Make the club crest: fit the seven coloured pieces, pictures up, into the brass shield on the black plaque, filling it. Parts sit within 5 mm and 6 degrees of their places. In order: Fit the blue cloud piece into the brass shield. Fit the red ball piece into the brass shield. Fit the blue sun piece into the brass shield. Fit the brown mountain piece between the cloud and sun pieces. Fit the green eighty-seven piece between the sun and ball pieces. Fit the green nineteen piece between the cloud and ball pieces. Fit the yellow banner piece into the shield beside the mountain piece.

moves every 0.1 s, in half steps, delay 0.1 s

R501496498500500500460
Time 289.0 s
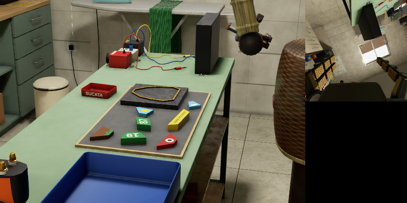C520 R592604738514507599407466515132e568497680

R499498494499500502460
R492500492493500506460
R481502484486502510500
R473506474477502514460
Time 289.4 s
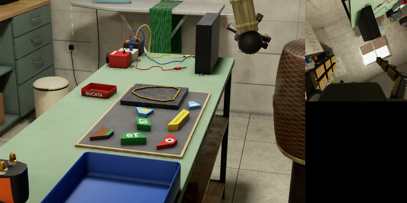C520 R590605737513511599408464516127e568496679

R467508467471502518460
R462508466470504518460
R461510469468506519460
R461510469468506519468
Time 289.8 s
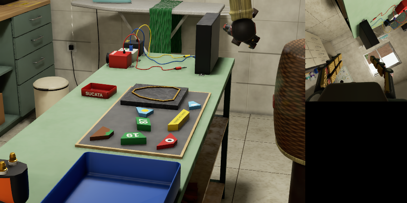C520 R582607730513532594414457527093e570483669

R463510468468506519500
R461510469468506519500
R463510468467508517500
R462510466467508517500
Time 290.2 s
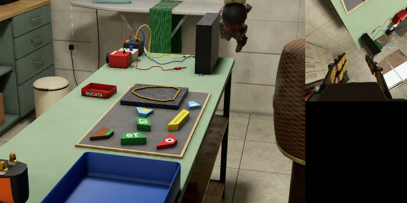C520 R574610724512555583422454542066e576470662

R460508467467510517500
R461508469467510517500
R461508469467510515500
R463510468467512515500
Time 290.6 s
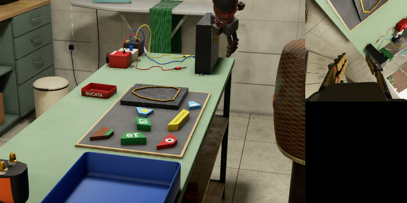C520 R565613716509574566431457558066e582461658

R463510468468512512500
R463510468468512512500
R463510468466514513500
R463508468466514511500
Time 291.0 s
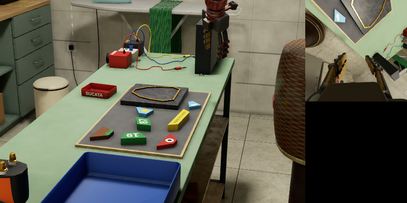C520 R556615709507588546441466573066e585457659

R463510470468514510500
R463512470470514510500
R465516470469514508500
R465522470467514507500
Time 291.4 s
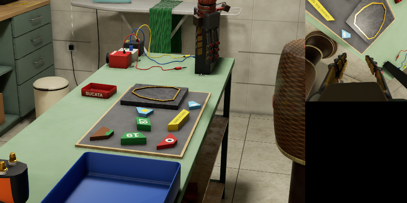C520 R547618702504597524451481585066e584455662

R468532471469514508500
R473542474475512506500
R483544482482508503500
R493532489490504501500
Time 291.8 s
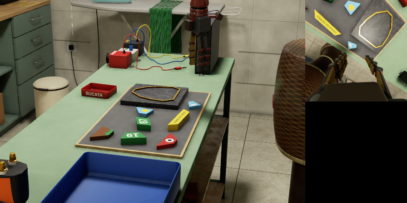C520 R540625697501600504460497592066e579461669

R502518493494500501500
R505506497
R503502497
hold
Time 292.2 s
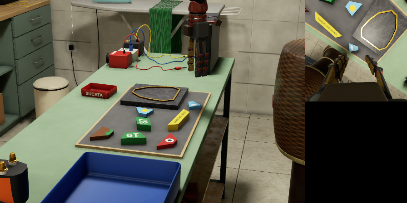C520 R539629696500600500460500592066e576464672

R501498498
hold
hold
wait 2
R503494497
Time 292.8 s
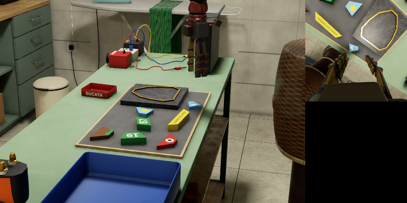C520 R539630696500600500460500592066e576465672

hold
hold
hold
R501504496
R500512494
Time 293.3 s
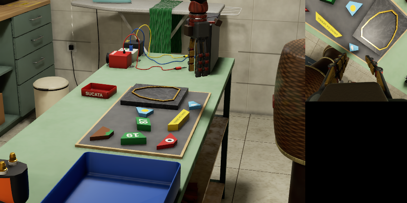C520 R539629696500600500460500592066e576464672

R499526490
R498540486
R497554482
R498562484
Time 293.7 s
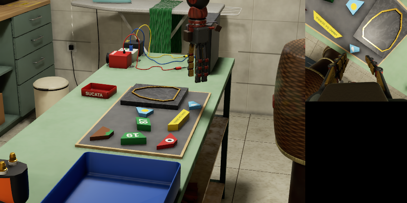C520 R539635694500600500460500592066e572469673

R499558488
R500546494502502501500
R501530496
R503516497
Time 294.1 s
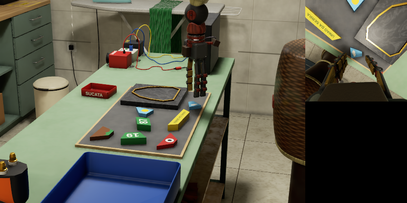C520 R538648692500600501461500592066e564479676

R502506500
hold
hold
R501496498
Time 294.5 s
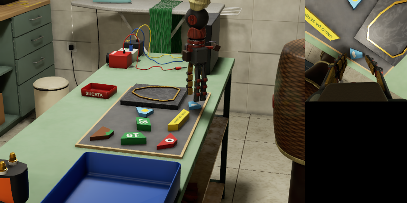C520 R538651691500600501461499592066e563481676

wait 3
R502504500
R500512500498498500500
R500518500
R500520500500498500500
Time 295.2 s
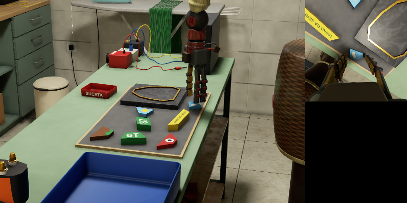C520 R538653692500600500460500592066e562482677

R500520498
R500516498500500500479
R501508498
R504504499
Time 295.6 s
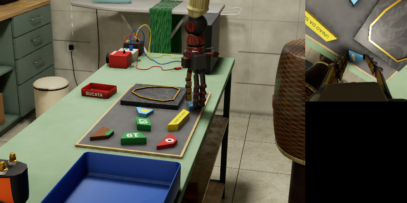C520 R538658692501600500460500592066e560486678

hold
hold
hold
hold
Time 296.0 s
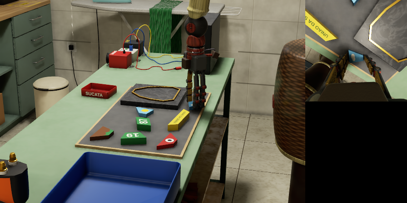C520 R538658692500600500460500592055e559487679

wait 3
R501496498500500500494
hold
hold
R502488500
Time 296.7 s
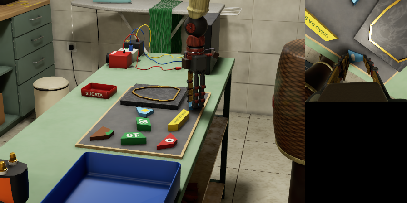C520 R538658692500600500460500592049e559487679

R502476500
R500460500500498500500
R497448505500494500500
R488450518500486500500
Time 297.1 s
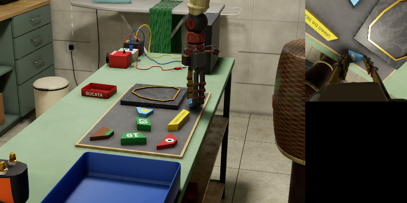C520 R538654692500600500460500591048e561483678

R479464530500478500500
R471482540500472500500
R469494547500468500500
R467498550500466500500
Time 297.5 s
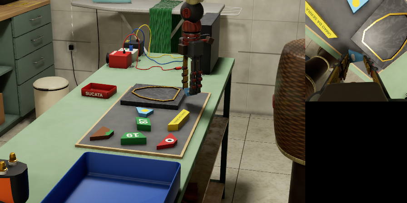C520 R533646698500600500446500584048e565479678

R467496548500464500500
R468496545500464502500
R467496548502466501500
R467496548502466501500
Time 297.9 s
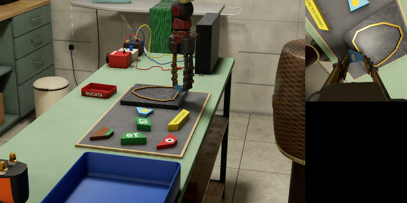C520 R526647709501600499426501567048e564483682

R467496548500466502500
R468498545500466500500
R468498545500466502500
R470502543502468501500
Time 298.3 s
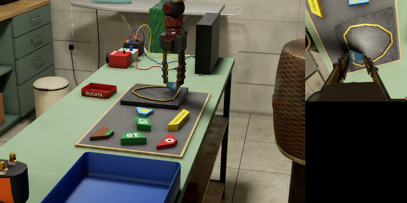C520 R518647720501600500411501545045e563488687

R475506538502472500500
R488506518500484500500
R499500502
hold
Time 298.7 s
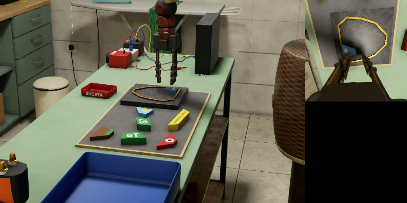C520 R513648728501600500404501527043e562494690

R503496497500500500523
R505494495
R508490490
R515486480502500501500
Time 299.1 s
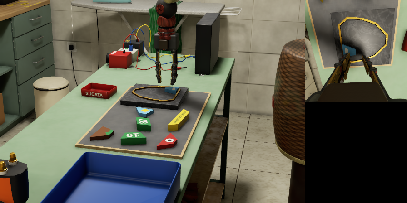C520 R513648727501600499404501527043e562493690

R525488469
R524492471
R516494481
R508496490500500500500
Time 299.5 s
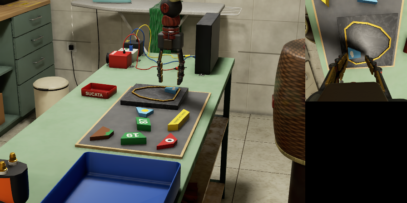C520 R517646722500600501404500527066e563489688

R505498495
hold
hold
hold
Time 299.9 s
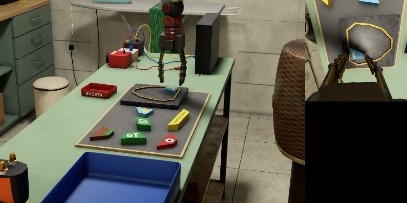C520 R518647721500600500404500527066e564488687

R501502498
R501512498
R502518500
R502516500
R501514498
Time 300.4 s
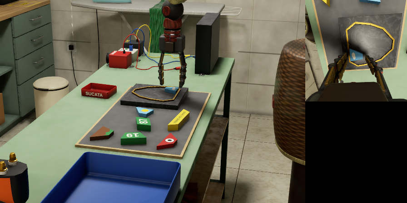C520 R518649721500600500404500527066e563490688

R501514498500500502479
R501510498
hold
hold
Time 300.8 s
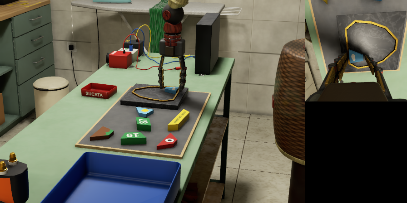C520 R518653721500600500404500527066e562493689

R501496498
hold
hold
hold
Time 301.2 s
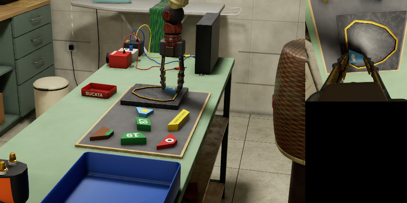C520 R518653721499600501404499527049e562493689

hold
R501496498500500500494
hold
hold
R502488500
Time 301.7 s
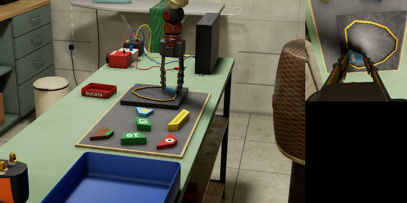C520 R518653721500600500404499527048e562493689

R500478500
R494466508
R487464516500498500500
R480478528
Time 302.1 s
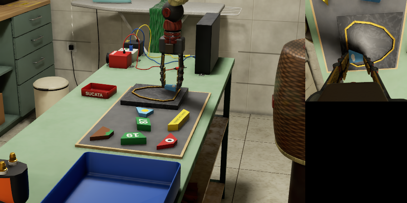C520 R518649722499600501404499527048e563491688

R475500533500498500500
R483514523
R492514508
R500506498
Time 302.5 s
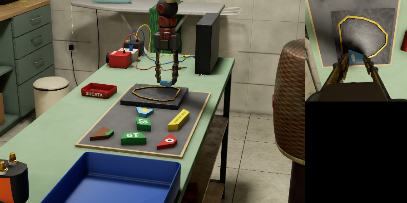C520 R513649728500600500403500525048e562494691

hold
hold
hold
hold
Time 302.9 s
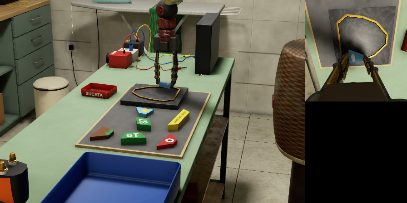C520 R513650728499600500403499525048e562495691

hold
hold
R502500500
R502504500500498500500
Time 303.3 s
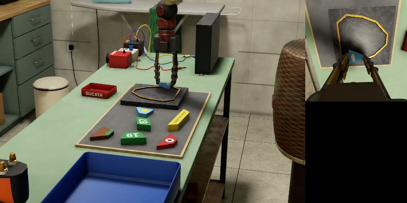C520 R513650728500600500403499525048e562495691

R502506500
R500504500502500500500
R502504500
R504504499
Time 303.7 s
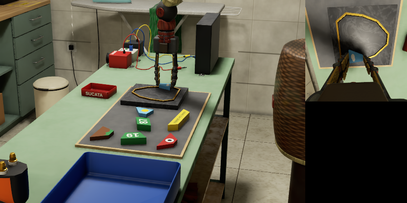C520 R513652729500600501403500525048e561496691

R506504499
R504502499
hold
hold
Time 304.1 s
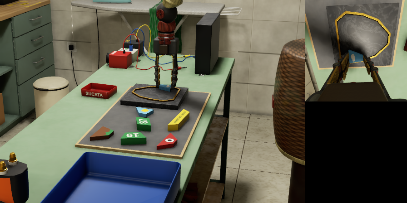C520 R513653729500600501403500525048e561497692

R503498497500500500510
R503498497500500500508
hold
hold
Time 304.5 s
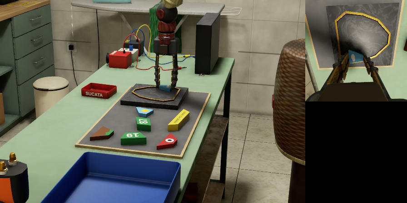C520 R513653729500600501403499525048e561497692

hold
hold
hold
hold
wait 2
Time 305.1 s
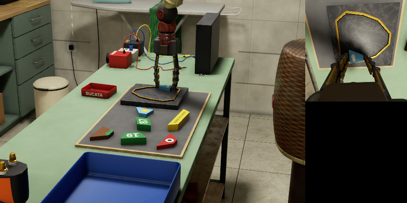C520 R513653729500600501403500525056e561497692

R500496498
hold
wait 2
R501486498
R501476498
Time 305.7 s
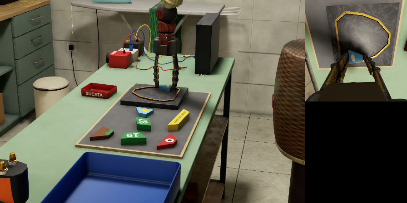C520 R513653729500600501403500525056e561497692

R501464489
R504460474
R500468452500502500500
R502484429
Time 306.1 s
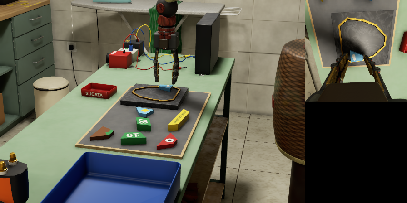C520 R513646726500600501403499525056e562492689

R502494411500504498500
R499496401500506500500
R502498394500504500500
R502498394500504500500
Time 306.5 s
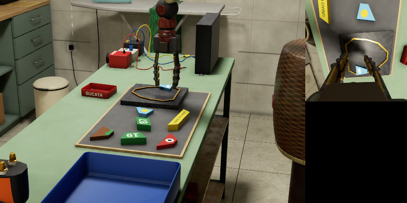C520 R513646706500600501404500528056e560486679

R502496396498504500500
R502496396498504500500
R502496394498506500500
R502498394
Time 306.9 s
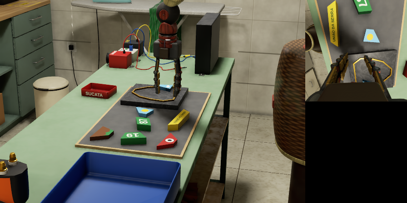C520 R512646683500600501405499531056e556482666

R500498397500504500500
R502498396500504500500
R502498396498504500500
R502498396498504499500
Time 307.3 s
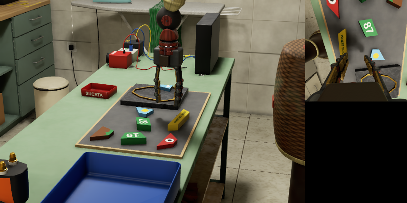C520 R512646660500600502406499534056e553480652

R500498397498506499500
R500496397
R503496398498504500500
R503498398498504500500
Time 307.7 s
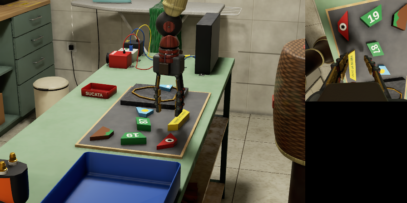C520 R512646637500600501407500538056e552479636

R501498401498504500500
R500500405498504500500
R500510419498504500500
R501522440
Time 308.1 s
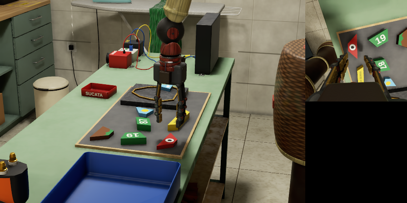C520 R512647615500600502409499541056e552480621

R500522469
R501516489
R502508500
R502502501
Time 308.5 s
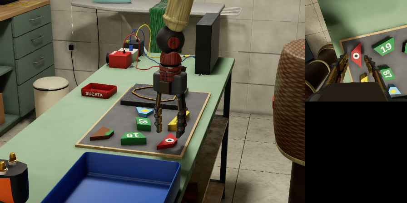C520 R512652609500600501409500541056e550484615

hold
hold
hold
Re486506502
R501498506
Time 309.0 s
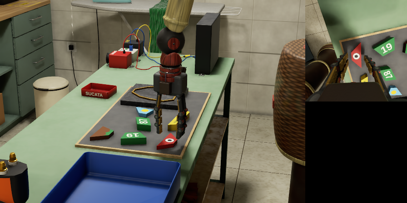C520 R512652609500600501409500541056e549484615

hold
hold
hold
hold
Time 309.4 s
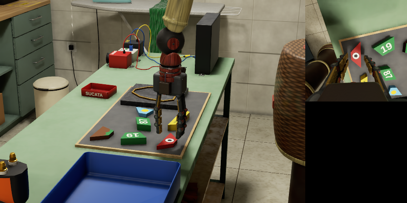C520 R512652609500600501409500541056e548484615

R502502501
R502508501
R502512501
R502514501
R502516501
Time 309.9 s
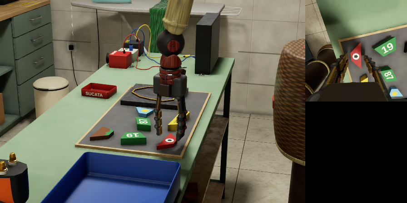C520 R512654609500600501409500541056e547486615

R502514501500500500478
R502508501
R502502501
R502500501
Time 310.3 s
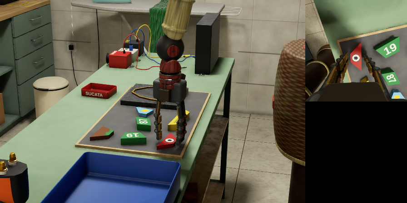C520 R512658609500600501409500541056e546489614

hold
hold
hold
hold
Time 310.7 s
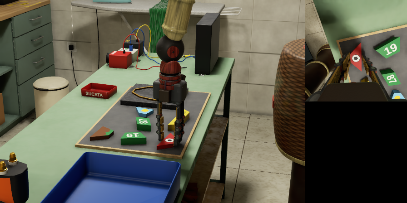C520 R512658609500600501409500541039e546489614

hold
R502496501500500500495
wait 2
R502486501
R502474501
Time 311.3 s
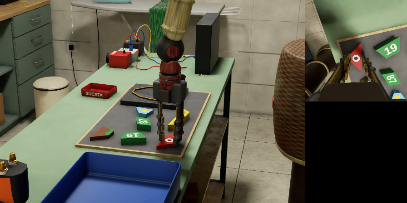C520 R512658609501600501409500541039e546489614

R501454504499502502500
R500440508498506500500
R497446521500516500500
R494462534500526500500
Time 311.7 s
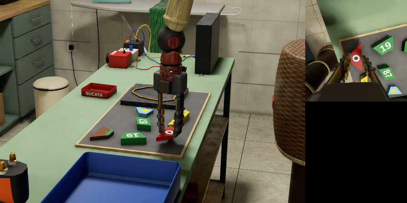C520 R512650610500600500410500543038e550482616

R491480544500532500500
R490492548500536500500
R492496550502538500500
R492496550502538500500
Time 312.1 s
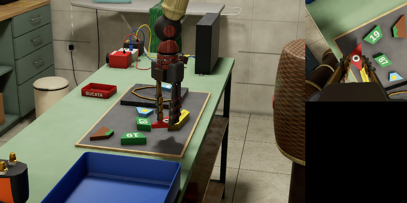C520 R510645619500600500422500563038e551479622

R492496548500536500500
R492496548500536500500
R492496550500538502500
R492496550500538502500
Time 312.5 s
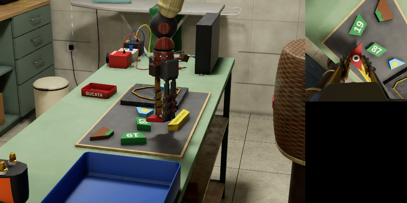C520 R508645629501600500443500582038e551480629

R492496548502536500500
R490496548502536500500
R490496548500536502500
R492498550500536502500
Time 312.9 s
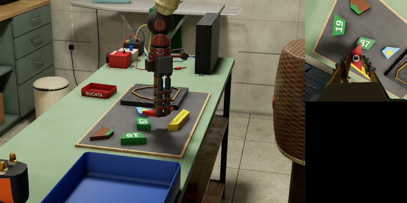C520 R505645640500600501468500595038e550480636

R492496550500538500500
R492496550500538500500
R490496550500538500500
R490496548502536500500
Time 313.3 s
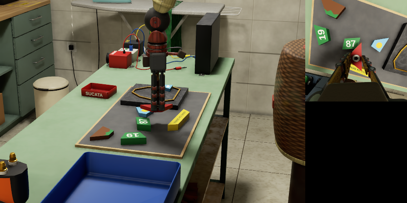C520 R503645650500600500496500600038e550482643

R492496548502536501500
R494498549500536502500
R492496550500536500500
R490496550500538500500
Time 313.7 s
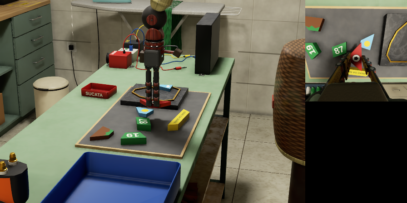C520 R500645661500600500523500597038e550483650

R490496548500538500500
R492496548500536502500
R492496548502536501500
R492496548502538500500
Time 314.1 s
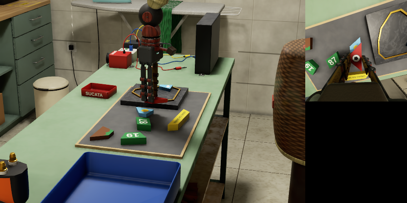C520 R498645671500600500550500587038e551485656

R492496548500538500500
R490496550500536502500
R492496548500536502500
R492496548500536500500
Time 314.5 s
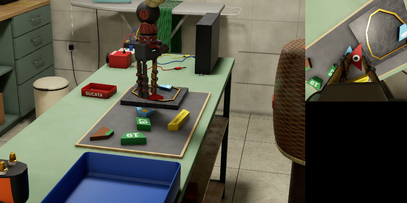C520 R496645682500600500572500569038e551488662

R491496546500536500500
R490496548502538500500
R492496548502538501500
R492496548500536502500
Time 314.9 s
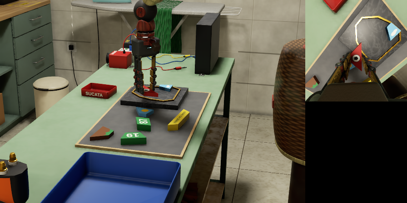C520 R493645692500600500589499546038e551491668

R491496546500536502500
R491496546500538500500
R489496546502538500500
R489496546502536500500
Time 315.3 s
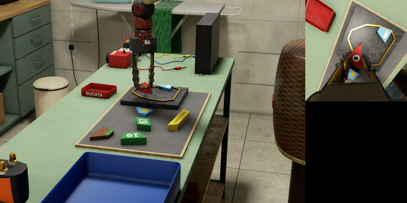C520 R491644703500600500598500519038e552494673

R491498546500536502500
R491498546500536502500
R493506543500534500500
R492514539502532501500
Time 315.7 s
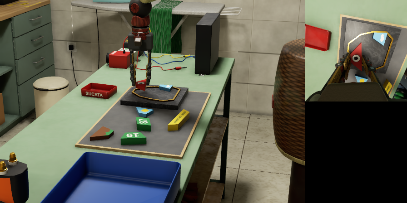C520 R488645713500600500600500492038e552498678

R496520524502520501500
R499516511500508502500
R502506501500504500500
R503498497
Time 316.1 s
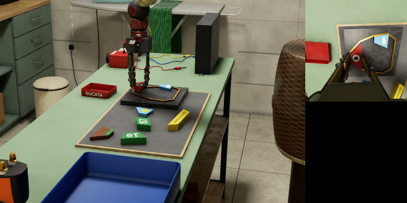C520 R487649720500600500597500476038e551504682

hold
hold
hold
hold
R501496498
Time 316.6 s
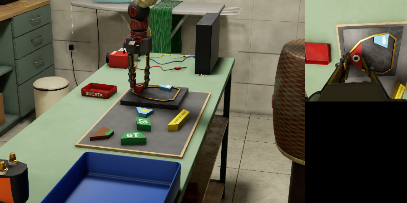C520 R487650720500600500597500475038e551504682

R501496496
hold
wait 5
R503500497
R505506497498500500500
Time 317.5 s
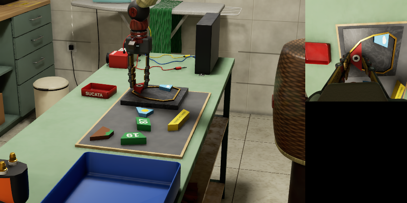C520 R487650719500600500597500475038e551504682

R503508497
R501504498
R500502498
R498502499
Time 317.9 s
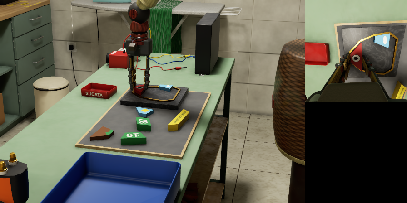C520 R487652719500600499597500475038e550506683

R498502499
R500500498
R501498498
hold
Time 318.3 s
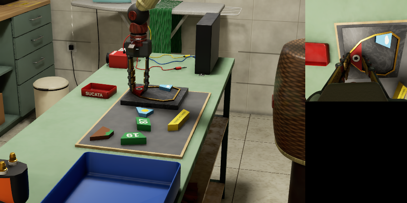C520 R487653719500600499597500475038e550507683

hold
R502498500500500500510
R502498500500500500508
hold
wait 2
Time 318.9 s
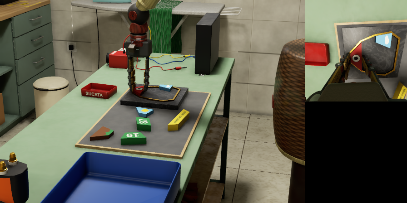C520 R487653719500600499597500475038e550507683

hold
hold
hold
hold
hold
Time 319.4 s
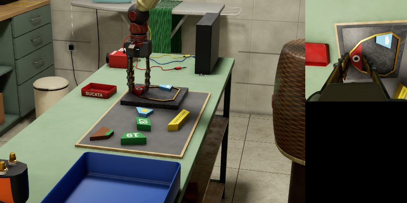C520 R487653720500600499597500475047e550507683

R501486498
R501474496502498500519
R503462487502492500500
R504460476500484500500
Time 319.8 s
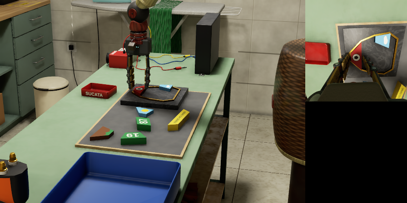C520 R487650719500600500597500476047e550505682

R506470466500474500500
R507486457500466500500
R508496452500462500500
R508498452500460500500
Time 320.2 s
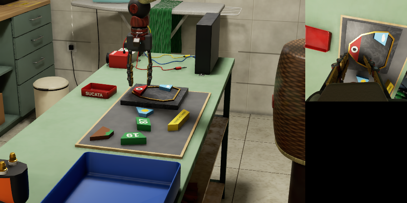C520 R488645712500600500600500497058e551499678

R508496452500460500500
R508496452500462500500
R507496455500462500500
R509498454498462499500
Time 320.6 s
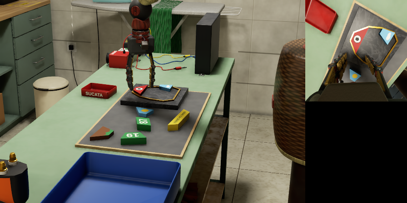C520 R489645702500600501596500527066e551495673

R507498455498462500500
R507496455500462500500
R508496452500462500500
R508496452500462500500
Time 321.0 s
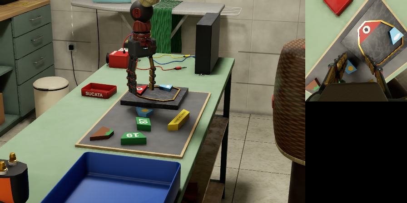C520 R490646692500600500584500554066e550493668

R509496454500462500500
R509496454500462500500
R509498454500462500500
R507500457500462500500
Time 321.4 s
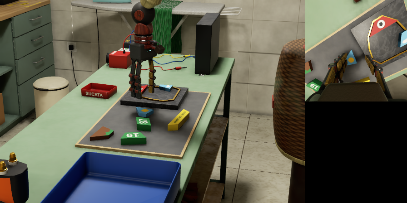C520 R492646682500600501565500576066e550490662

R510510458498464499500
R507518461498468500500
R504520476500480500500
R503518489500490500500
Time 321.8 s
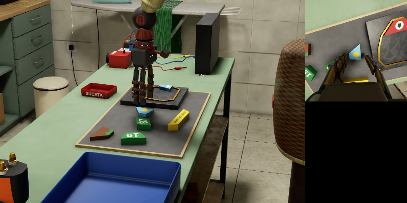C520 R493649673500600500544500590066e548490657

R503510497
R502502501
hold
hold
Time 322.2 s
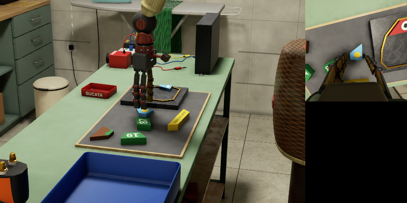C520 R493651672500600500542500591066e547493657

hold
hold
hold
R502498501
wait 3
R502502500
R502510500
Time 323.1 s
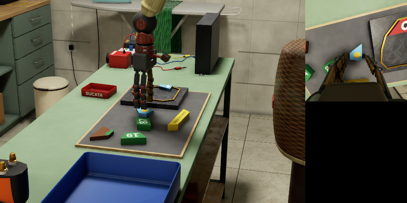C520 R493651673500600500542500591066e547493657

R504516499
R504520499
R504520499
R504516501500498500479
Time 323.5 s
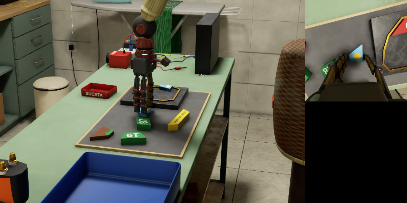C520 R493656672500600500542500591066e546496657

R502508501
R502502501
R502498500
R502498500
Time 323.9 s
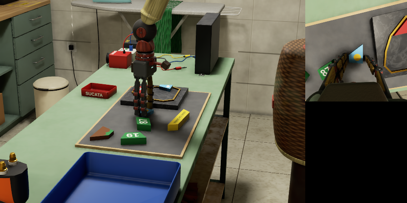C520 R493658672500600500541500591063e545498657

hold
hold
hold
hold
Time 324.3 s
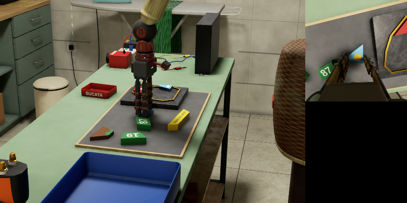C520 R493658672500600500541500591049e545498657

R502496501500500500495
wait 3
R502488500
R502476500
R502456501500502500500
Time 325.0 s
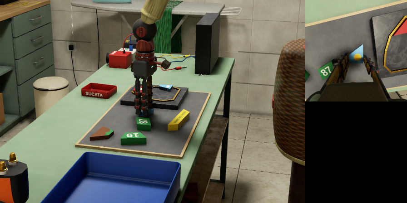C520 R493657672500600500541500591048e545497657

R505442503500506500500
R507444511500518500500
R509460520500528500500
R512478524500534500500
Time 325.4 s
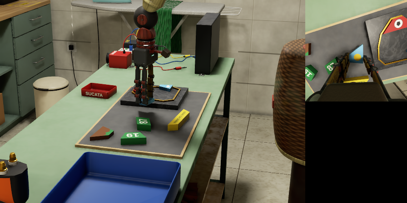C520 R494646674500600501549500587048e549489657

R513490526500536500500
R513496526500536498500
R513496526500536500500
R512496524500536500500
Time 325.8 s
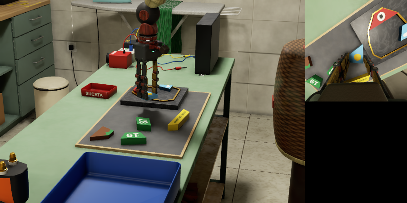C520 R496645679501600500571500571048e551488660

R514496523500536500500
R513496526502536500500
R513498526502536500500
R512496524500536500500
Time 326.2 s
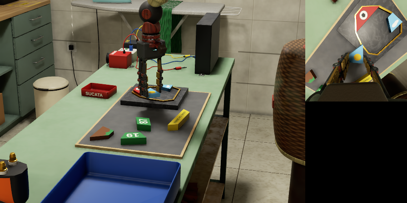C520 R499645685501600500587499548048e553488663

R512496524500536502500
R512496524500536502500
R512496524500536500500
R512496524500536500500
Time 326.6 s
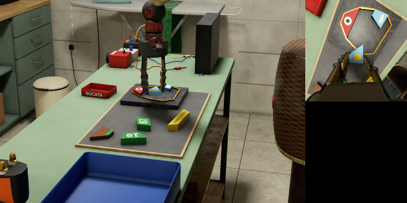C520 R501645690500600500597500523048e554487667

R512496524502536500500
R512498524502536500500
R512500524500536500500
R512508524500534500500
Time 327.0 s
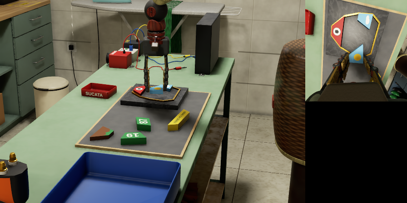C520 R503645696500600500600500495048e556488670

R512514522500532500500
R508518515502522500500
R505518505502510501500
R504510499
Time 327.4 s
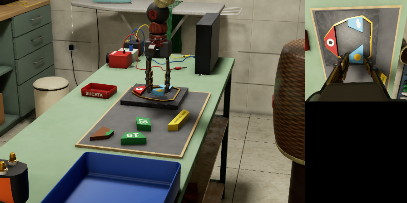C520 R505649700501600500597499475048e556491673

hold
hold
R501496498
hold
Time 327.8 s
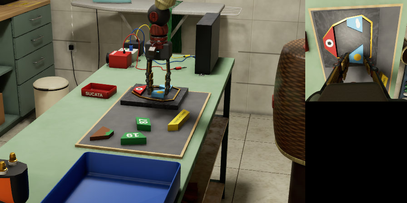C520 R505650700500600501597500475048e555491674

hold
hold
R501496498
hold
R501496498
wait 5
R501500498498500500500
R500504498
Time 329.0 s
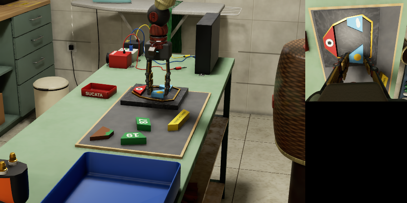C520 R505650700500600501597500475048e555492674

R500506500
R502504500
R503504497
R503504495
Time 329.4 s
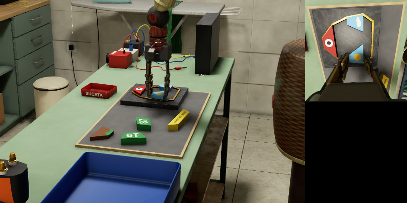C520 R505652700500600500597500475048e555493674

R503502495
R503500497
R501500498
hold
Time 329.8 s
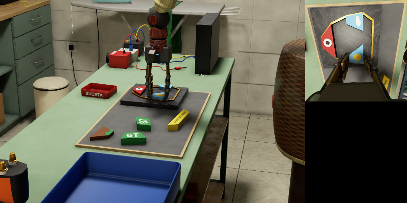C520 R505653699500600500597500475048e554494674

hold
R502498500500500500510
R502498500500500500508
hold
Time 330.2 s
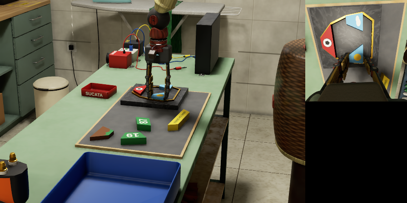C520 R505653699500600500597500475048e554494674

hold
hold
hold
R501496498
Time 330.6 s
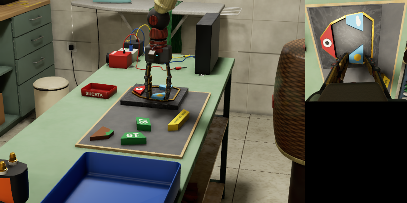C520 R505653700500600500597500475057e554494674

hold
hold
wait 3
R502486500
R501476498500500500509
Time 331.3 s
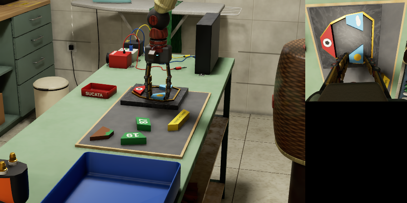C520 R505653699500600500597500475057e554494674

R498464490
R490460478500502500500
R477470460
R466486441500502500500
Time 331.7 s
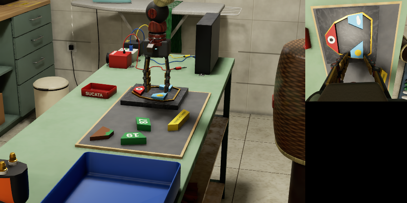C520 R503646697500600500597500474058e556489672

R455494423500504500500
R449496414500504500500
R448498410500504500500
R448496410500504500500
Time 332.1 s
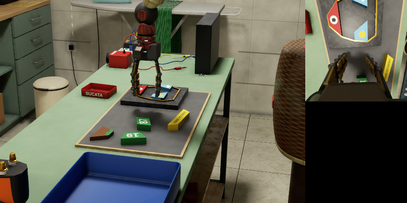C520 R493646680500600500596500472066e551490662

R448496410
R447496413499504502500
R448496412
R448496412498504500500
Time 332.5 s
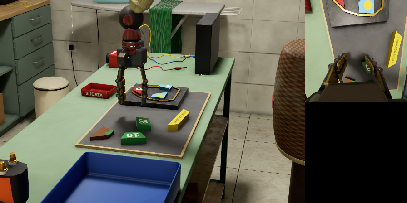C520 R481646660500600501595500469066e545493649

R447496413498504500500
R448498412498504500500
R449498414500504502500
R450500418500504502500
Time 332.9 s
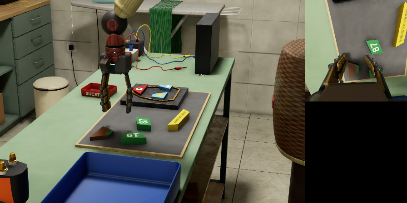C520 R469646640501600500594499466066e540498637

R460510432
R471520452498502500500
R485520475
R496514493
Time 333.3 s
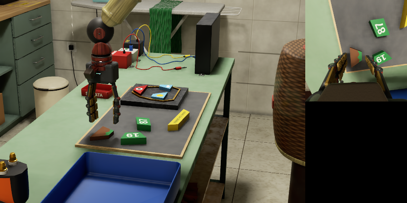C520 R460649627501600501593499465066e536505628

R502508500499500502500
hold
R502498500
hold
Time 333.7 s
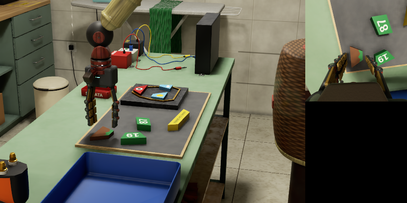C520 R460651626500600500593500464066e536508627

R502498501
hold
hold
hold
R505494503
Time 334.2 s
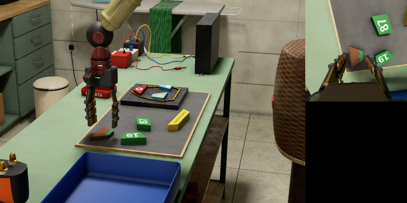C520 R460652626500600500593500464066e536508627

R505494505
hold
hold
hold
R504502501
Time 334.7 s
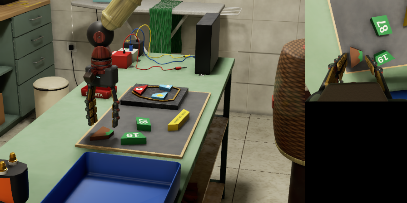C520 R460651627500600500593500464066e536507628

R504508501
R504514501
R504518501
R504518501
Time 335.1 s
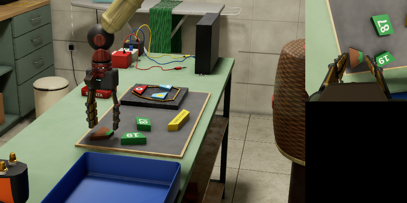C520 R461654626500600500593500464066e535509628

R502514501500498500479
R502508501
hold
R502498501
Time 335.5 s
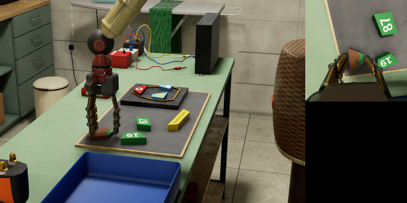C520 R461658626501600500594499465066e534512628

hold
hold
hold
hold
hold
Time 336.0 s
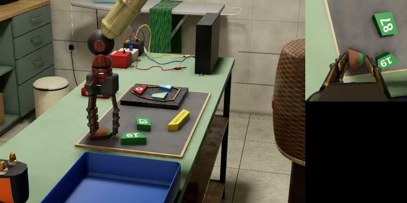C520 R461658626501600500594500465057e534512628

hold
hold
R502486501500500500494
R502472501
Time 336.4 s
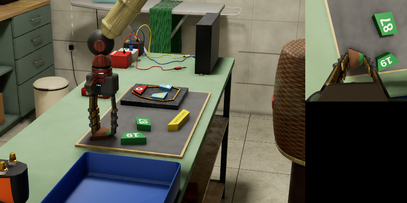C520 R461658626501600500594499465049e534512628

R505452503
R509438510
R516444531
R530464552
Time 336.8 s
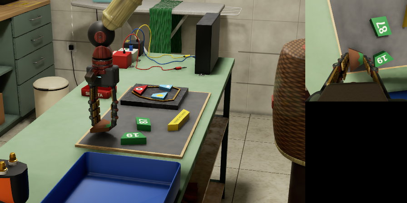C520 R461649627500600500594500465048e537505628

R542482576498498500500
R548492591500496500500
R554496600
R554496600500496500500
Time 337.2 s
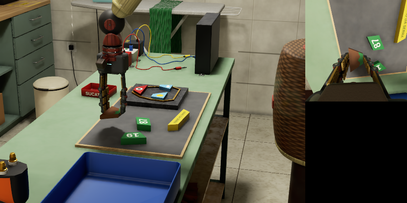C520 R469645642500600500594500467048e541497637

R554494598500496500500
R556496597
R556498597502496500500
R554496598
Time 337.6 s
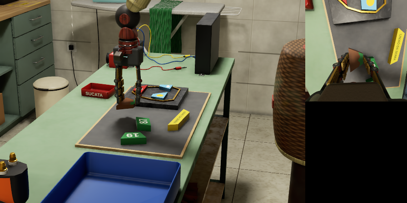C520 R481645664500600499595500469048e546493650

R554496600501496498500
R554496600
R554496598500498500500
R554496598500496502500
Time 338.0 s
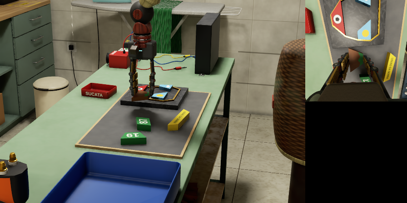C520 R492645685501600500596499471048e551491663

R554496598502496500500
R553496594
R546500581502498500500
R537506565502496500500
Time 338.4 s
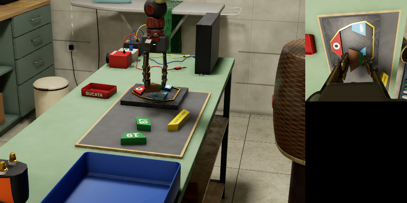C520 R504645707500600500596500473048e558490676

R525512539
R513512517
R505506503
Re485504512
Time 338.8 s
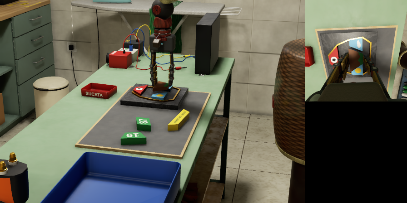C520 R509648717500600500597500475048e561493683

R501496498
hold
hold
hold
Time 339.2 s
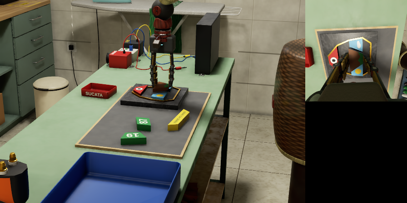C520 R509648717500600500597500475048e561493683

R499496496
R499496494
hold
hold
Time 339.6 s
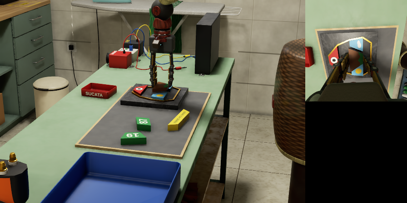C520 R509648717501600500597500475048e560493682

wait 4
R504496499
R504496501
R504498501500500502500
R502502500
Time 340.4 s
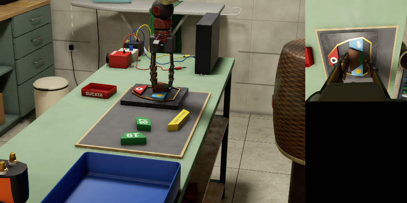C520 R509648717500600500597500475048e561493683

R501504498
R501504498
R503504497
R505506497
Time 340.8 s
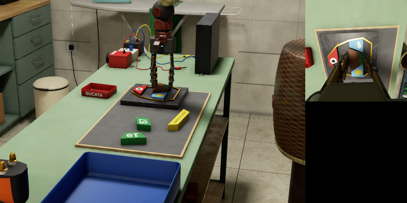C520 R509649717500600500597500475048e560494683

R503504497
R502504500
R502502500
R503504497
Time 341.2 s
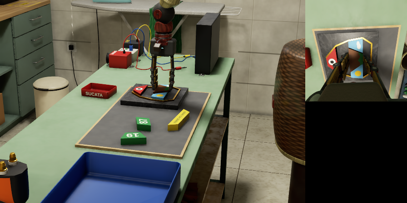C520 R510651717500600500597500475048e560495683

hold
R501500498
hold
R501498498
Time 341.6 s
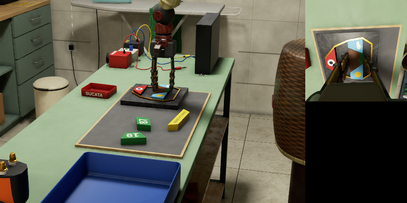C520 R510653717500600500597500475048e560496684

hold
hold
R501496498500500500510
R501496498500500500508
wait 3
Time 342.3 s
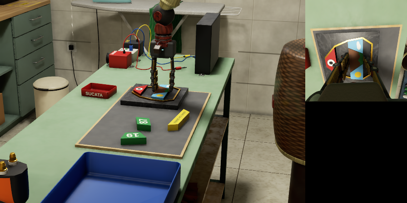C520 R510653717500600500597500475051e560496684

hold
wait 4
R501488498
R501478496500500500504
R499464488500498500500
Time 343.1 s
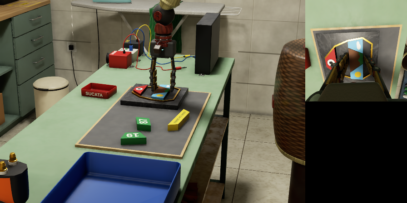C520 R510652717500600500597500475057e560496684

R495460474500496500500
R492470453500494500500
R486486429500492500500
R480496412500488500500
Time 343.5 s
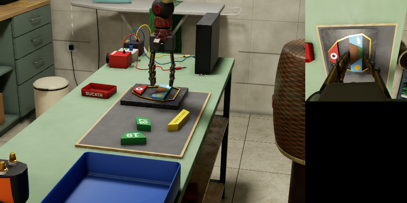C520 R508646712500600500597500478058e561490679

R477498403500486500500
R478498398500486498500
R477496396498488499500
R476494397498488500500
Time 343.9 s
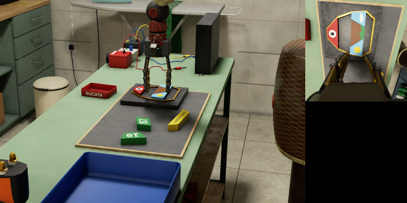C520 R503646692500600501599500487061e556488667

R476496399498486500500
R478498398498486500500
R478498400498486500500
R477496403498486500500
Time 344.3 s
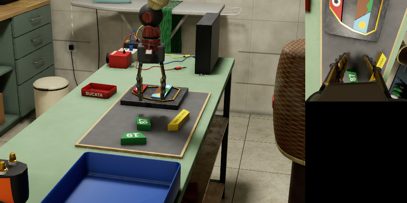C520 R498645669500600500600500497061e552487654

R478498405498488500500
R481504418498490500500
R486508438498492500500
R493510465498494500500
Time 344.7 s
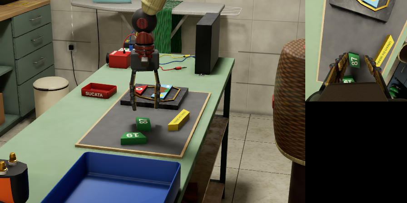C520 R493646649501600501600499506061e549488641

R500510485
R501506498
R500502500
hold
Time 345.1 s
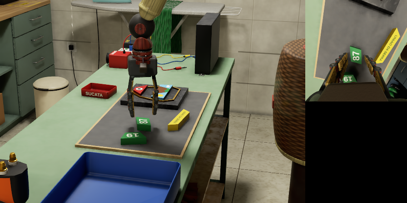C520 R491649643501600500600499509061e547490638

hold
hold
R502496501
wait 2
R503496503
R503496505
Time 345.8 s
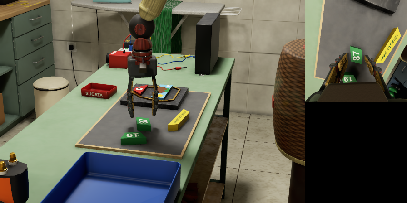C520 R491649643501600500600499509061e547491638

hold
hold
hold
R502504501
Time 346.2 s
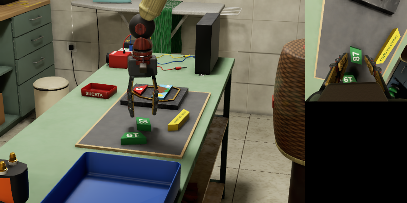C520 R491649644501600500600500509061e547490639

R504510501
R504516501
R502518501500498502500
R502520501
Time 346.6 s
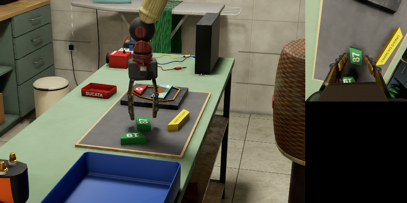C520 R492652644500600500600500509061e546492639

R502516501500500500479
R502510501
R504504501
hold
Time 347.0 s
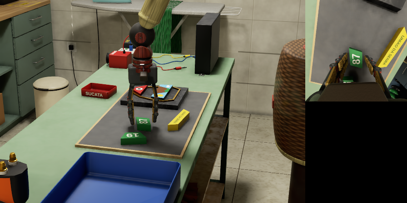C520 R491656644500600500600500510060e545495639

hold
hold
hold
R500492502
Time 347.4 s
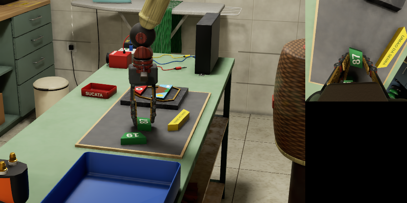C520 R492656644500600500600500510044e545496639

R500482502500500500494
R502468501
R504456501
R502448501
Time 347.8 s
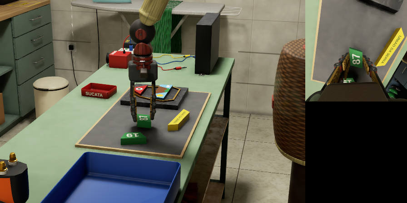C520 R492652644500600500600500510044e546493639

R500450502500498500500
R500464500500488500500
R502478500500476500500
R502488501500458500500
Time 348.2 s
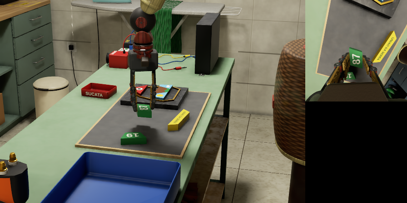C520 R492643643500600500599500516044e550487638

R500494502500438500500
R502496501500420500500
R502496501500410500500
R502496501500404500500
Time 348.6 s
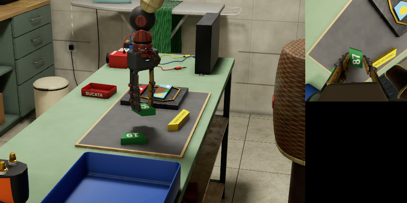C520 R492643643500600500579500562044e550486638

R502496501498402500500
R502496501498402500500
R503496503500406500500
R502496501500416500500
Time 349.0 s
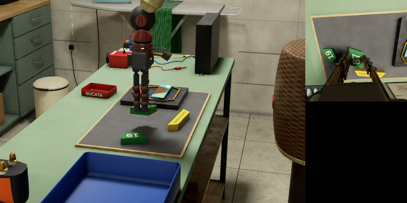C520 R491643644500600500517500599044e550486638

R502496501500428500500
R503498512500442500500
R504498524500456500500
R506496546500462500500
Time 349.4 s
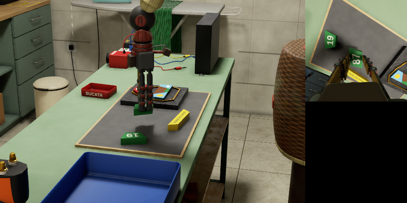C520 R492643645500600500467500595044e550486638

R507496566500462500500
R508496587500462500500
R507496601500462500500
R508496610500462500500
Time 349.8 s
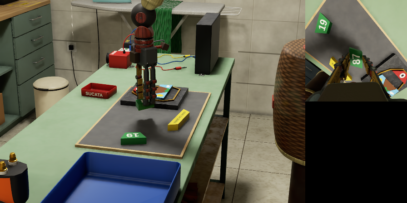C520 R493643661500600500442500581044e551487647

R509496609500462502500
R507496608502462501500
R507494608502462500500
R507496608502462500500
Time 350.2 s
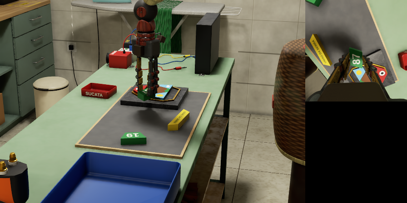C520 R494643684500600500421501561044e553489661

R507496606500462502500
R507502591500462502500
R506506573502464501500
R505510544502474500500
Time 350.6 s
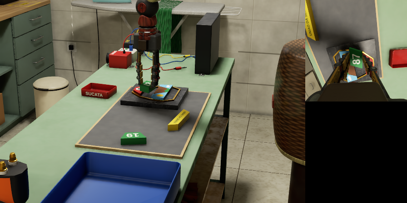C520 R495644706500600499407500537044e556493673

R503510518502484500500
R501504504502492501500
R501498498
hold
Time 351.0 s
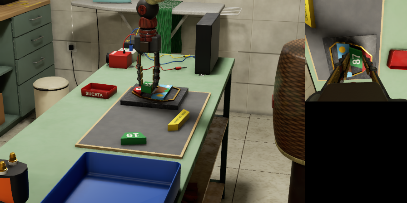C520 R495646711500600500403500526044e556496677

Re485508506
hold
hold
hold
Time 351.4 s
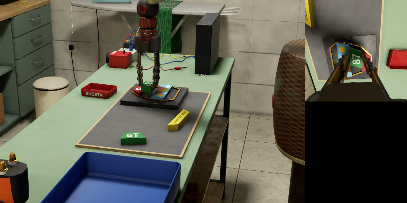C520 R495646711500600500404500526044e555496677

hold
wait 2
R501496498500498500500
R501496496
R500496494
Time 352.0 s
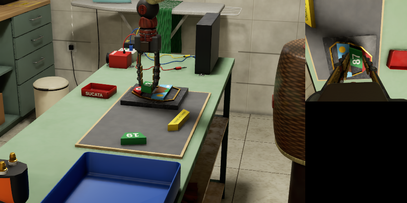C520 R495646711500600500403500526044e555496677

hold
hold
hold
R503496495
R502496493
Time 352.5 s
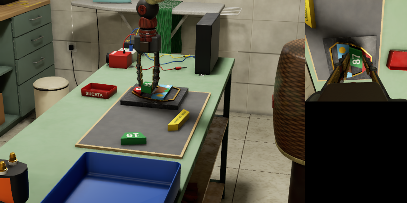C520 R495646710500600500403500526044e555496677

R502496491502500500500
R500496492
R500496494
hold
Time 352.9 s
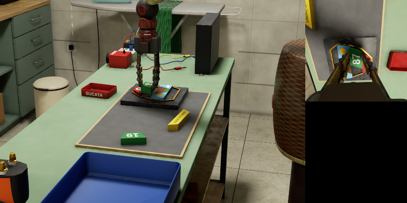C520 R495646709500600501403500526044e555496676

hold
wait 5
R501498498
R501502498
R501506498
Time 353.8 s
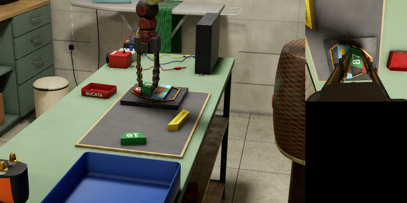C520 R495646709500600501403500526044e555496676

R502506500
R502506500
R502506500500498500500
R503504497
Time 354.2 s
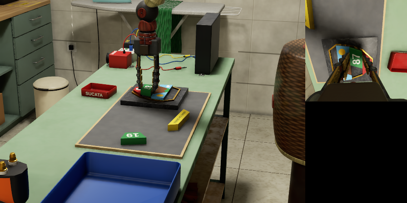C520 R495648709500600501403500525044e554497676

R503502497
R501502498
R499504496
R499502496
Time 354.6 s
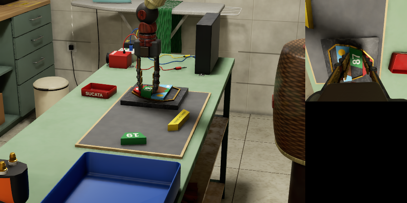C520 R495650709500600501403500525044e554499677

R501500498
hold
R501498498
hold
hold
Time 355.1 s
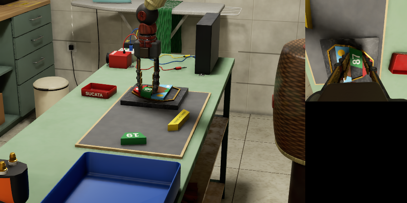C520 R495651708500600501403500525044e553499677

R501498498500500500510
R501498498500500500508
hold
hold
hold
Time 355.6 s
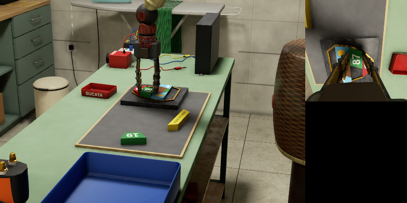C520 R495651708500600500403500525052e553500677

hold
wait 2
R501486498
R501476496500500500509
R501462487500504500500
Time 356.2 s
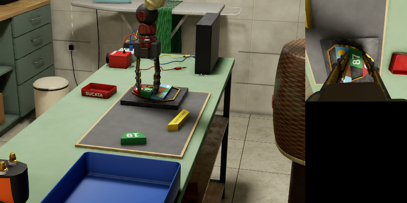C520 R495650708500600500403500525052e553499676

R500460475500510500500
R496470452500518500500
R494486429500524500500
R492496411502532500500
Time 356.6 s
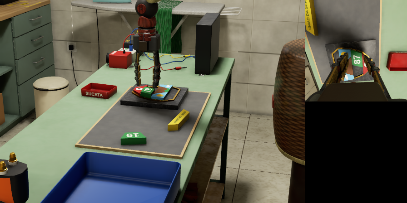C520 R494644703500600500405500532056e555493672

R489496402500536500500
R492498397500536500500
R491496399500538500500
R491496401498538500500
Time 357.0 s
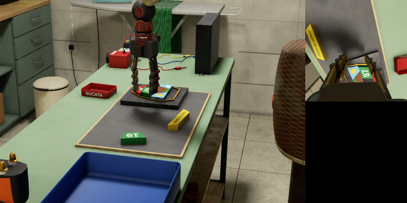C520 R492643683500600501416500555061e552490661

R491498401498538500500
R491498401498538500500
R491498401498536500500
R489498402498536500500
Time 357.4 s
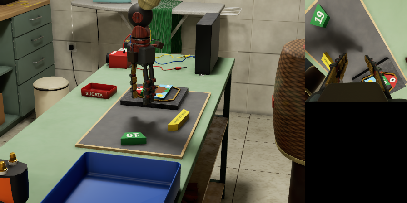C520 R489644661500600501436499577061e550489648

R491498401500538500500
R491496401500538500500
R489496402498538500500
R490498404498538500500
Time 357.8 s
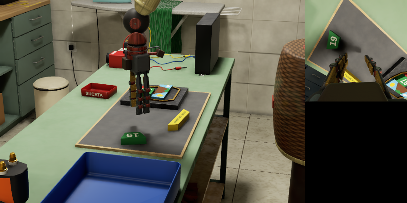C520 R487644638501600502459499591061e548489634

R493500409498536500500
R495510423499530502500
R495520441499522502500
R498522468498512500500
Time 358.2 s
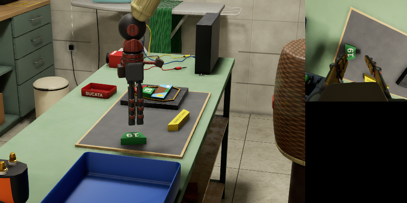C520 R484645618500600501485499599061e547491622

R499516490498506500500
R500508500
R502502501
hold
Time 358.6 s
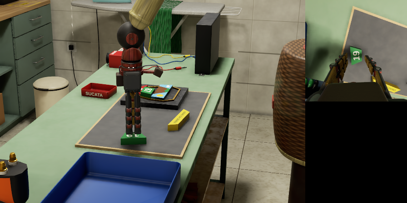C520 R484649614500600501491499600061e545494620

hold
hold
hold
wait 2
R503496505
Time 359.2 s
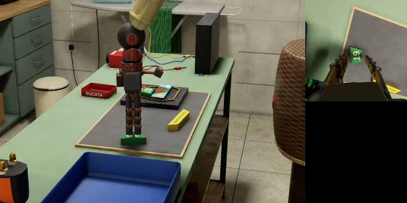C520 R484650614500600501491499600061e545494620

hold
hold
Re486508502
hold
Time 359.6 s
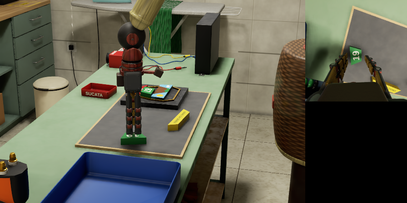C520 R484650614500600501491499600061e545494620

hold
R502502501
R502506501
R504512501500498500500
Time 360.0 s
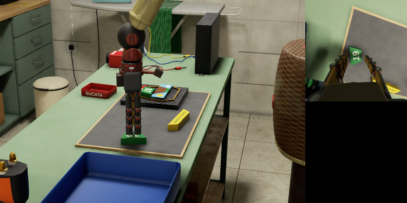C520 R484650614500600501491499600061e545494620

R502516501
R502516501
R502514501500500500479
R502510501
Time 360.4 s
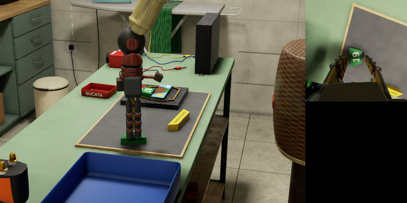C520 R484654614500600501490499600061e543497620

R502504501
hold
hold
hold
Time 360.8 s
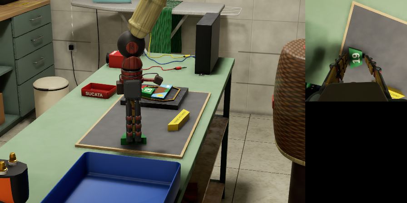C520 R484656614500600501490499600059e542499620

hold
hold
hold
hold
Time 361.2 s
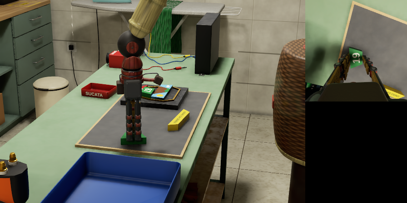C520 R484656614500600501490499600044e542499620

R502488501498500500494
R502476501
R502454501500500500500
R503438503
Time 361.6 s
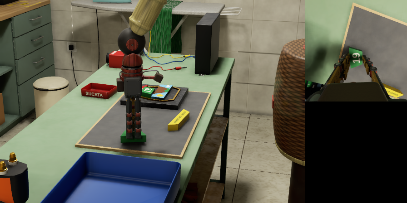C520 R484653614500600500490500600044e543497620

R504436515500496500500
R506448531500490500500
R508468556500482500500
R512484578500476498500
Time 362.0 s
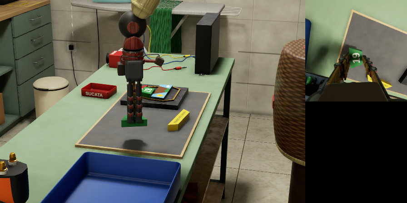C520 R484641619500600500485500599044e548488622

R516494593500472498500
R516494601500468500500
R516496603502466501500
R516496603502468500500
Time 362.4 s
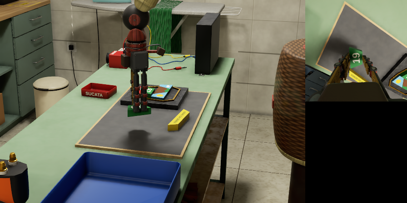C520 R487640639500600500463500593044e549486634

R516496603502468500500
R516496603500466500500
R516496603500466500500
R517496605502468500500
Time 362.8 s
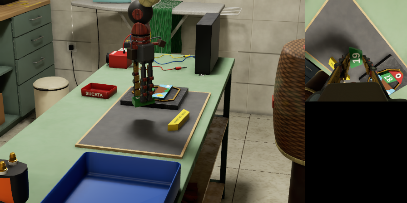C520 R490640662501600500441501581044e551486647

R517496605502468501500
R514496604500468502500
R514494602500466500500
R516496603502466500500
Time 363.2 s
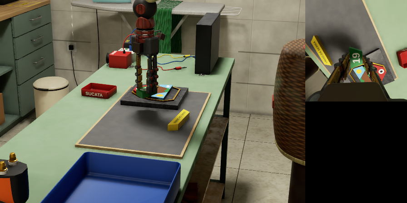C520 R493640685500600499423500564044e554488660

R516496603502468500500
R516496601502468501500
R515494599502468501500
R514498594502470500500
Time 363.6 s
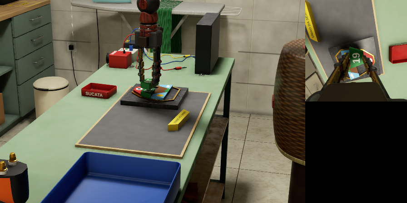C520 R497640707500600500410500543044e557491673

R510500580500474500500
R510506562500480500500
R508510537502488501500
R504510515502494501500
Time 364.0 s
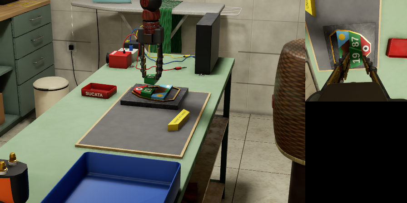C520 R499642724501600499403501526044e559496683

R502504501
hold
hold
hold
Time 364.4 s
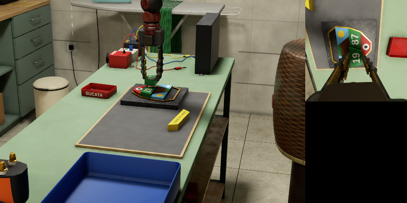C520 R499643725500600500403500525044e559497684

R502496500
hold
R501496496500498500500
hold
hold
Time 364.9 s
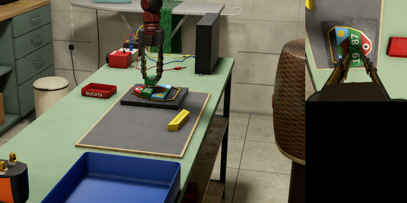C520 R499643725500600500403500524044e559497684

hold
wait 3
R503496497
R506498499
R506502499
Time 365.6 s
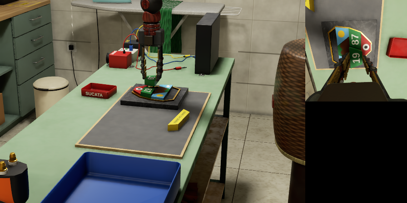C520 R499643725500600500403500524044e559497684

R504504499
R501506498
R501506498
R501506498
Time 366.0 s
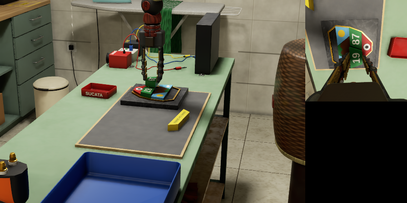C520 R499645725500600500403500524044e559498685

R501504498
R501504498
R501504498
R501504498
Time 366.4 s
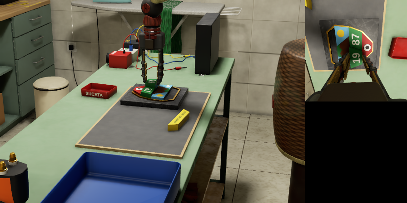C520 R499647725500600500403500524044e558500685

R501504498500502500500
R503504495
R503504497
R501504498
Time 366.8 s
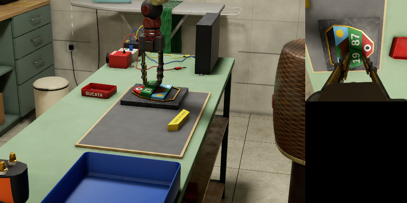C520 R499649725500600500403500525044e558501685

R500502500
R502502500
R502500500
hold
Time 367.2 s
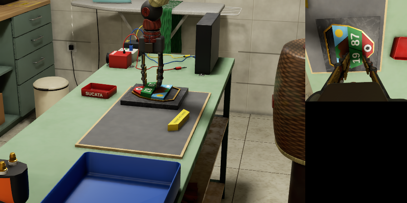C520 R499651725500600500403500525044e558502686

hold
R501498498500500500510
R501498498500500500508
Re490504502
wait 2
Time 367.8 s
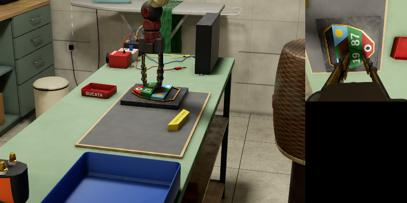C520 R499651725500600500403500525047e557503686

hold
hold
hold
hold
hold
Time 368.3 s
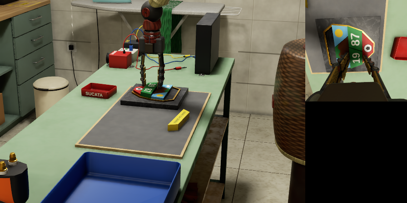C520 R499651725500600500403500525052e557502686

hold
R501486498
R503474497500500500494
R505462488
R510460475500502500500
R516470450
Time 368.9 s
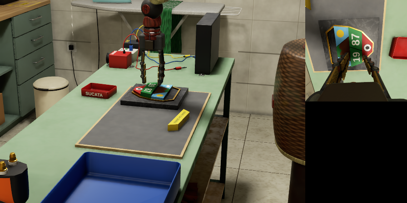C520 R500647724500600500403500525052e558499685

R525486428500504500500
R530494410500506500500
R532496401500506500500
R533496396500506500500
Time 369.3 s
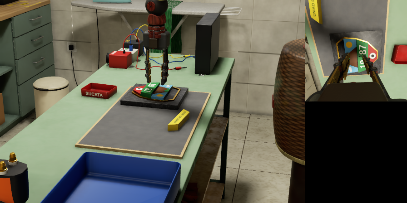C520 R504643710500600500404500528046e560490677

R535498396500506498500
R536496398500506498500
R536498398500506500500
R536496398498504500500
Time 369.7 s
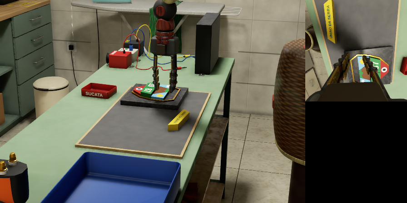C520 R511643688500600501405500532046e560483665

R536498398498506500500
R534498398498506500500
R533500403500506498500
R527512421
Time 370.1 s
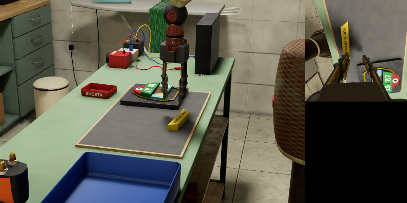C520 R518643665499600501407499536046e561479653

R520522441498502500500
R512524468
R508518490
R504510501
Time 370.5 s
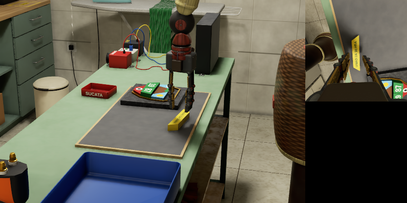C520 R523648652500600501408499538046e559480645

R502502501
hold
R502498500
R502498501
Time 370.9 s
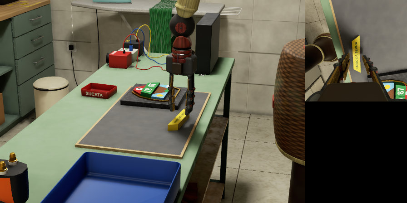C520 R523649651500600501408500538046e558481645

hold
hold
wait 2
R503498503
hold
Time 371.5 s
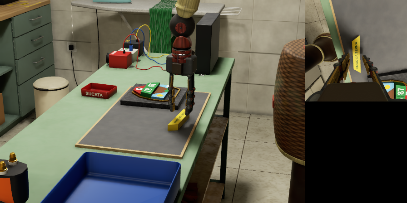C520 R523650652500600501408500538046e558481645

hold
hold
R502502501
R500508502
R501514504
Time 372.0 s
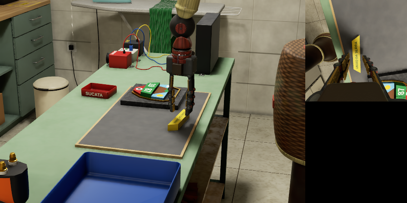C520 R523650652500600501408500538046e558482645

R501518504
R502518501
R502516501500500500479
R502508501
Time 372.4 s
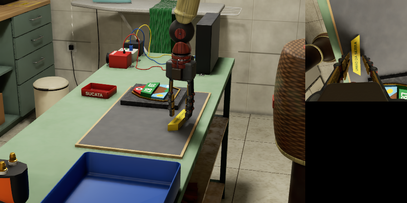C520 R523655652500600501408500538046e555485646

R502502501
R502500500
hold
hold
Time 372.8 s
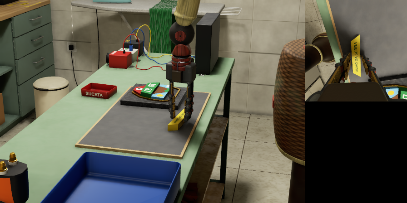C520 R523656652500600501408500538035e554487646

hold
hold
R502486501
R502472501500500500494
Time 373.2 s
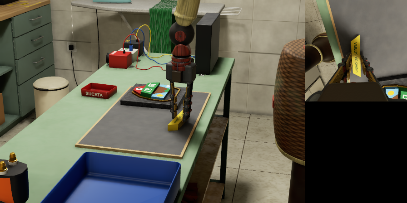C520 R523656652500600501408500538029e554487646

R500450502
R501434506
R501436520500498500500
R500450539
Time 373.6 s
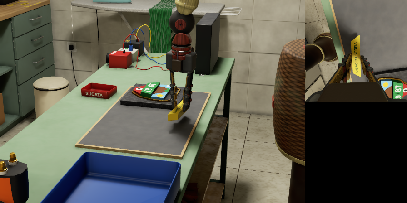C520 R523645653500600501408499538029e559479645

R497470567498496499500
R495486592500494498500
R494496605500492500500
R495496609502492501500
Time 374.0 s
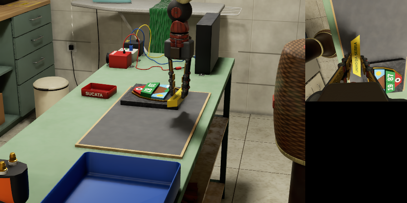C520 R522640669501600500406501534029e564476653

R497496610502492501500
R495496609502492501500
R495496609502492500500
R494498605502494500500
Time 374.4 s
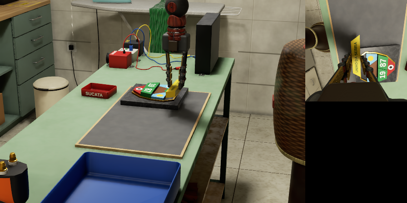C520 R520640693500600500404500529029e566479667

R496508590502494500500
R497518569
R500522539502498501500
R501518512
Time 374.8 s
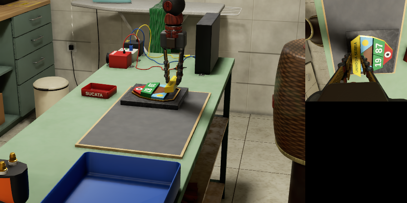C520 R519643711501600500403501525029e567485678

R502508500
R501500496
hold
hold
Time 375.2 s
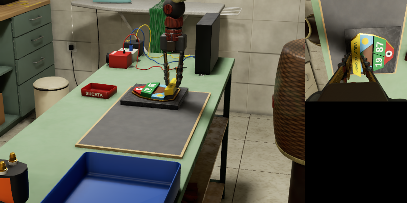C520 R519646712500600500403500525029e566487680

hold
hold
hold
R500494494
hold
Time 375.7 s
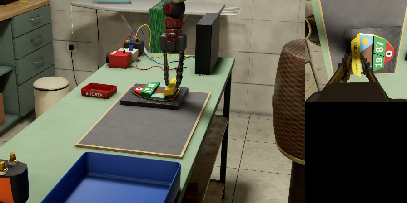C520 R519646712500600500403500525029e566487680

hold
hold
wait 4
R502498500
R502500500
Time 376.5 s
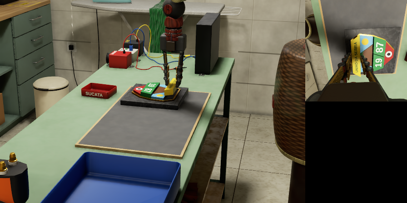C520 R519646711500600500403500525029e566487680

R502502500
R501504498
R501504498
R501504498
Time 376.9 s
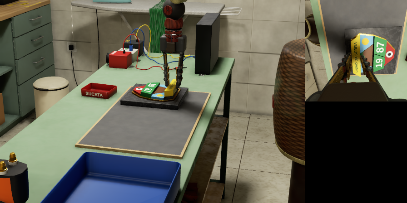C520 R519647711500600500403500525029e565488680

R498502499
R496502499
R496500499
R500500498
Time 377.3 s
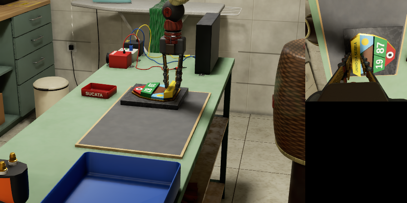C520 R518648712500600500403500525029e565490680

R501500498
R501502498
R501504498
R504504499
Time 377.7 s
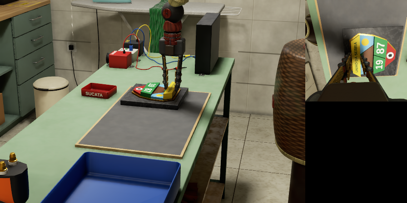C520 R518650712500600500403500525029e564491681

R504502499
R503500497
hold
hold
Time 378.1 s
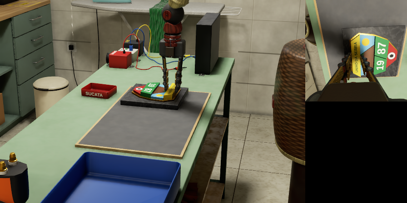C520 R518651712500600500403500525029e564492681

hold
R501498498500500500510
R501498498500500500508
hold
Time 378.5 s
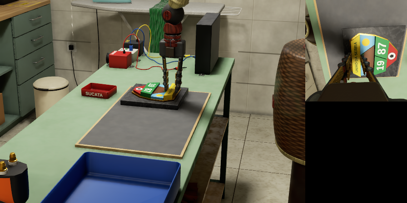C520 R518651711500600501403500525029e564492681

hold
hold
R502496500
hold
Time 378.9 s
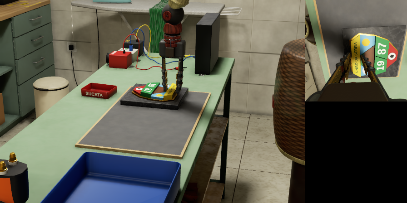C520 R518651711500600501403500525037e563492681

hold
hold
R501488498
R501478498500500502540
R503460495503500503540
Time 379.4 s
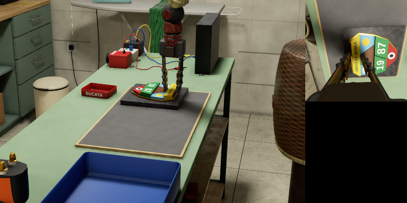C520 R518650712500600500403500525037e564491681

R507446494506500507540
R512438491510500516540
R521440486514500523540
R523444484517500527540
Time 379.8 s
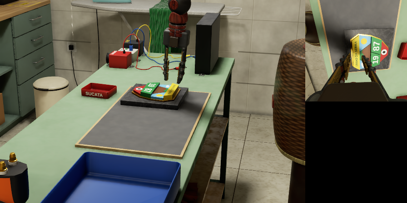C520 R520639710491599506404490525042e570481677

R521446486520500528535
R519450487517500527500
R519456485514500523500
R514468490511500518500
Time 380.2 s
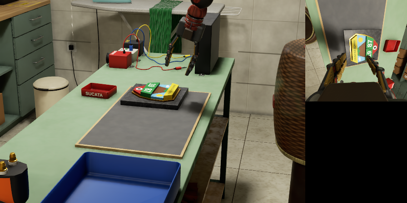C520 R524628707471594520408467522076e580469670

R509478496507500511500
R506490499
R502494500
hold
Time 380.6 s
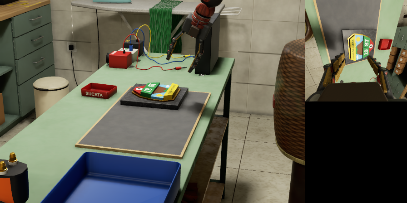C520 R526625706465591524411460520081e585466667

hold
hold
hold
hold
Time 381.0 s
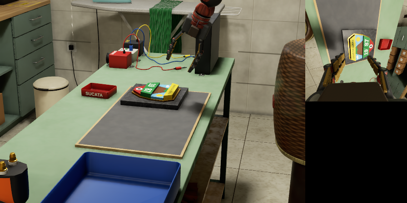C520 R526625706465591523411460520081e585466667

hold
hold
hold
hold
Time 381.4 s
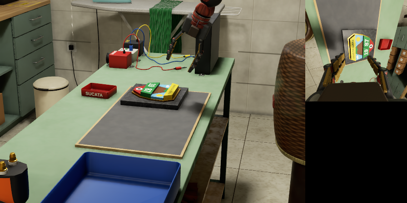C520 R526625706465591523410460520080e585466667

done
